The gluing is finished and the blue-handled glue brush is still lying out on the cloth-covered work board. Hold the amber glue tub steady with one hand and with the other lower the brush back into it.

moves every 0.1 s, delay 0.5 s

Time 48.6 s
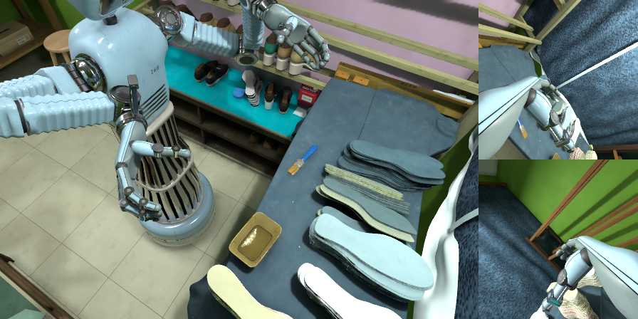C555 R470611316595512473473492404108t516523626i525655627m507655627r489656622l472656603e378587332 L544607412486503401408463511108t516477626i525345627m507345627r489344622l472344603e510660492

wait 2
Lr500512503l500503502
Lr499548501l502530515
Li501500500r500578477l507571508
Lr502572450l509585471
Lr502538454l504555448
Ll501519460
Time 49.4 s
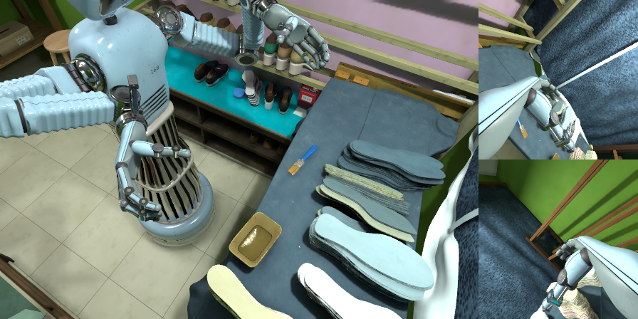C555 R470611316595512473473492404108t516523626i525655627m507655627r489656622l472656603e378587332 L544607412486503401408463511108t516477626i525345627m507345627r489344622l472344603e509660492

Lr501501496l500501481
Lr500501497l501500493
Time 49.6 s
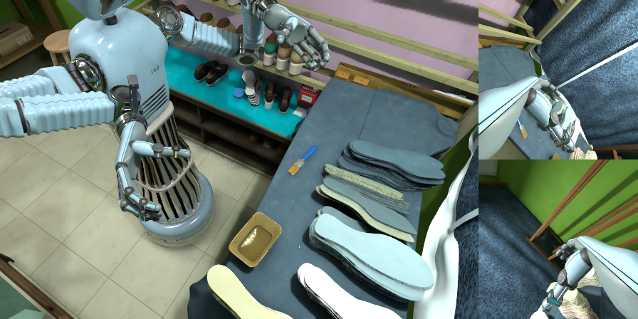C555 R470611316595512473473492404108t516523626i525655627m507655627r489656622l472656603e378587332 L544607412486503401408463511108t516477626i525345627m507345627r488381625l473366615e509660492

hold
Rr500498501 Ll501500498
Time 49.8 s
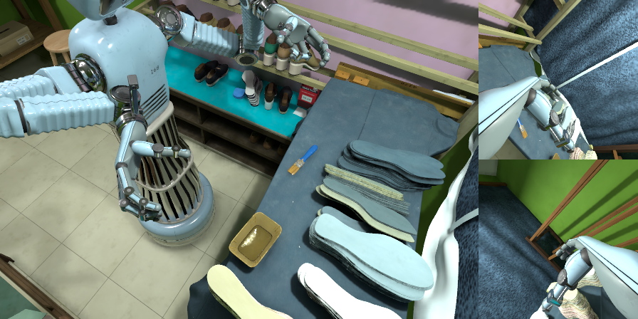C555 R470611316595512473473492404108t516523626i525655627m507655627r489656622l472656603e378587332 L544607412486503401408463512108t516477626i526345627m507345627r489426598l478421608e509660492

Rr499479504l501490507 Lr500500499
Rr500433491l504453517
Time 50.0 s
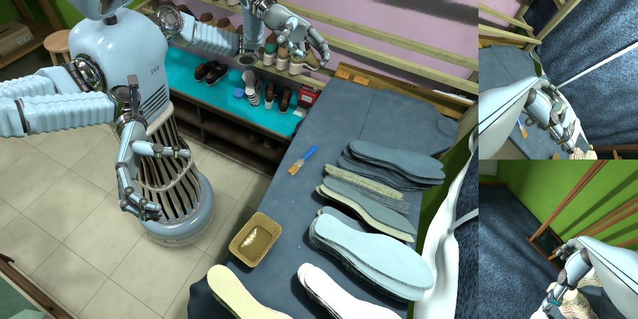C555 R470611316595512473473492404108t516523626i525655627m507655627r489656622l472656603e378587332 L544607412486503401408463512108t516477627i526345627m507345627r490436574l479439569e509660492

Ri501500500r501421466l508418496
Rr501441449l506424459
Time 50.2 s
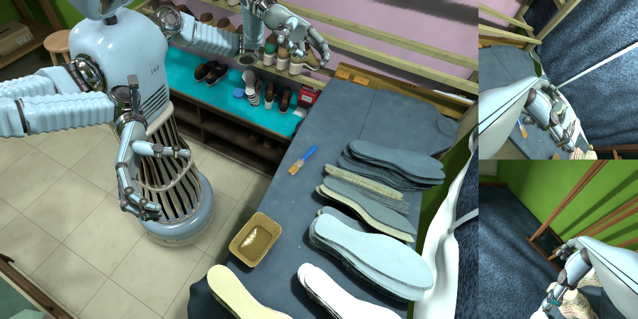C555 R470611316595512473473492404108t516523626i525655627m507655627r489656622l472656603e378587332 L544607412486503401408463511108t516477626i526345627m507345627r490437573l479439564e509660492

Rr502477466l503460449
Rr501493483l501490466
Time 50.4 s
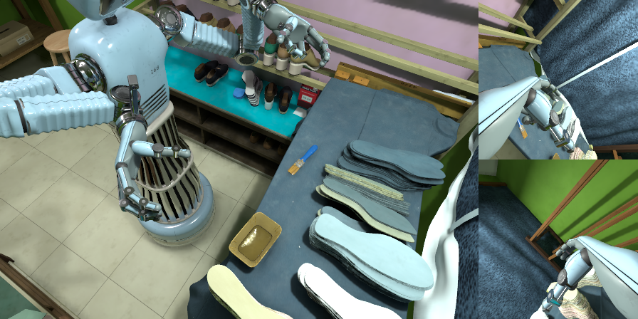C555 R470611316595512473473492404108t516523626i525655627m507655627r489655623l472656603e378587332 L544607412486503401408463512108t516477626i526345627m507345627r490437572l479439563e509660492

Rl501499487
Rr500499497l501500495
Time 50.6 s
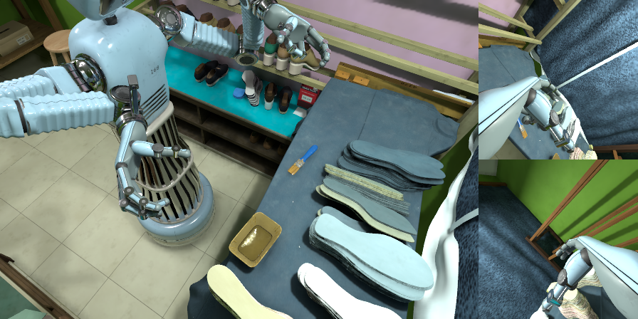C555 R470611316595512473473492404108t516523626i525655627m507655627r488604620l475621619e378587332 L544607412486503401408463512108t516477626i526345627m507345627r490437572l479439563e509660492

Rr500500498
Rt500505500i500494500m500494500 Lt500495500i500506500m500506500
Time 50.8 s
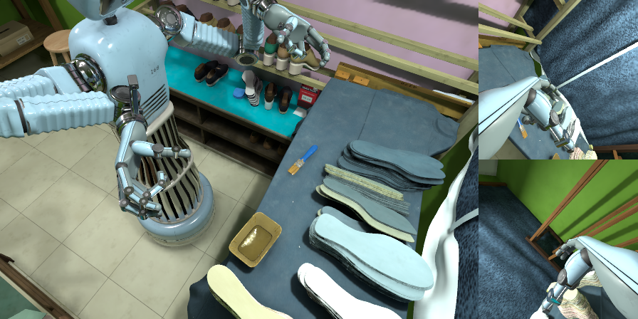C555 R470611316595512473473493404108t516522626i526655627m507655627r489567582l479564586e378587332 L544607412486503401408463512108t516477626i526345627m507345627r490437572l479439563e509660492

Rt500508502i500488500m500488500l501500499 L502505498503502498500t500492502i500512500m500512500
Rt500510501i500488500m500488500 L504511495506504495500t500490501i500512500m500512500
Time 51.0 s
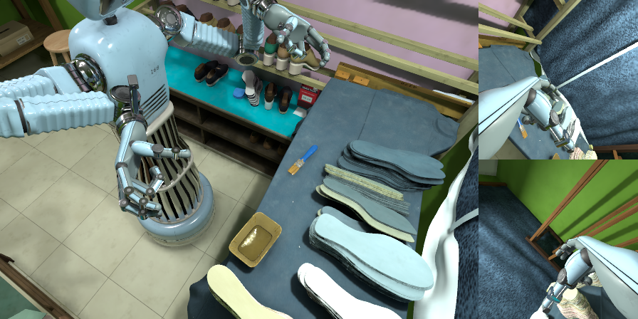C555 R470611316595512473473492404108t516523627i526655627m507655627r490564576l479561568e378587332 L544607412486503401408463512108t516477626i526345627m507345627r490437572l479439563e509660492

Rt500509500i500488500m500488500 L506516493510506493500t500490500i500512500m500512500
Rt500512500i500488500m500488500 L507520492512507491500t500488500i500512500m500512500
Rt500509500i500488500m500488500 L508522491513507490500i500512500m500512500
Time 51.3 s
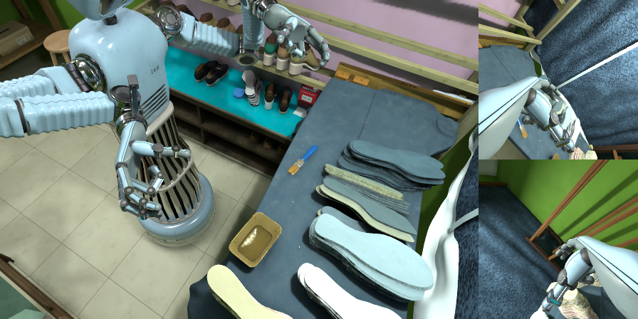C555 R470611316595512473473492404108t516523626i526655627m507655627r490563573l479561564e378587332 L544607412486503401408463512108t516477626i526345627m507345627r490437572l479439563e509660492

Ri500488500m500488500 L508522490513507490500t500493498i500512500m500512500
Rt500505499i500488500m500488500 L507522490513507490500t500495499i500512500m500512500
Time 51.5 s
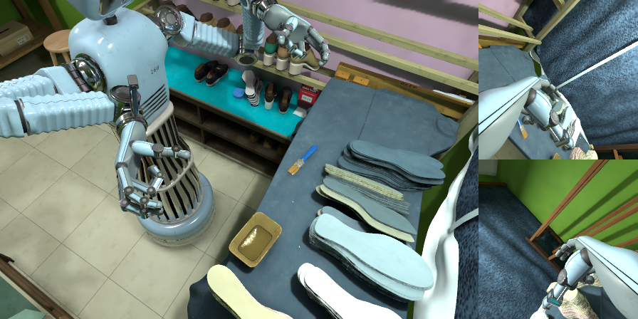C555 R470611316595512473473492404108t516526627i526651628m507651627r490563572l479561563e378587332 L544607412486503401408463512108t516474627i526349628m506349627r490437572l479439563e509660493

Rt500508500i500488500m500488500 L507523490513507490500t500492500i500512500m500512500
Rt500511500i500488500m500488500 L507522490513507490500t500488500i500505500m500505500
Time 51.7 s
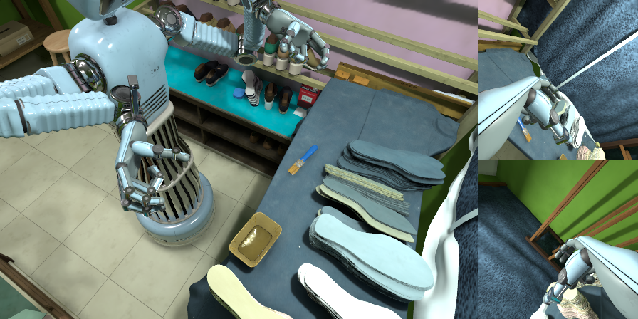C555 R470611316595512473473492404093t516532628i526642627m506642627r490563572l479561563e378587332 L545610410483510402407466513093t516468628i526358627m506358627r490437572l479439563e509661494

Rt500511500i500489500m500489500 L507522490513508491500t500488500i500504500m500504500
Rt500512499i500495500m500495500 L507522490513508491500t500488499
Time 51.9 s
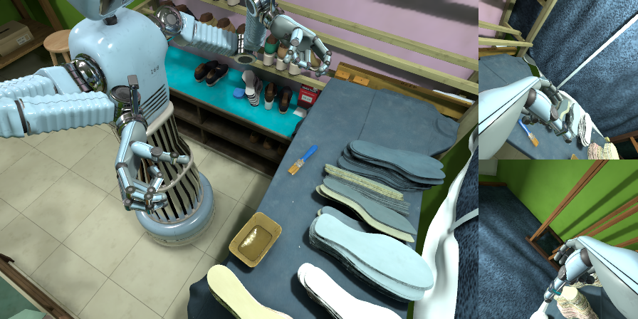C555 R470611316595512473473492404076t516539629i526632627m506632627r490563572l479561563e378587332 L547617408477523405405473516076t516461629i526368627m506368627r490437572l479439563e508661496

Rt500511499i500497500m500497500 L507522490513507490500t500499500i500503500m500503500r500500499
Rt500512499 L506522490513507490500t500494500i499506499m500506499r500500497l501500497
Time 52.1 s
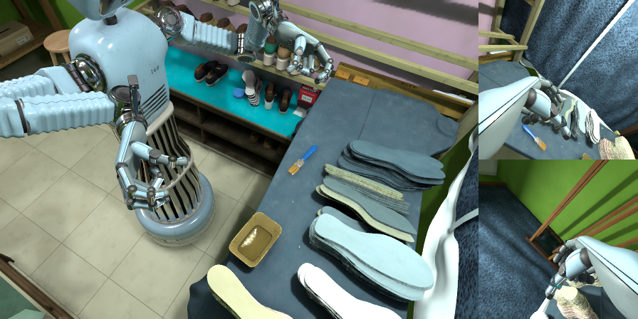C555 R470611316595512473473492404065t516543628i526624627m506624627r490563572l479561563e378587332 L548622406474534410404479519064t516457628i526376627m506376627r490437572l479439563e508661497

Rt500501500i500498500m500497500r500500499 L506522490513507490500t500497500i500501500m500501500r500500499l501500500
Rt500505500i499494499m500494499r500500497l501500497 L506523490513507490500t500492500i500502500m500503500r500500497l501500498
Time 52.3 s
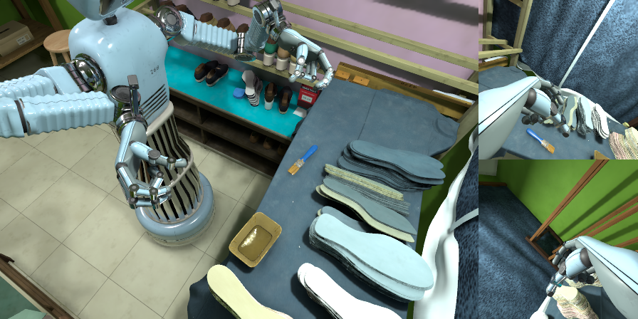C555 R470611316595512473473492404055t516547628i526618627m506618627r490563572l479561563e378587332 L549626404473543414404483522055t516453628i526382627m506381627r490437572l479439563e508660497

Rt500501500i500499500m500499500r500500499l501500500 L505523490513507490500t500499499i500496500m500497500r500500501l501500502
Rt500508499i499497499m500498499r500500498l501500498 L505523490513508490500i500497500
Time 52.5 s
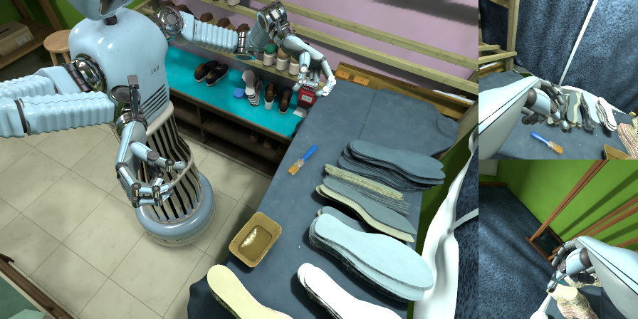C555 R470611316595512473473492404038t516556628i526610627m506611627r490563572l479561563e378587332 L551633402471555422405488528043t516443628i526384627m506383627r490437572l479439563e509659497

Rt500503499i500503500m500503500r500500502l501500501 L505523490513508490500
L505523490513507490500
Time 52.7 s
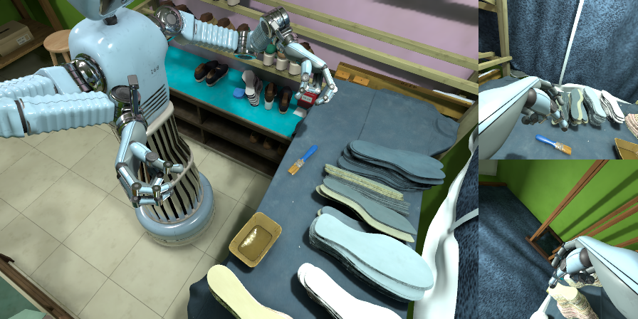C555 R470611316595512473473492404030t516563627i526610627m506610627r490563572l479561563e378587332 L553639400471565430405493532039t516442628i525386627m506386627r491437571l479439562e509658497

Rt500499500 L504523490513507490500t500501500
L504524490512507490500
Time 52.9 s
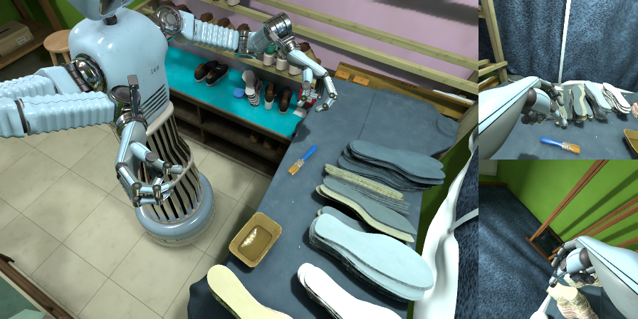C555 R470611316595512473473492404026t516564627i526607627m506607627r490563571l479561562e378587332 L554644398473574438407497537034t516438628i525387627m506387627r491437570l479439561e510657496

L504525491512507490500
L503525492513508490500
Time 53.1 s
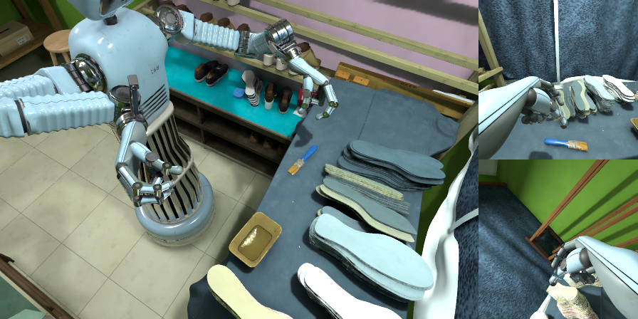C555 R470611316595512473473492404022t516568627i525606627m506607627r491563570l479561562e378587332 L555650396475581447409500542036t516438627i525385627m506385627r491437571l480439562e511656495

L502525492513508491500
L502523493512507491500
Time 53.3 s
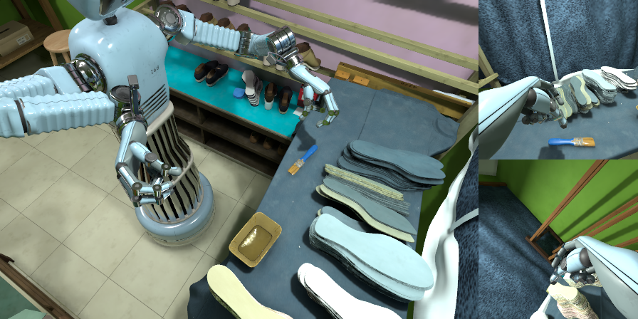C555 R470611316595512473473492404021t516570626i525607627m506608627r491563571l479561562e378587332 L556654395478586455411501546036t516437627i525384627m506384627r491437572l480439563e511656494

L501521494511506491500
L500518496509505493500
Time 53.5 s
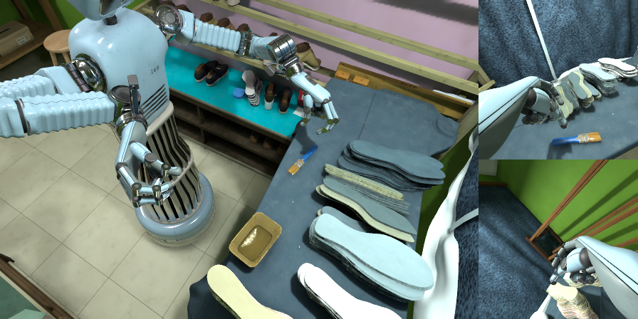C555 R470611316595512473473493404023t516569626i525609627m506609627r491563572l480561562e378587332 L558661393484593467415504552037t516437627i525384627m506384627r491437572l480439563e512655492

L499514498507504495500
L499508500
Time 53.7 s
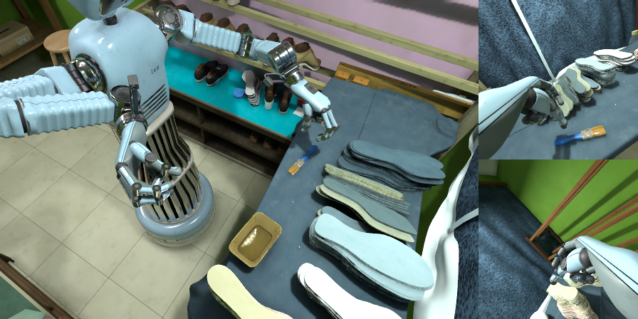C555 R470611316595512473473492404023t516569626i525609627m506609627r491563572l480561562e378587332 L559667391489597477419505558037t516438627i525384627m506384627r491437572l480439563e512655490

L500502500
L500500500500500500500
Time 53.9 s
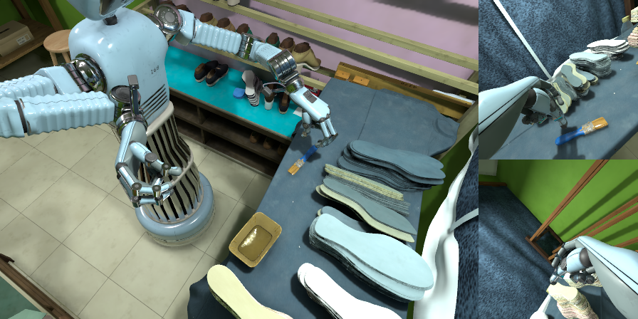C555 R470611316595512473473492404023t516569626i525609627m506609627r491563572l480561562e378587332 L560671390493599485421504562037t516438627i525384627m506384627r491437572l480439563e512655488

hold
hold
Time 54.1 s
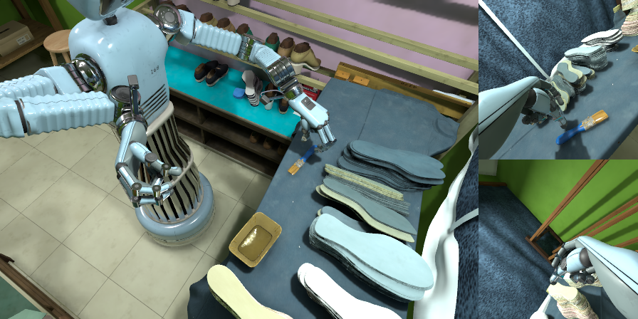C555 R470611316595512473473492404023t516569626i525609627m506609627r491563572l480561562e378587332 L560676389500600494425504566037t516438627i525384627m506384627r491437572l480439563e513655487

R499501499501500500500
R497505495503502501500
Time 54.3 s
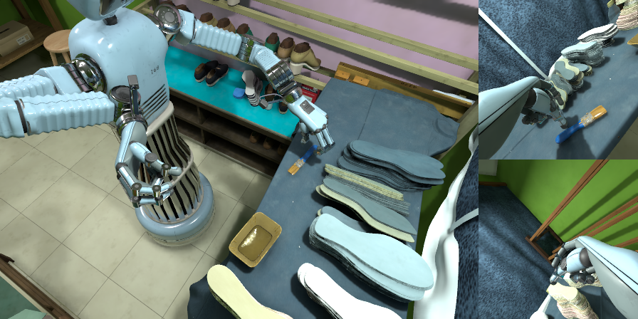C555 R470611316595512473473492404023t516569626i525609627m506609627r491563572l480561562e378587332 L560678389503600497426504568037t516438627i525384627m506384627r491437572l480439563e512656487

R493512489507504502500
R490519483511505503500
R486526479514507503500e487504499
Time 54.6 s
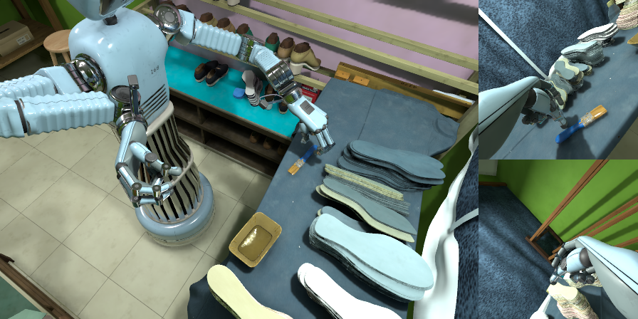C555 R470611316595512473473492404023t516569626i525609627m506609627r491563572l480561562e378587332 L560678389503600498426504568037t516438627i525384627m506384627r491437572l480439563e512656487

R482533477518508503500e485505500
R479539478523510502500e484506500
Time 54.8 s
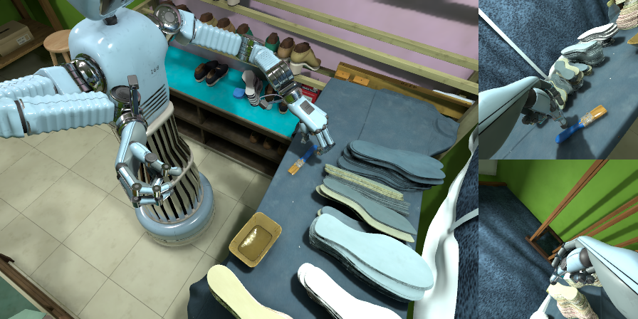C555 R470612316595512473473493404023t516569626i525609627m506609627r491563572l480561562e378587332 L560678389503600498426504568037t516438627i525384627m506384627r491437572l480439563e512656487

R476546480528511500500e482511499
R475552485532512498500e481513499
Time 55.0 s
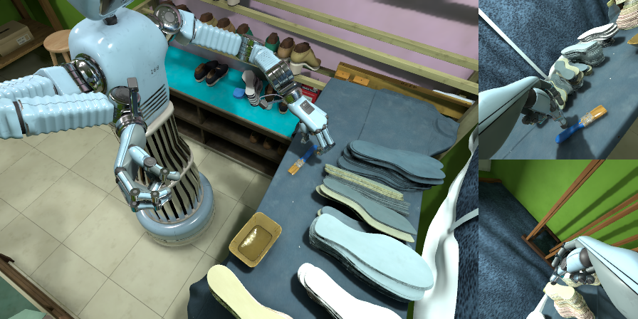C555 R468614314594515471471497404023t516569626i525609627m506609627r491563572l480561562e377588331 L560678389503600497426504568037t516438627i525384627m506384627r491437572l480439563e512656487

R475556493536513496500
R478556502539515493500
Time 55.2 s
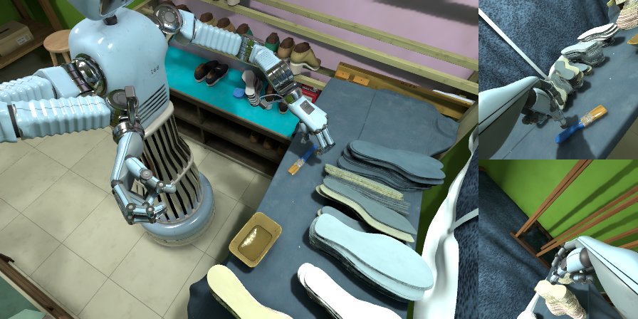C555 R465620309593520468466506406023t516569626i525609627m506609627r491563572l480561562e374589331 L560678389503600497426504568037t516438627i525384627m506384627r491437572l480439563e512656487

R483555512542516490500
R491551522545516486500e482525498
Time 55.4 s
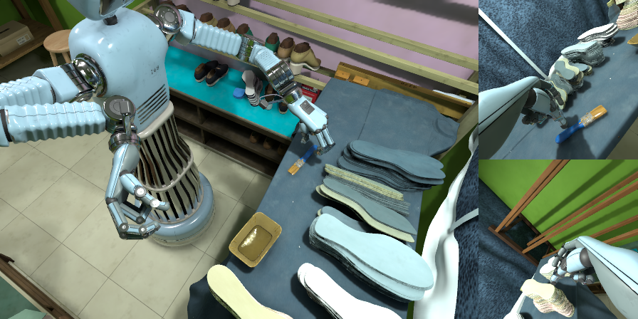C555 R461629304590527465459521411023t516569626i525609627m506609627r491563572l480561562e370591331 L560678389503600497426504568037t516438627i525384627m506384627r491437572l480439563e512656487

R501544530547518483500e483529497
R512533535548519480500e486531497
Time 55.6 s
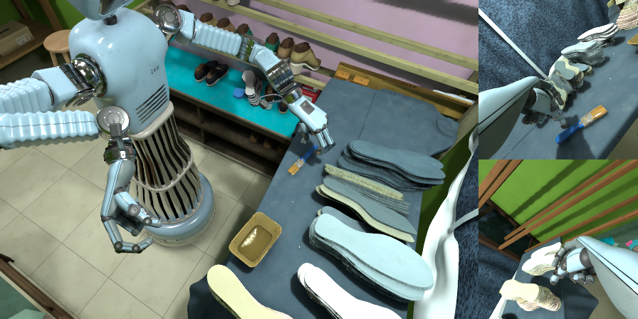C555 R455641300587534465452542423023t516569626i525609627m506609627r491563572l480561562e366593331 L560678389503600497426504568037t516438627i525384627m506384627r491437572l480439563e512656487

R521522536548521478500e489534497
R528510532548522477500e490535498
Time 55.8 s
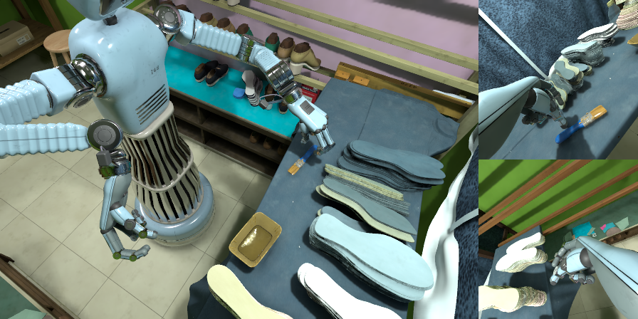C555 R450653300585539466448565444023t516569626i525609627m506609627r491563572l480561562e362598330 L560678389503600497426504568037t516438627i525384627m506384627r491437572l480439563e512656487

R533500525547523477500e494535498
R537492516546524478500e499537497
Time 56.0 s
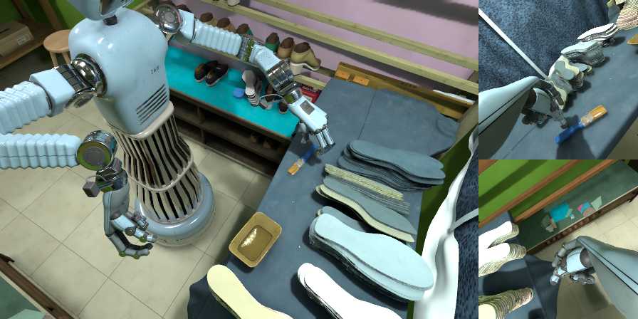C555 R448662303585541467449580467023t516569626i525609627m506609627r491563572l480561562e357603330 L560678389503600497426504568037t516438627i525384627m506384627r491437572l480439563e512656487

R537486507546524480500e504537497
R535486498544524482500e506537498
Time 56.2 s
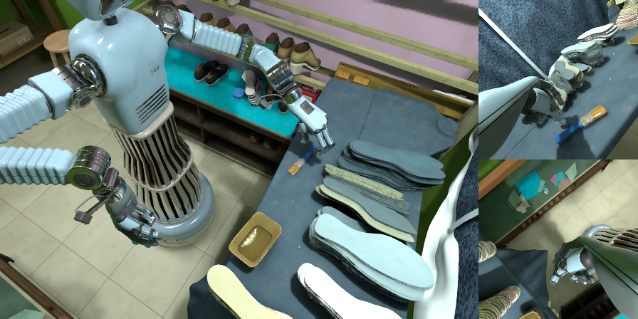C555 R450673312587539469464592515023t516569626i525609627m506609627r491563572l480561562e354610329 L560678389503600498426504568037t516438627i525384627m506384627r491437572l480439563e512656487

R533488489542524485500e507535499
R530492484540523488500e510532499
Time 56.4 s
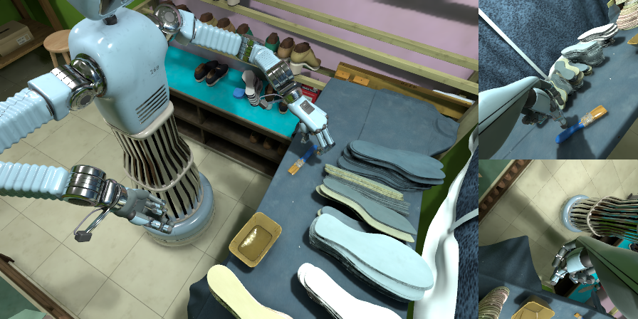C555 R455675318588536468480588543023t516569626i525609627m506609627r491563572l480561562e353617329 L560678389503600497426504568037t516438627i525384627m506384627r491437572l480439563e513656487

R527497481537521490500e511529500
R524503480533519492500e513527500
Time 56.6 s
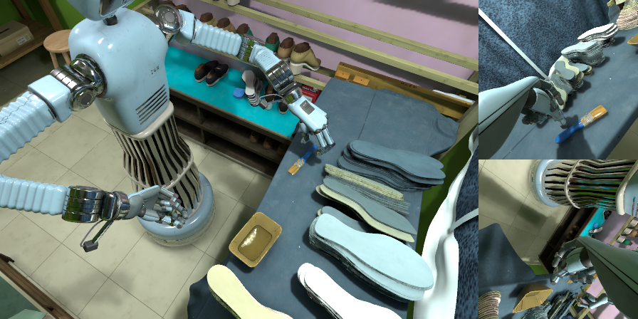C555 R464674323587532462511562578023t516569626i525609627m506609627r491563572l480561562e352624328 L560678389503600497426504568037t516438627i525384627m506384627r491437572l480439563e513656487

R520507482530516495500e513523500
R517510484527514497500e513520500
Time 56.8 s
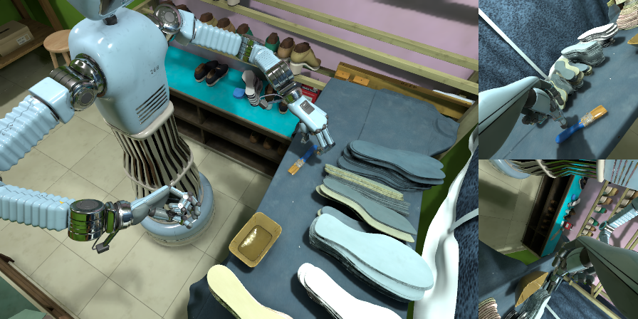C555 R470671322585534459528538588023t516569626i525609627m506609627r491563572l480561562e353632328 L560678389503600498426504568037t516438627i525384627m506384627r491437572l480439563e512656487

R515511487523512498500e510516501
R511511490518509499500
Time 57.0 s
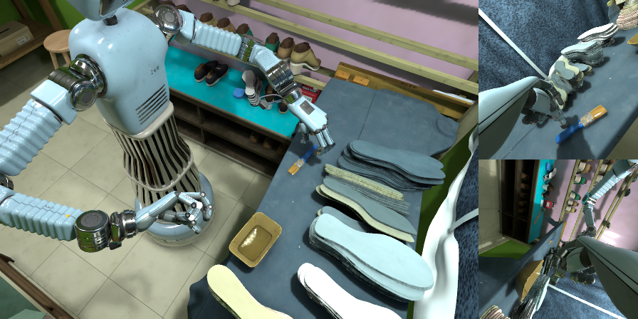C555 R479669318579541454550499586023t516569626i525609627m506609627r491563572l480561562e356639327 L560678389503600498426504568037t516438627i525384627m506384627r491437572l480439563e513656487

R508509493513506500500
R506507496508505500500
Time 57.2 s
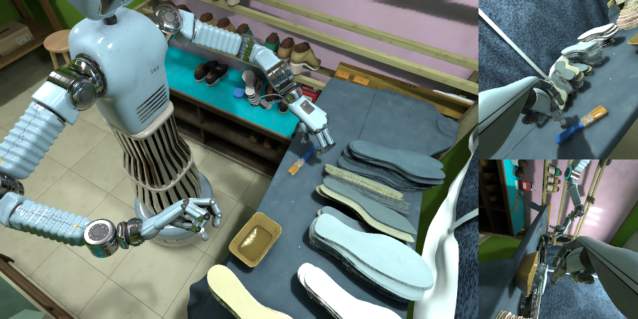C555 R484670313575548454562474574023t516569626i525609627m506609627r491563572l480561562e359644327 L560678389503600497426504568037t516438627i525384627m506384627r491437572l480439563e512656487

R503503499504503500500
hold
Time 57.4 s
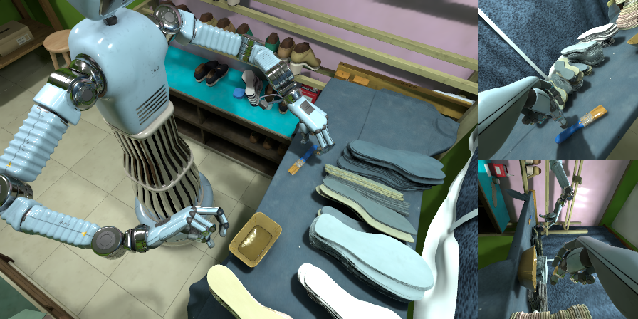C555 R488673310571556458568458560023t516569626i525609627m506609627r491563572l480561562e361649327 L560678389503600498426504568037t516438627i525384627m506384627r491437572l480439563e512656487

hold
R500499500
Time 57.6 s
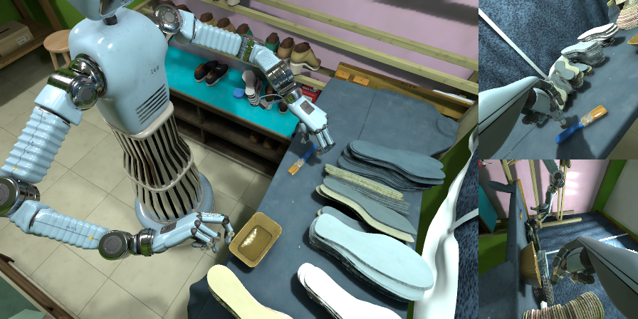C555 R490676307569561461572450548023t516569626i525609627m506609627r491563572l480561562e363652327 L560678389503600498426504568037t516438627i525384627m506384627r491437572l480439563e512656487

hold
R501501501 L500502501
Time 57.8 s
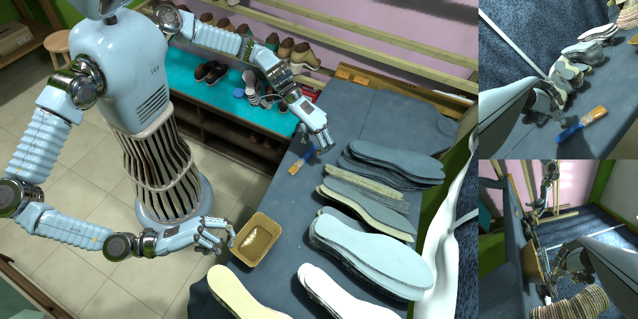C555 R491678306567564463574447542023t516569626i525609627m506609627r491563572l480561562e365654328 L560678389503600498426504568037t516438627i525384627m506384627r491437572l480439563e512656487

R502504502 L500509501
R504508503 L501518501
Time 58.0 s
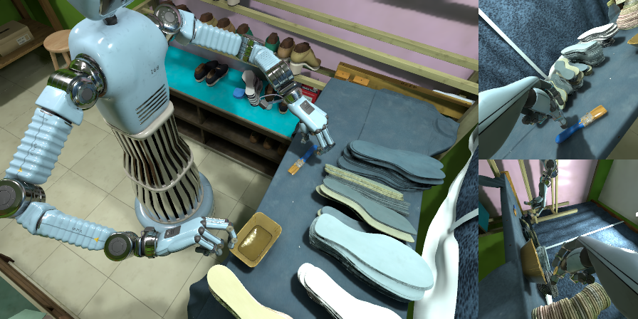C555 R491678306567565463574446540023t516569626i525609627m506609627r491563572l480561562e365654328 L560678389503600498426504568037t516438627i525384627m506384627r491437572l480439563e512656487

R506513504 L501526501
R507516504 L500528501
R507515504 L500524501
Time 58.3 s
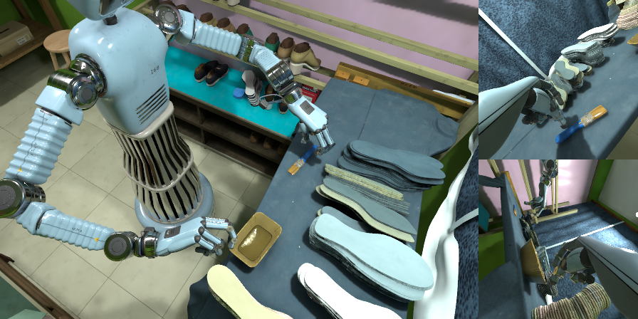C555 R492678306567565463574446540023t516569626i525609627m506609627r491563572l480561562e365654328 L560678389503600498426504568037t516438627i525384627m506384627r491437572l480439563e512656487

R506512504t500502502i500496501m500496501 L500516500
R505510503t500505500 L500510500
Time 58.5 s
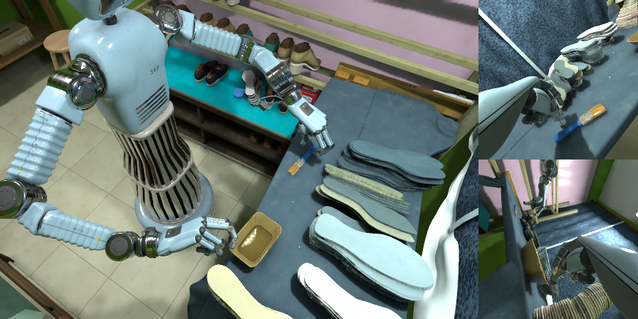C555 R492679307567565463574446541023t516569626i525609627m506609627r491563572l480561562e365655328 L560681389503600497426504568037t516438627i525384627m506384627r491437572l480439563e512656487

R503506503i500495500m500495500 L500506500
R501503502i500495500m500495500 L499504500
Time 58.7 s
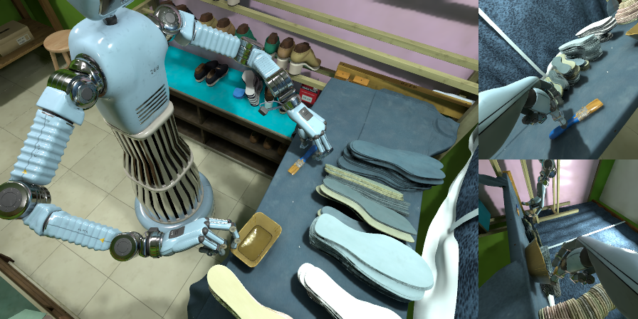C555 R494682307567565463574446541023t516569626i525609627m506609627r491563572l480561562e366657328 L561687390502600498426503568037t516438627i525384627m506384627r491437572l480439563e511659487

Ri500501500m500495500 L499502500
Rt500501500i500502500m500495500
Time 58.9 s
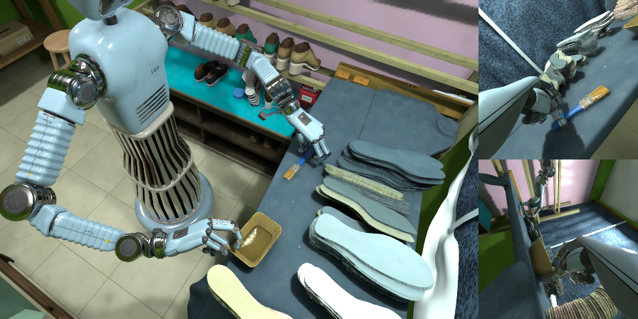C555 R495686308567565463574446541023t516569627i525609627m506609627r491563572l480561562e368660329 L561692390502600498426503568037t516438627i525384627m506384627r491437572l480439563e509662488

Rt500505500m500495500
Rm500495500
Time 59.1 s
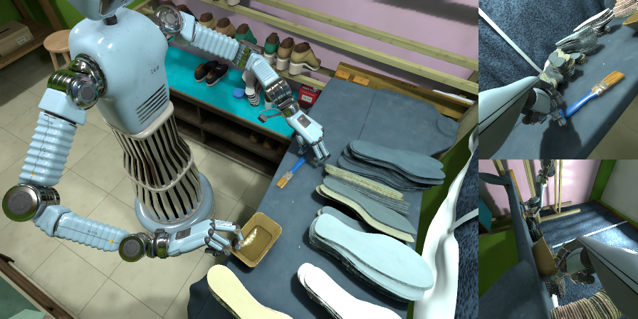C555 R496687309567564463574446541016t516572627i525605628m506605628r491563572l480561562e369661330 L561694389503600497426504568037t516438627i525384627m506384627r491437572l480439563e509663488

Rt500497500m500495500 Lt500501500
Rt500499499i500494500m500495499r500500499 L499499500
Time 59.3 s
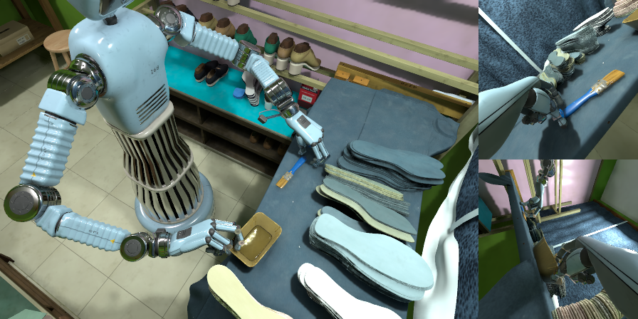C555 R497688309567564463574446541011t516575627i525603628m506602627r491563572l480561562e370662330 L561694390503600497426504568037t516438627i525384627m506384627r491437572l480439563e509663488

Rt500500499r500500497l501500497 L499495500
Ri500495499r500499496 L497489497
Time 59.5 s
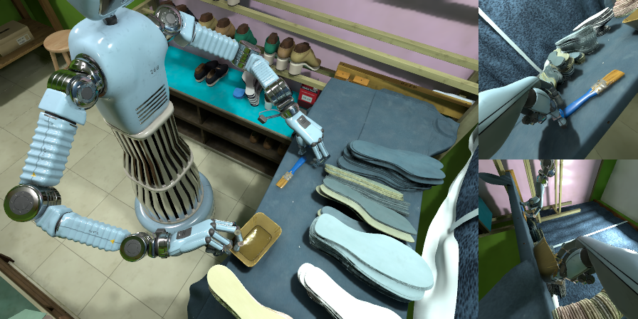C555 R496688309567565463574446541010t516575627i525605628m506599627r491563572l480561562e370662330 L561694389503600498426504568037t516438627i525384627m506384627r491437572l480439563e509663488

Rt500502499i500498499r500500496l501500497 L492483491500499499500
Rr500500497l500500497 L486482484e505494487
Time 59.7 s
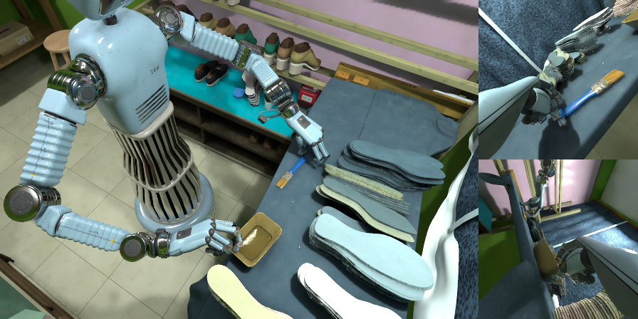C555 R496688309567565463574446541007t516577627i525605628m506597628r491563572l480561562e370662330 L561694389503600498426504568037t516438627i525384627m506384627r491437572l480439563e509663488

Rr499501497 L481487479500498500500
L481494479
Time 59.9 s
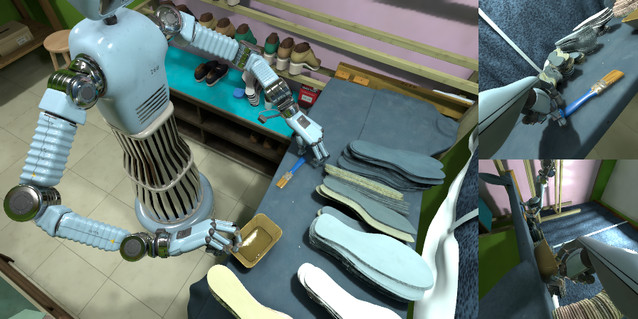C555 R497688309567564463574446541007t516575627i525602628m507595628r491563571l480561562e370662330 L560694389502600498426503568037t516438627i525384627m506384627r491437572l480439563e509663488

L483504481500499500500
L487511486500499500500
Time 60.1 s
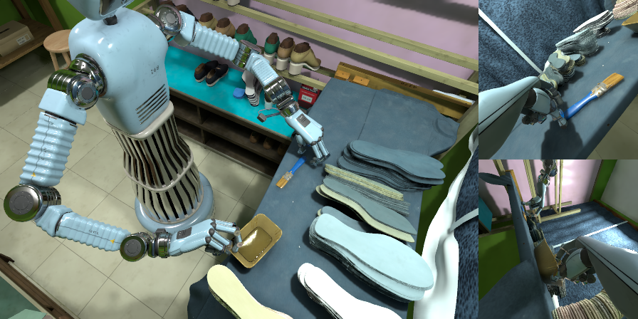C555 R497688309567564463574446541006t516575627i526601627m507595627r491562569l480561560e370662330 L560691389503600498426504567037t516438627i525384627m506384627r491437572l480439563e509663487

L493515493
L498514498
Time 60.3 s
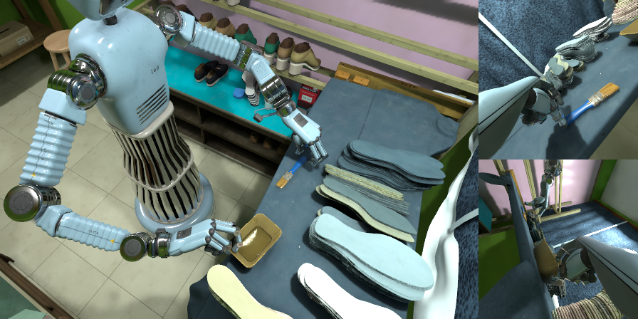C555 R496688309567564463574446541006t516575626i526600627m507595627r491562567l479561558e370662330 L556688385503600498426504567037t516438627i525384627m506384627r491437572l480439563e510662484

L500510500
L500506501
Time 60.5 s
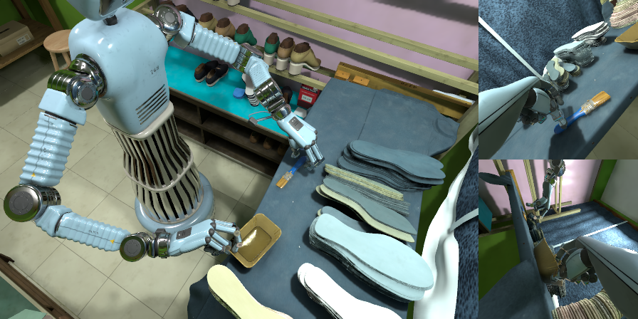C555 R496688309567564463574446541006t516575626i526600627m507595627r490563566l479561557e370662330 L552687380503600498425504566037t516438627i525384627m506384627r491437572l480439563e510662480

L500504501
L500503500
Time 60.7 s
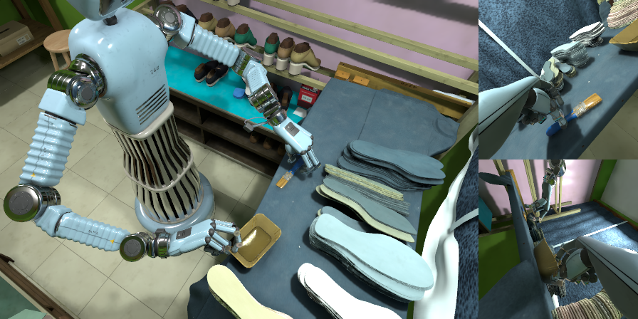C555 R496688309567564463574446541006t516575626i526600627m507595627r490563566l479561557e370662330 L549690377503600498424504565037t516438627i525384627m506384627r491437572l480439563e509664477

hold
hold
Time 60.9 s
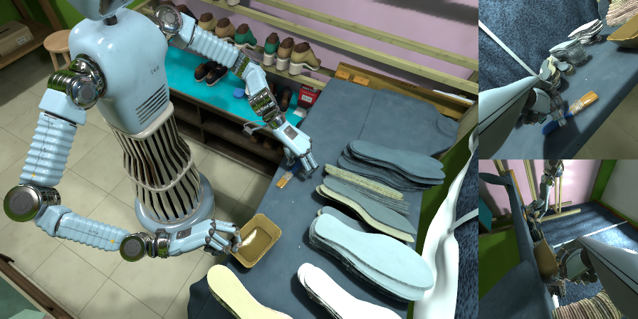C555 R496688309567564463574446541006t516575626i526600627m507595627r490563566l479561557e370662330 L549693377503600498424504565037t516438627i525384627m506384627r491437572l480439563e508665477

Lt500498500i500502501m500502501
Lt500495499i500505500m500505500
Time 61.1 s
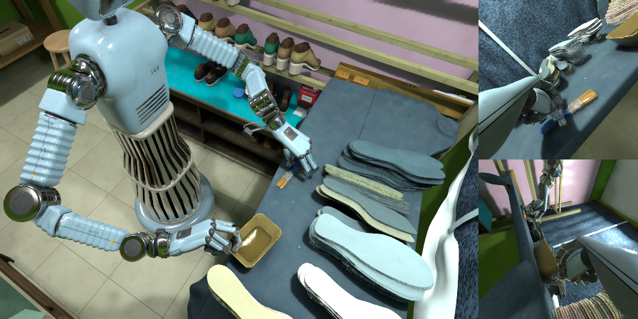C555 R496688309567564463574446541006t516575626i526600627m507595627r490563566l479561557e370662330 L549694377503600498424504565037t516438627i525384627m506384627r491437572l480439563e508666477

hold
L500501501t500495500i500505500m500505500
Lt500496501i500505500m500505500
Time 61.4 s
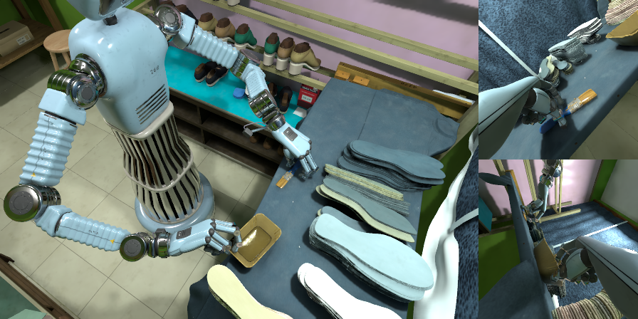C555 R496688309567564463574446541006t516575626i526600627m507594627r490563566l479561557e370662330 L549694377503600498424504565037t516438627i525384627m506384627r491437572l480439563e508666477

Lt500495500i500505500m500505500
Lt500494499i500505500m500505500
L500501500i500505500m500505500
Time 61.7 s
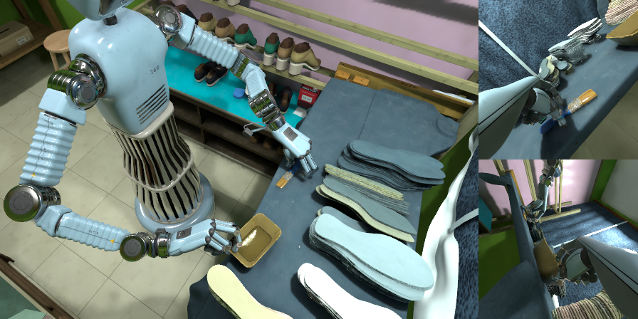C555 R496688309567564463574446541006t516575626i526600627m507595627r490563566l479561557e370662330 L549694377503600498424504565036t516438627i525385628m506385627r491437572l480439563e508666477

Lt500499501i500505500m500499500
Lt500501501i499500500m501500500
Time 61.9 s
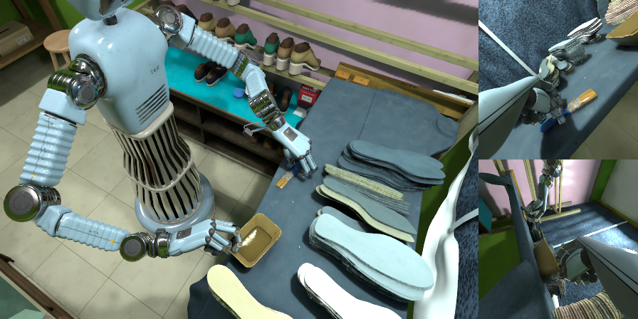C555 R496688309567564463574446541006t516575626i526600627m507595627r490563566l479561557e370662330 L549694377503600498424504565028t516433626i526388627m506389627r491437572l480439563e508666477

Lt500499500i499500500m500502500r500500498l500500498
Lt501498499m500503499r500500496l500500497
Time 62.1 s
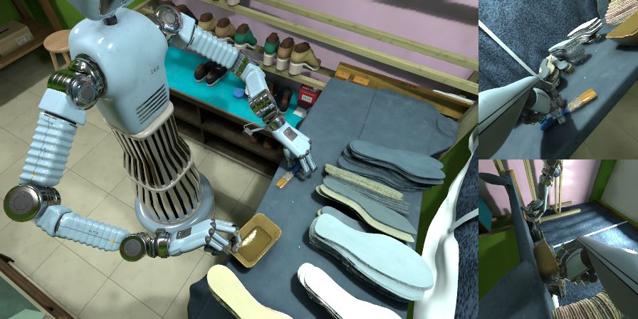C555 R496688309567564463574446541006t516575626i526600627m507595627r490563566l479561557e370662330 L549694377503600498424504565022t516431627i526392627m506393627r491437572l480439563e508666477

Lt501496499i500505499m500506499l501500497
Lt501494498r500500496l501500497
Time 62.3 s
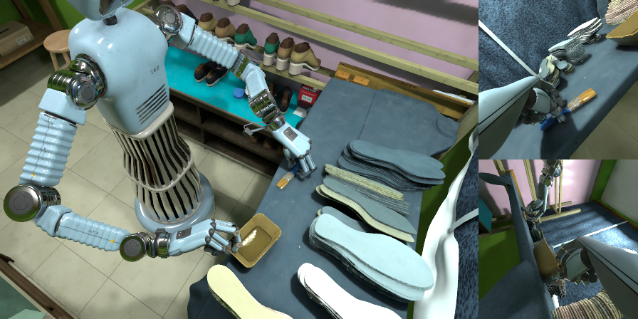C555 R496688309567564463574446541006t516575626i526600627m507595627r490563566l479561557e370662330 L549694377503600498424504565018t516429626i526394627m506394627r491437572l480439563e508666477

Li500504500r499500496l501500497
Lt501494497r499500496l500500497
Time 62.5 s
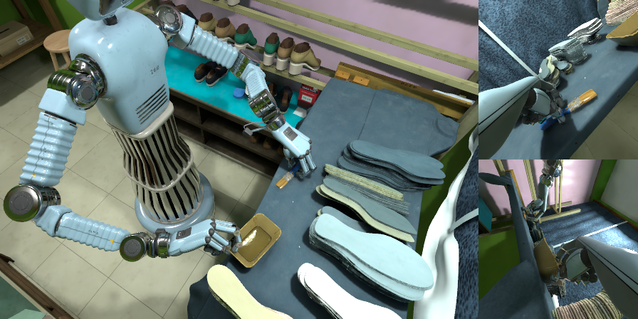C555 R496688309567564463574446541006t516575626i526600627m507595627r490563566l479561557e370662330 L549694377503600497424504565018t516429627i526395627m506394627r491437572l480439563e508666477

Lt501494497r499500496l500500497
Lt501493498i500503500m499505499r500500496l501500497
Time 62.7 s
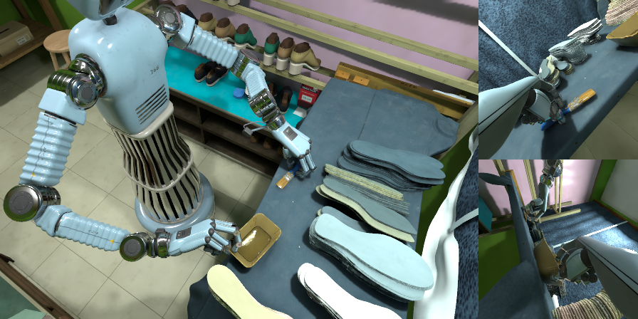C555 R496688309567564463574446541006t516575626i526600627m507594627r490563566l479561557e370662330 L549694377503600498424504565018t516429628i525394627m507395627r491437571l479439561e508666477

Ll501499497
Lt501493498r500499497l500499497
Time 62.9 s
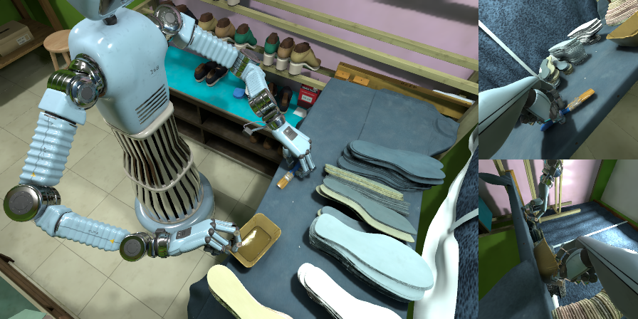C555 R496688309567564463574446541006t516575626i526600627m507595627r490563566l479561557e370662330 L549694377503600498424504565015t516429627i525397627m507396627r491437568l480439559e508666477

L501502499504500504500t501492497i499504499m500506498r499498499l500500499
L503501498509500510500r499498501l501501501
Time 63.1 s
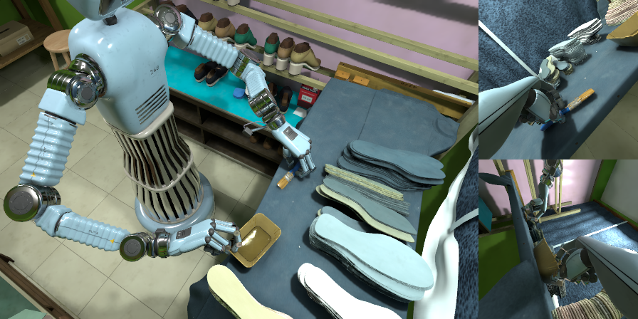C555 R496688309567564463574446541006t516575626i526600627m507595627r490563566l479561557e370662330 L549694377503600498424504565015t516428627i525397627m507396627r491438565l479439557e508666477

L504498497511500513500t501491497i499505499m500507498l501501502
L503495498511500513500r500500502l501501502
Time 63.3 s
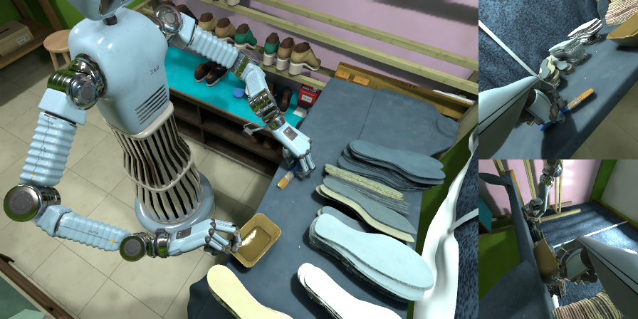C555 R496688309567564463574446541006t516575626i526600627m507595627r490563566l479561557e370662330 L549694377503600497424504565014t516428626i525397627m507396627r490438563l479438555e508666477

L501494499508500509500i499506499m500508498
L500496499503500504500t501491497i499507498m499509497
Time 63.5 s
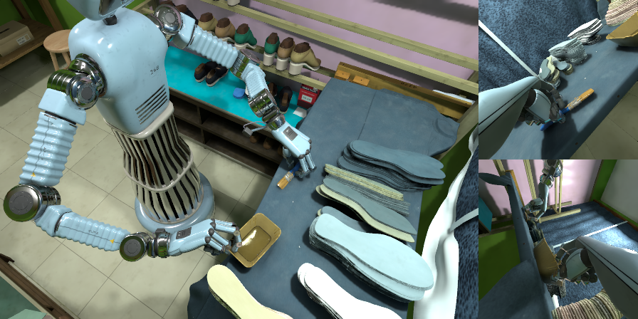C555 R496688309567564463574446541006t516575626i526600627m507595627r490563566l479561557e370662330 L549694377503600497424504565014t516428627i526397627m506396627r491438561l479438553e508666477

R500500500 L500502500498500498500t501493497i499505498m499507498
L501506500493500492500i500505498m500506498
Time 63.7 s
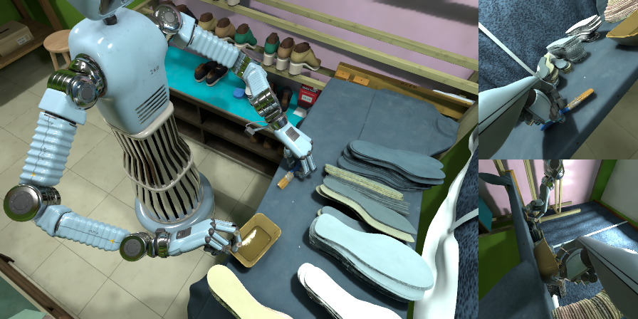C555 R496688309567564463574446541006t516575626i526600627m507595627r490563566l479561557e370662330 L549694377497600503424495565014t516427626i525397627m507396628r490437561l479438553e509663473

L501508501491500489500t501493498r500499499
L499509501490500489500i499506499m500506499
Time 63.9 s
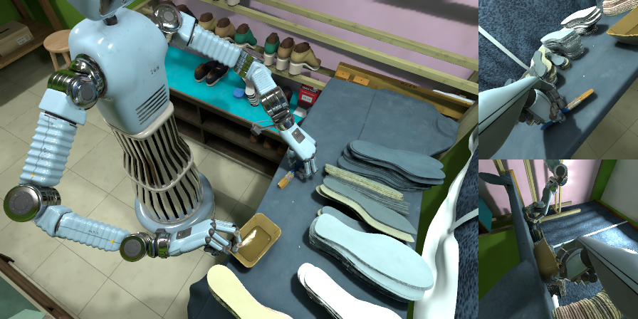C555 R496688309567564463574446541006t516575626i526600627m507595627r490563566l479561557e370662330 L550693377487598512425482564013t516426626i525397628m507396628r490437562l479439555e511658468

L499509501493500492500t500492498m499506499l501499499e494513516
L499509501i499507499
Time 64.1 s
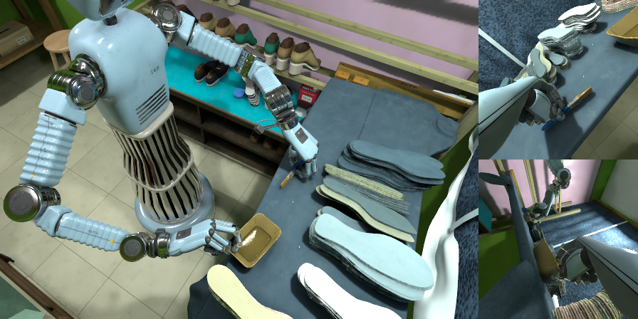C555 R496688309567564463574446541006t516575626i526600627m507595627r490563566l479561557e370662330 L550692377484598515426478564006t517422625i525400627m507399627r491437563l479439555e512656466

hold
Lt501491496i499508498m500507498r499500499l501500499
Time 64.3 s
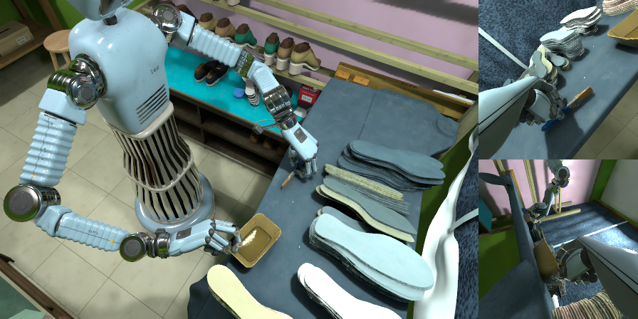C555 R496688309567564463574446541006t516575626i526600627m507595627r490563566l479561557e370662330 L550692376489599510425485565003t517421624i525401626m506401626r491437563l479439555e511659468

R501500500 L500509501500500500500t501492496l500500499
Lt500496498i499503499m500503499
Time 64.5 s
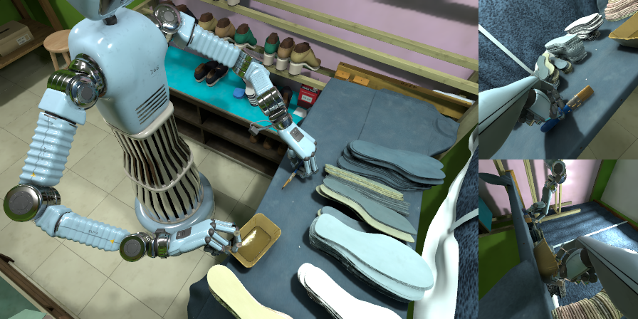C555 R496688309567564463574446541006t516575626i526600627m507595627r490563566l479561557e370662330 L551692376495600505424493565002t517420624i526401626m507402626r491437563l479439555e510662472

Lt500501500i500499500m499500500r500500501l500500501
Lt500503500i500498500m499498500
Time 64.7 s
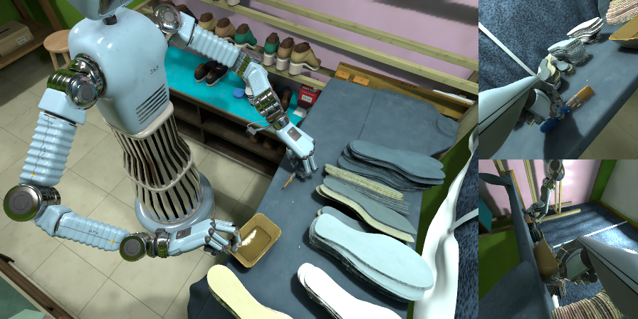C555 R496688309567564463574446541006t516575626i526600627m507594627r490563566l479561557e370662330 L551692376500600500424500565002t517420625i525401627m506402627r491436562l479438554e509663474

hold
Ll501500500
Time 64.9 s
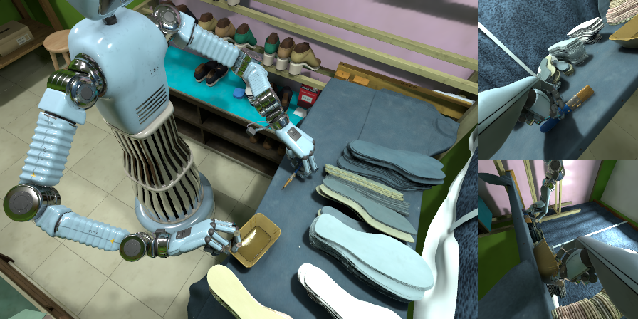C555 R496688309567564463574446541006t516575626i526600627m507594627r490563566l479561557e370662330 L551692376500600500424500565002t517420625i526401627m506402627r491436562l479438554e509663474

L500501501
Lt500502502i500505501m501499501r500500509l502501508
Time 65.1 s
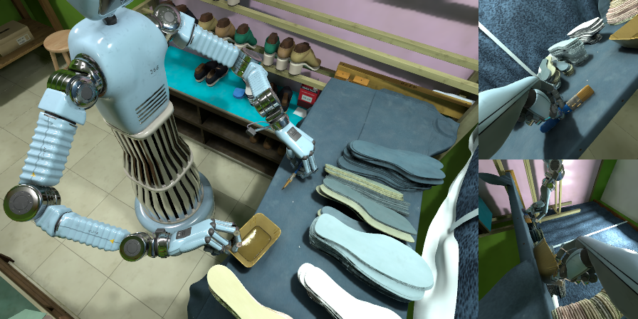C555 R496688309567564463574446541006t516575626i526600627m507594627r490563566l479561557e370662330 L551692376501600500424501565002t517420625i526401627m507402627r490437561l478438554e509663474

hold
Lt500502501i500505500m501499500
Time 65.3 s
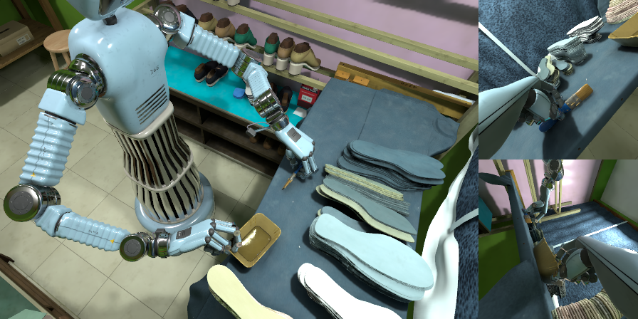C555 R496688309567564463574446541006t516575626i526600627m507595627r490563566l479561557e370662330 L551694376500600500424500565006t517422625i526399627m506400627r490437562l478438555e509664474

Lt500498499i500499499m500501499
R500500500 Lt500495498i499499499m500503499r500500497l501500497
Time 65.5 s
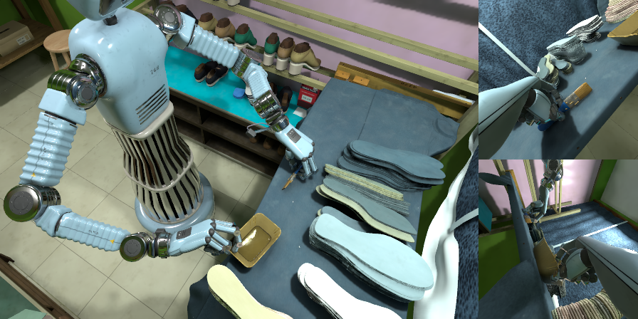C555 R496688309567564463574446541006t516575626i526600627m507595627r490563566l479561557e370662330 L551694376500600500424500565007t517423625i526399627m506399627r490437562l478438555e509664474

Lt500494498i499501499m500503499
Lr500500496l501500496
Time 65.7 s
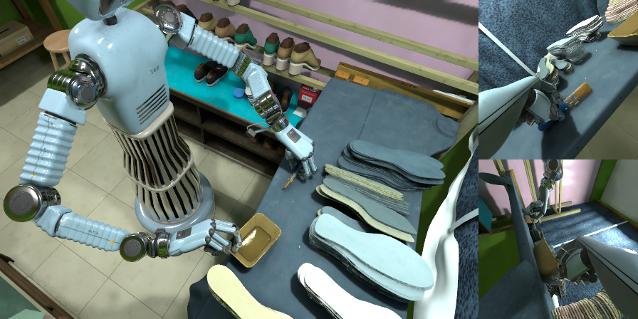C555 R496688309567564463574446541006t516575626i526600627m507595627r490563566l479561557e370662330 L551694376500600500424500565008t517424625i526399627m506399627r491437563l479438555e509664475

Lm500502499r500500496l501500496
Li500503500r499500496
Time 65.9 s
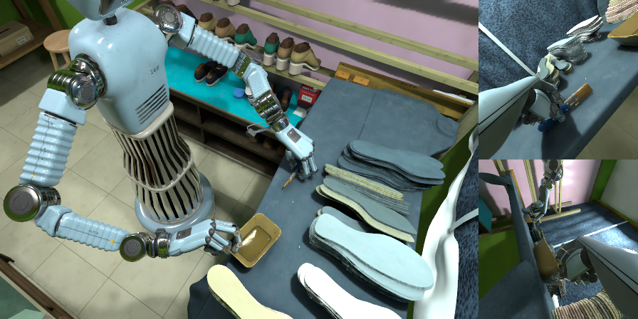C555 R496688309567564463574446541006t516575626i526600627m507595627r490563566l479561557e370662330 L551694376500600500424500565008t516425627i526403628m507398628r491437571l480439563e509664474

Lr499500496l500500497
Lr499500496l500500497
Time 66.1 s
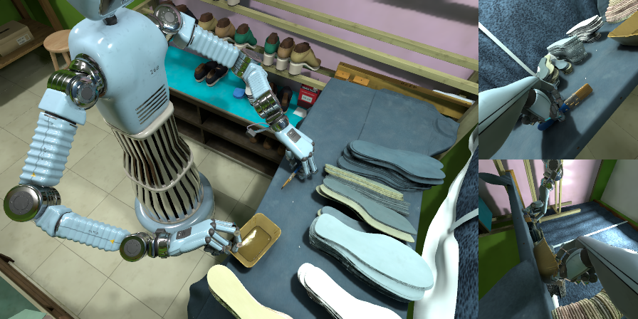C555 R496688309567564463574446541006t516575626i526600627m507594627r490563566l479561557e370662330 L551694376500600500424500565006t516424626i526401627m507400627r491436570l480439562e509664474

Lm499502500r500500496l500500497
Lr500500496l500499497
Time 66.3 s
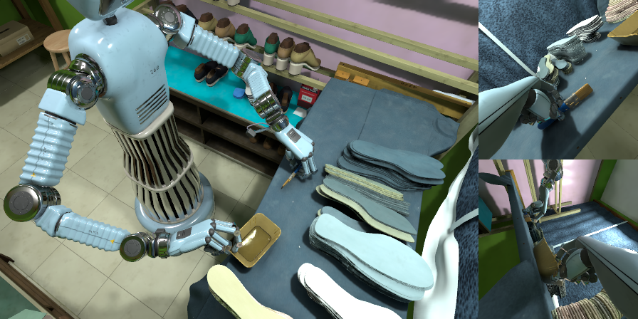C555 R496688309567564463574446541006t516575626i526600627m507595627r490563566l479561557e370662330 L551694376500600500424500565005t516422625i525401627m507400627r491437568l480439559e509664475

L500499500t501494498i499503499m500504499r500499497l500499497
L499492499t501492498i499505499m500505499
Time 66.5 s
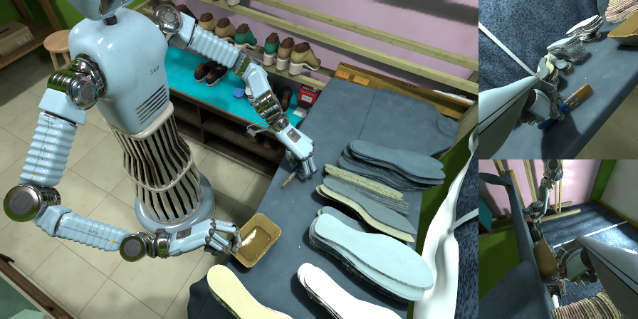C555 R496688309567564463574446541006t516575626i526600627m507595627r490563566l479561557e370662330 L551694376500600500424500565004t516422625i526402627m507401626r491437565l480439557e509664475

L497481495500500498500r499498499
L492469487499501494500r499498499
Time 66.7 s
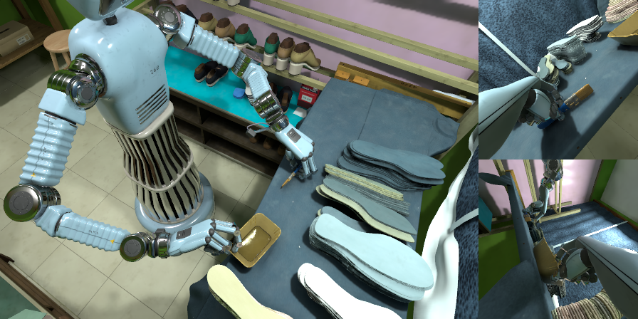C555 R496688309567564463574446541006t516575626i526600627m507595627r490563566l479561557e370662330 L551694376500600500424500565004t516422625i526402627m507401626r490437563l479439555e509664475

L486464477499503490500t501492497
L481469469499503487500m500505498
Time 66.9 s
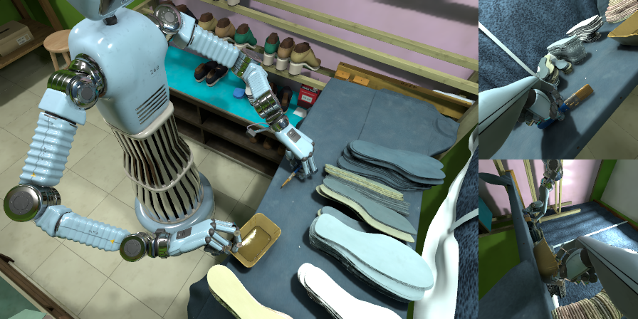C555 R496688309567564463574446541006t516575626i526600627m507595627r490563566l479561557e370662330 L551694376500600500424500565004t516422625i526402627m506401627r491437560l478439553e509664475

L478476463499503486500
L477483460499503486500
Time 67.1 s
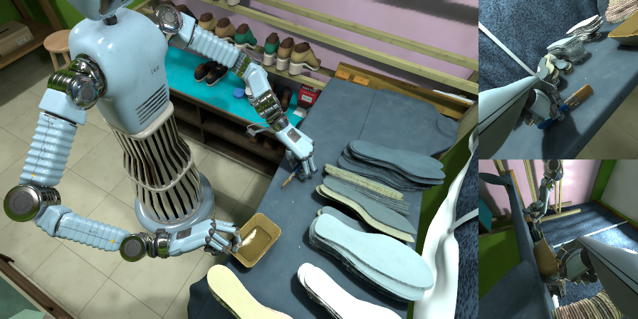C555 R497688309567564463574446541006t516575626i526600627m507595627r490563566l479561557e370662330 L550693376500600500424500565003t516422626i526402627m507401627r491437559l478438551e509664474

L476488459499503486500e492496466
L475492458499503485500e490497466
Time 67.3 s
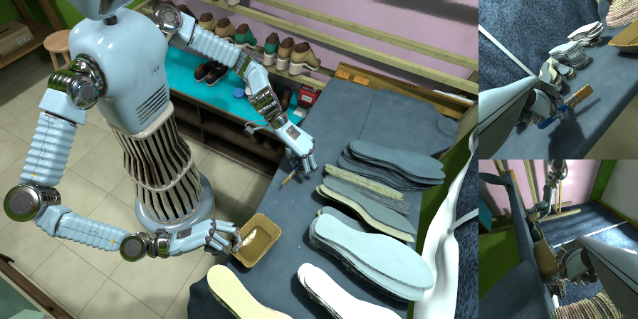C555 R497688309567564463574446541006t516575626i526600627m507595627r490563566l479561557e370662330 L549687373504600499425504566003t516422626i526402627m507401627r490436558l478438551e510662472

L475495458498504485500e487499465
L475499458498504486500e484501466
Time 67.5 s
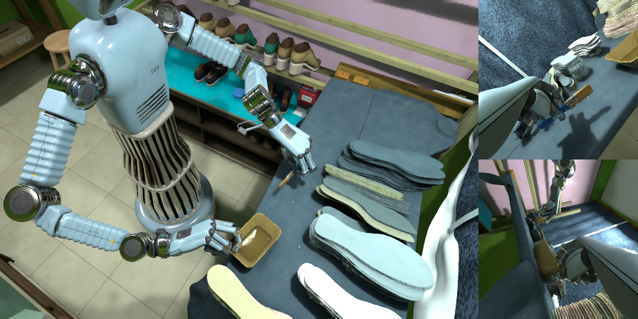C555 R497688309567564463574446541006t516575626i526600627m507595627r490563566l479561557e370662330 L547681369511599499426509567003t516421626i526402627m507401627r490435558l478438551e510660467

L476501458498503487500e481500466
L477504461499503487500
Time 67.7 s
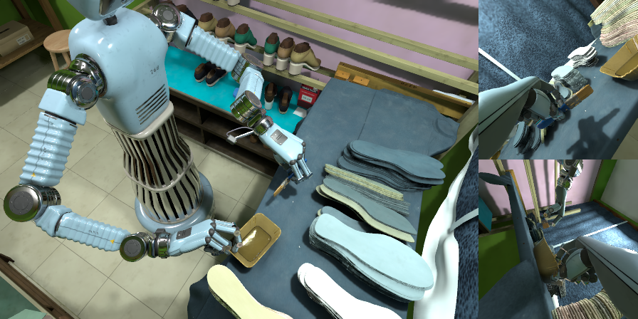C555 R496688309567564463574446541006t516575626i526600627m507595627r490563566l479561557e370662330 L542676360521598498429517568003t516421626i526402627m507401627r490435558l478438551e509659459

L479506466499503488500
L484507472499503492500
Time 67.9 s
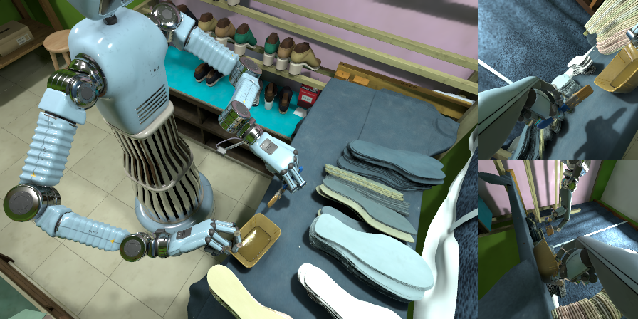C555 R496688309567564463574446541006t516575626i526600627m507595627r490563566l479561557e370662330 L536674349535594496434527570003t516421626i526402627m507401627r490435558l478438551e507658451

L489506480499502496500
L495503491499501498500
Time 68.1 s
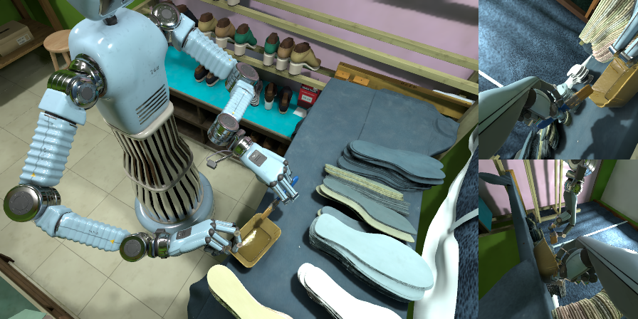C555 R496688309567565463574446541006t516575626i526600627m507595627r490563566l479561557e370662330 L531673339544589494439535572003t516421626i526402627m507401627r490435558l478438551e503658443

hold
L501501501
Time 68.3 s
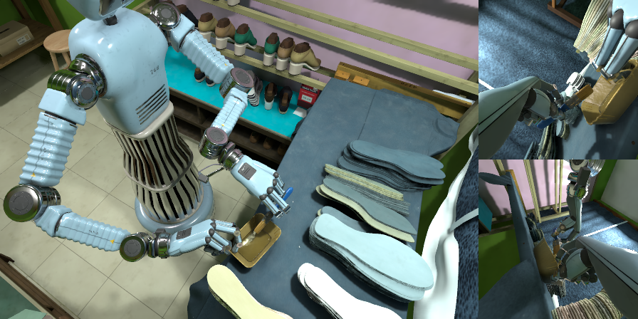C555 R496688309567565463574446541006t516575626i526600627m507595627r490563566l479561557e370662330 L528673332551586493443540572003t516421626i526402627m507401627r490435558l478438551e498658436

hold
L501502500
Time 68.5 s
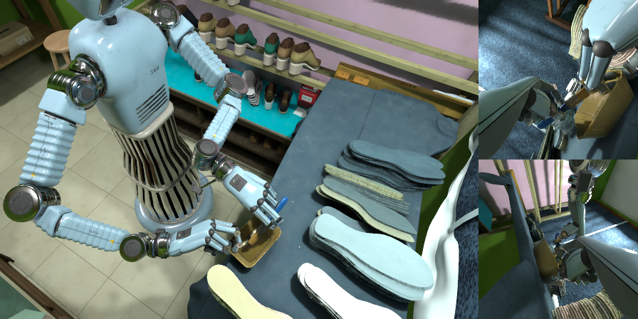C555 R496688309567565463574446541006t516575626i526600627m507595627r490563566l479561557e370662330 L523675325558581491448545573003t516421626i526402627m507401627r490435558l478438551e494659431

L501505500
L502510501
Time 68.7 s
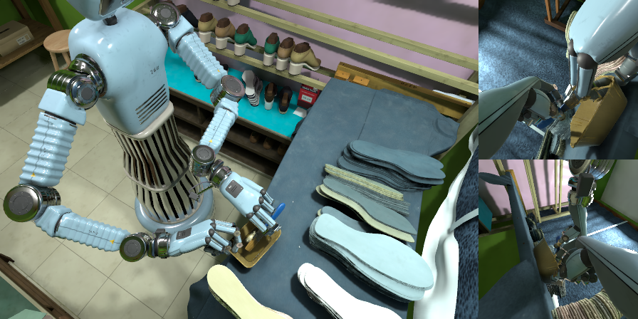C555 R496688309567564463574446541006t516575626i526600627m507595627r490563566l479561557e370662330 L521676321560580490450546573003t516421626i526402627m507401627r490435558l478438551e492659429

L502515501501500500500
L502518500
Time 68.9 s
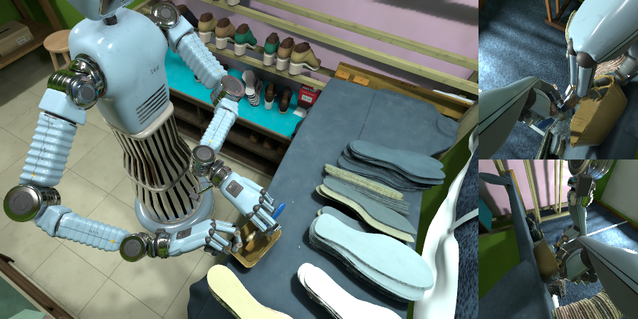C555 R496688309567565463574446541006t516575626i526600627m507594627r490563566l479561557e370662330 L522676321560580490450547573003t516421626i526402627m507401627r490435558l478438551e492659429

L501515500
L500510501e499501500
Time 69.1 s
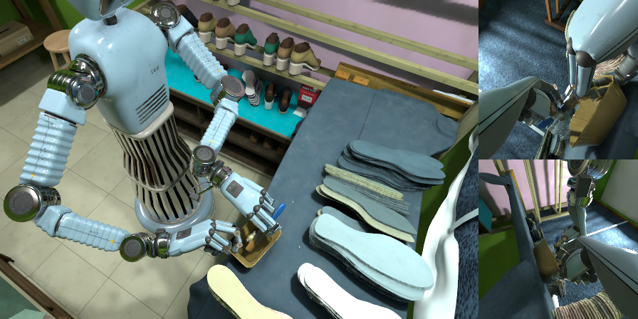C555 R496688309567564463574446541006t516575626i526600627m507595627r490563566l479561557e370662330 L522676321560580490450547573003t516421626i526402627m507401627r490435558l478438551e492659429

L500507501
L500504500
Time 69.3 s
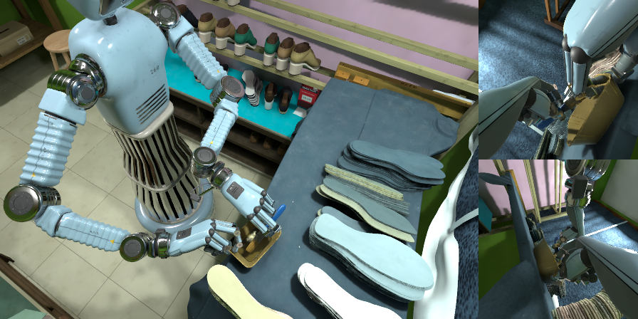C555 R496688309567564463574446541006t516575626i526600627m507595627r490563566l479561557e370662330 L522678321560580490450547573003t516421626i526402627m507401627r490435558l478438551e492660429

L500502500
hold
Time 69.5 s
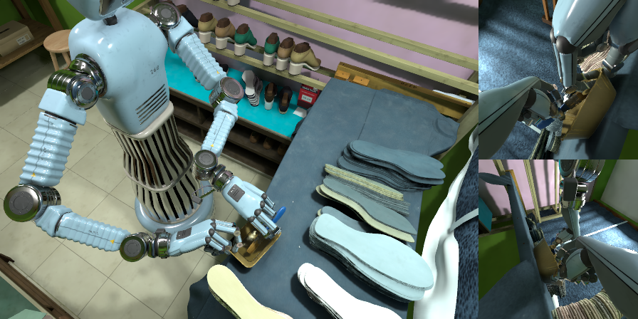C555 R497688309567564463574446541006t516575626i526600627m507595627r490563566l479561557e370662330 L523681321560580491450546574003t516421626i526402627m507401627r490435558l478438551e491661429

hold
Lt501495498i499504499m499503499
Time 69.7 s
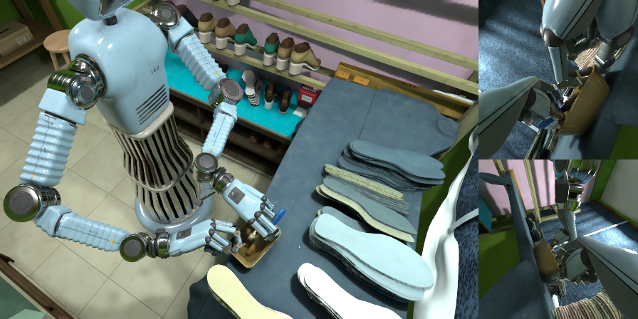C555 R496688309567565463574446541006t516575626i526600627m507595627r490563566l479561557e370662330 L523685321560580491450546574003t516421626i526402627m507401627r490435558l478438551e490662429

Lt500499500i500501500m500501500
Lt500502500i500498500m500499500
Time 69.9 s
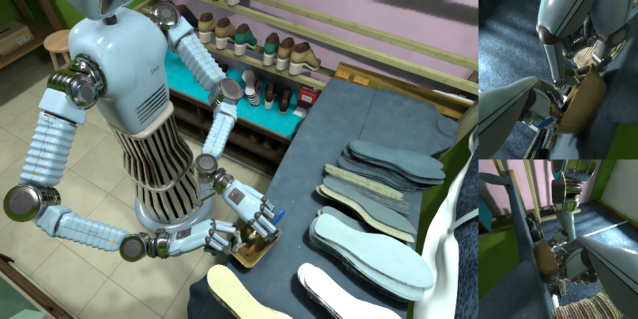C555 R496688309567564463574446541006t516575626i526600627m507595627r490563566l479561557e370662330 L523685321560580490450546574003t516421626i526402627m507401626r490435558l478438551e490662429

Lt500503500i500496500m500496500
Lt500505502i501492500m500493500r500500501l500500501
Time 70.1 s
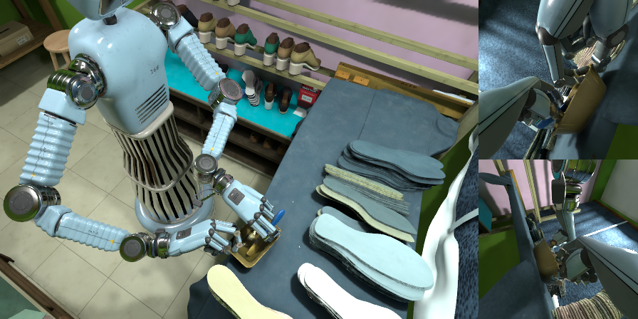C555 R496688309567564463574446541006t516575626i526600627m507595627r490563566l479561557e370662330 L523685321560580490450546574003t516421626i526402627m507401626r490435558l478438551e490662429

Lt500505500i500492500m500493500r500503505l501502504
Lt500507500i499495500r500501509l501501503
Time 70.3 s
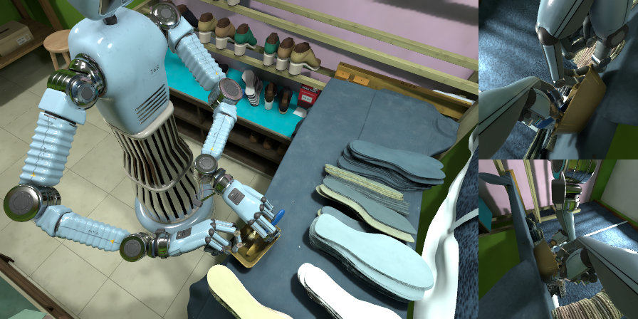C555 R496688309567564463574446541006t516575626i526600627m507595627r490563566l479561557e370662330 L523685321560580490450546574003t516421626i526402627m507401626r490435558l478438551e490662429

Lt501502498i499499500m500499501r500499506l502501507
Lt500502499r500500504l501500505
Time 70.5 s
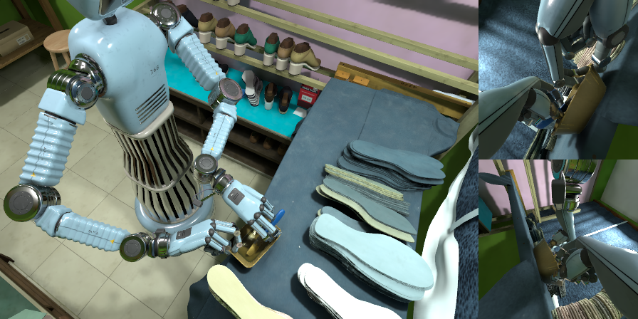C555 R496688309567564463574446541006t516575626i526600627m507595627r490563566l479561557e370662330 L522685321560580490450546574005t516423626i526401627m507401627r490435558l478438551e490662429

Lr500500503l501499504
Rt501501500 L500499501t499505498i500498500m500498500r500500503l501500502
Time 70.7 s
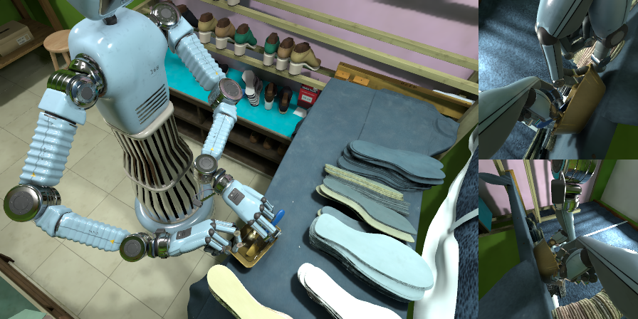C555 R496688309567564463574446541006t516575626i526600627m507595627r490563566l479561557e370662330 L522686321560580490450546574010t517424626i526397627m507397627r490435558l478438551e490662429

Rt500501500i500499500m500499500 L498495501t499506500r500500503l501500502
Rt500499500i500502500m500502500l500501500 L495486502t500502499l501500502
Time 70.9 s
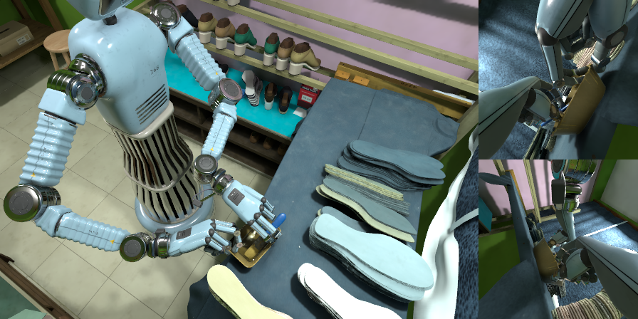C555 R496688309567564463574446541006t516575626i526600627m507595627r490563566l479561557e370662330 L522686321560580490450546574016t517426626i526393627m507393627r490438563l478439555e490662429

Rt500496500i500504500m500504500l500501500 L490472504t499501502r500500502l501500502
Rt500495502i500507500m500509500r500500501l500500501 L486462509t499499504
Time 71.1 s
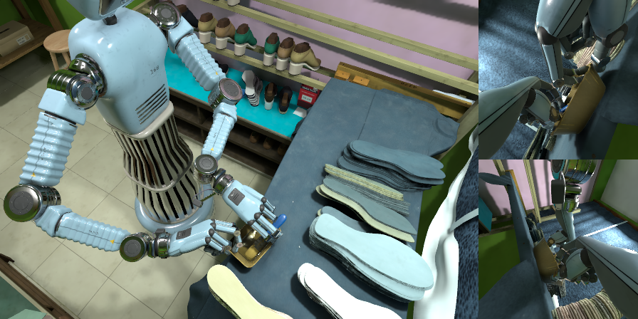C555 R496688309567564463574446541006t516575626i526600627m507595627r490563566l479561557e370662330 L523686321560580491450546574017t518426625i526393627m507393627r490436566l479440559e490662429

Rt500490501i500507500m500513500r500500503l501499503 L484460515r500500501e512490505
Rt500494500m500510500l502499504 L485463522e514491508
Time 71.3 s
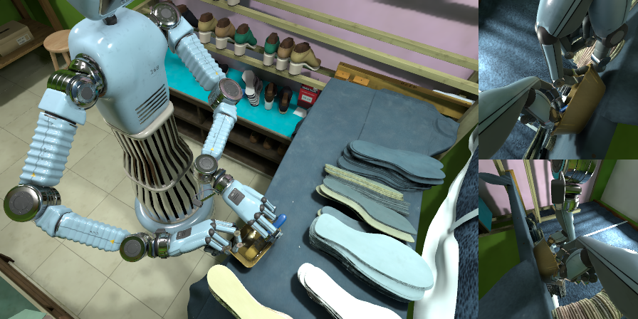C555 R496688309567564463574446541006t516575626i526600627m507595627r490563566l479561557e370662330 L523686321560580490450546574017t518427625i526393627m507393628r490437568l479439560e490662429

Rt500500499r500500503 L489468529e515494514
R499498501t500503499m500501500r500500503l501500502 L493474535e515497519
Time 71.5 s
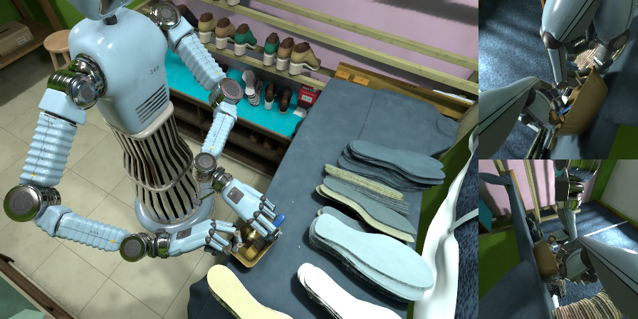C555 R497688309567565463574446541007t516574627i526600627m507595627r490563566l479561557e370662330 L522683322560580491450546574023t517431624i526391627m507391627r490437570l479439562e491661429

R498494500t500504499 L497481537e515500522
R495487499t500502498l501500501 L500487534e513501521
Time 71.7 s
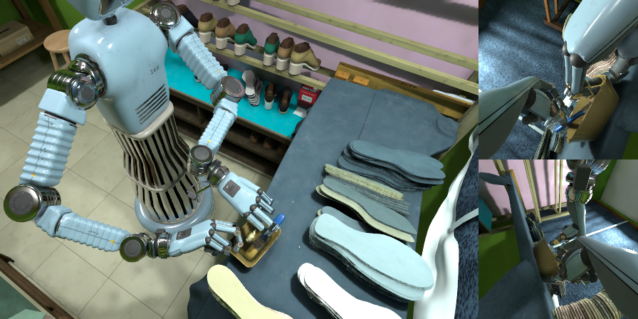C555 R496688309567565463574446541015t516571627i526604627m507600627r490563566l478562557e370662330 L519675323560580490450546574025t516432628i526391627m507391627r491437571l479440563e493660430

R490476498 L502493526
R485466498 L502495518
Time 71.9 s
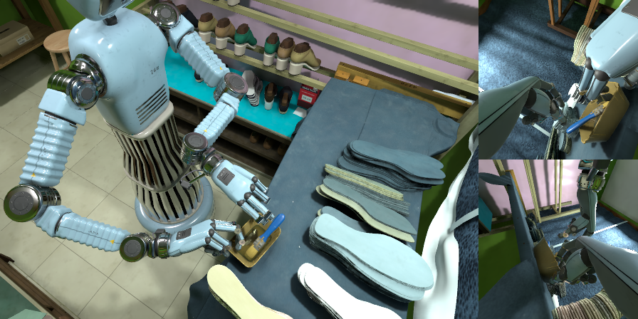C555 R496688309567565463574446541024t516567628i526608627m507607628r490563568l479561559e370662330 L516669326560580490451546574023t516430628i526391627m507391627r491437571l480440563e496658432

R483463502 L500498510
R481466507
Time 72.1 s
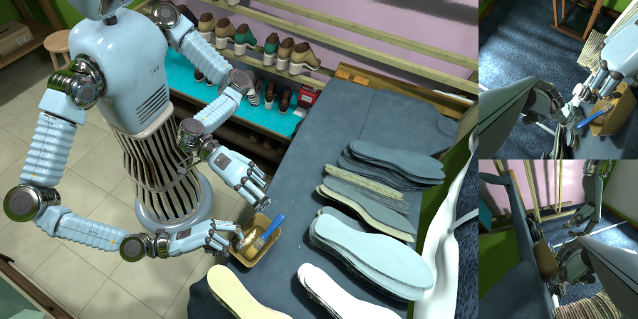C555 R496688309567565463574446541026t516566628i526609627m507610628r491563570l479561561e370662330 L514661335560580490451546574022t516430628i526391627m507391627r491437571l480440563e499657436

R478470512 L500500500
R476474516
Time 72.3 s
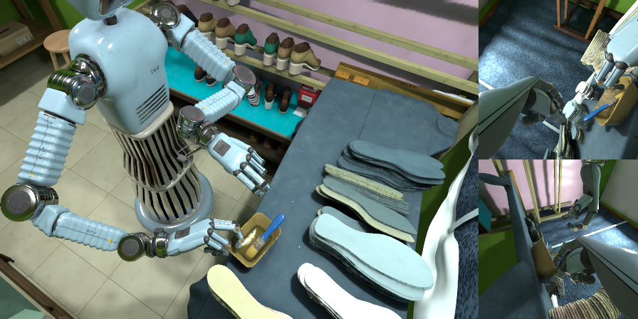C555 R496686309567565463574446541025t516568627i526609627m507610628r491563571l479561562e368660329 L514659341560580490451546574022t516430628i526391627m507391627r491437571l480440563e502657441

R476479517
R478484516
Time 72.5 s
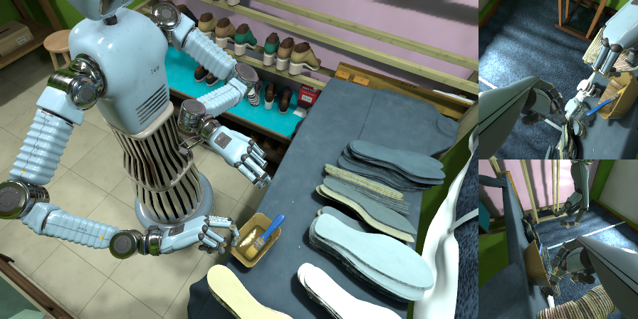C555 R492678308567565463574446540024t516568627i526609627m507610628r491563571l479561562e365654328 L514657347560580490451546574022t516430628i526391627m507391627r491437571l480440563e504658444

R483489512
R488494509
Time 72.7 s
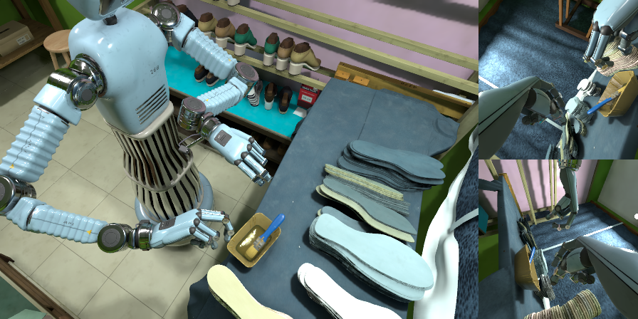C555 R488670309567565463574447540024t516568627i526609627m507610628r491563571l479561562e360648328 L514657347560580490450546574022t516430628i526391627m507391627r491437571l480440563e504658445

R494497504
R499499501
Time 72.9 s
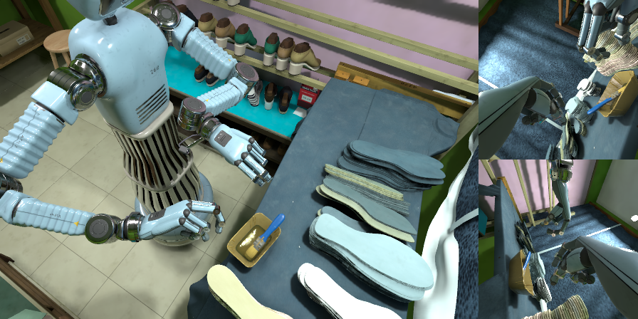C555 R483665313567565463574446540024t516568627i526609627m507610628r491563571l479561562e354644329 L514657347560580490450546574022t516430628i526391627m507391627r491437571l480440563e504658444

hold
hold
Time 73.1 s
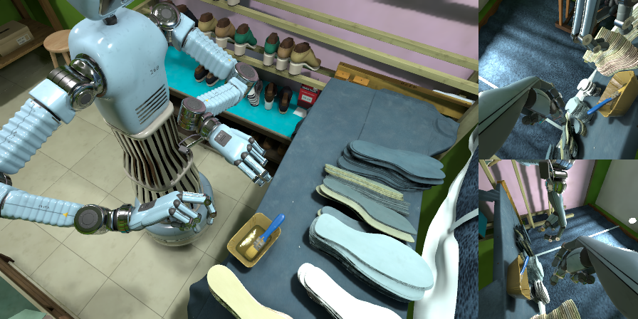C555 R478661316567565463574447540024t516568627i526609627m507610628r491563571l479561562e348641332 L514657347560580490450546574022t516430628i526391627m507391627r491437571l480440563e504658444

hold
hold
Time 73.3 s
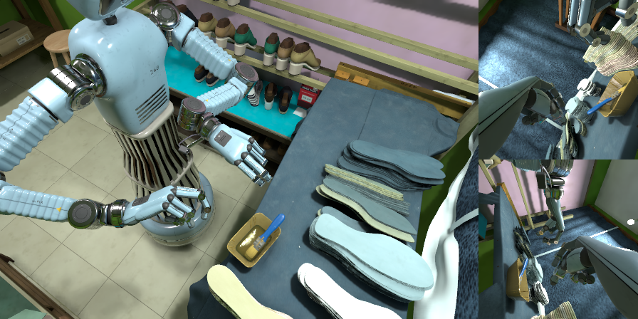C555 R476659318567565463574446540024t516568627i526609627m507610628r491563571l479561562e346640333 L514657347560580490450546574022t516430628i526391627m507391627r491437571l480440563e504658444

hold
hold
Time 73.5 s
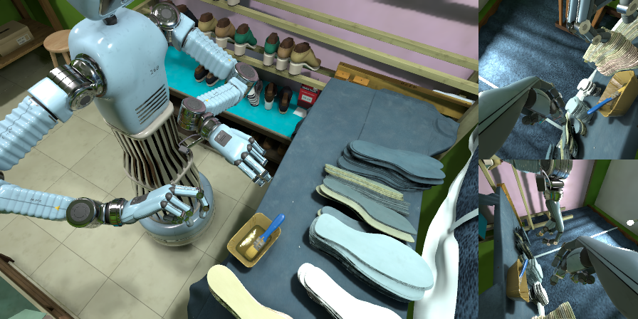C555 R475659319567565463574446541024t516568627i526609627m507610628r491563571l479561562e345639334 L514657347560580491450546574022t516430628i526391627m507391627r491437571l480440563e504658444

hold
hold
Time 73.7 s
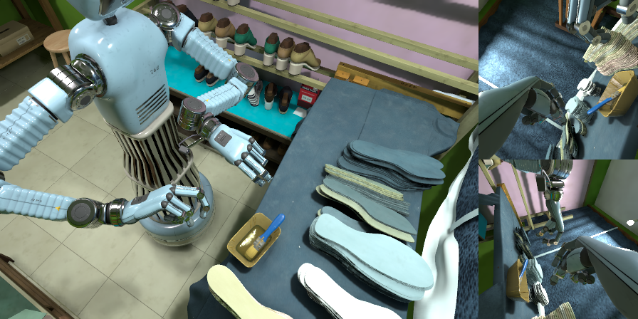C555 R475659319567565463574446541024t516568627i526609627m507610628r491563571l479561562e345640334 L514657347560580491450546574022t516430628i526391627m507391627r491437571l480440563e504658444

hold
hold
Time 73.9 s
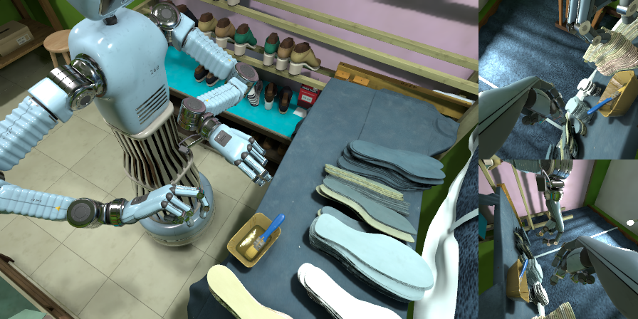C555 R475659319567565463574446541024t516568627i526609627m507610628r491563571l479561562e345640334 L514657347560580491450546574022t516430628i526391627m507391627r491437571l480440563e504658444

hold
hold
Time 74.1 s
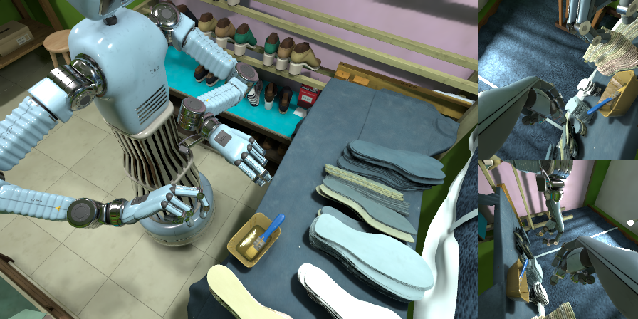C555 R475659319567565463574446541024t516568627i526609627m507610628r491563571l479561562e345640334 L514657347560580491450546574022t516430628i526391627m507391627r491437571l480440563e504658444

hold
hold
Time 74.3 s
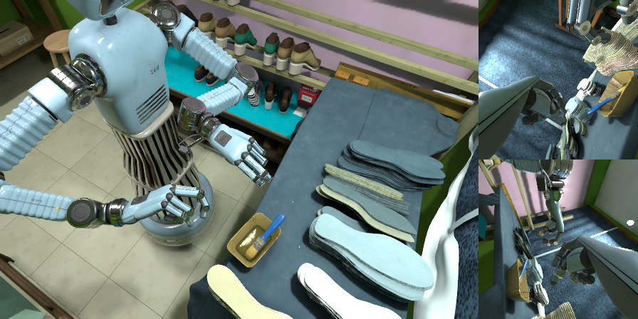C555 R475659319567565463574446541024t516568627i526609627m507610628r491563571l479561562e345640334 L514657347560580491450546574022t516430628i526391627m507391627r491437571l480440563e504658444

hold
hold
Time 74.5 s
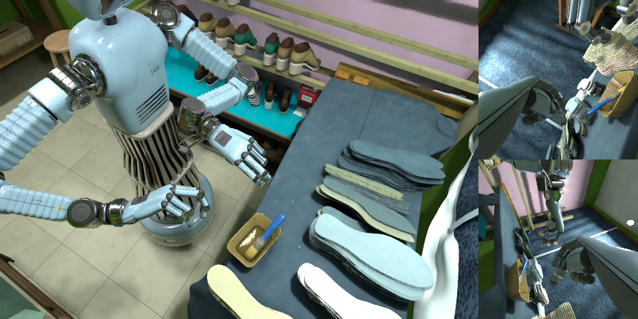C555 R475659319567565463574446541024t516568627i526609627m507610628r491563571l479561562e345640334 L514657347560580491450546574022t516430628i526391627m507391627r491437571l480440563e504658444

hold
hold
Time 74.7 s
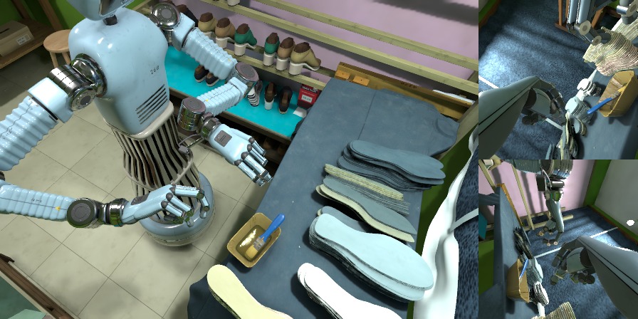C555 R475659319567565463574446541024t516568627i526609627m507610628r491563571l479561562e345640334 L514657347560580491450546574022t516430628i526391627m507391627r491437571l480440563e504658444

hold
hold
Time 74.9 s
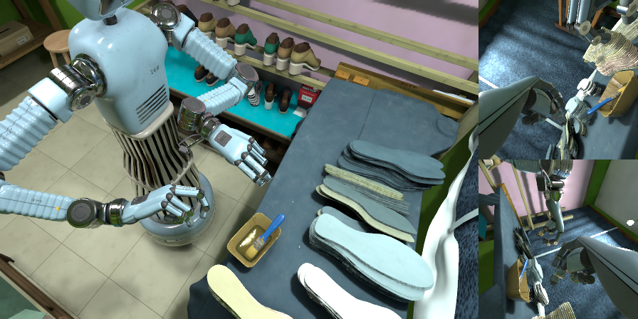C555 R475659319567565463574446541024t516568627i526609627m507610628r491563571l479561562e345640334 L514657347560580491450546574022t516430628i526391627m507391627r491437571l480440563e504658444

done
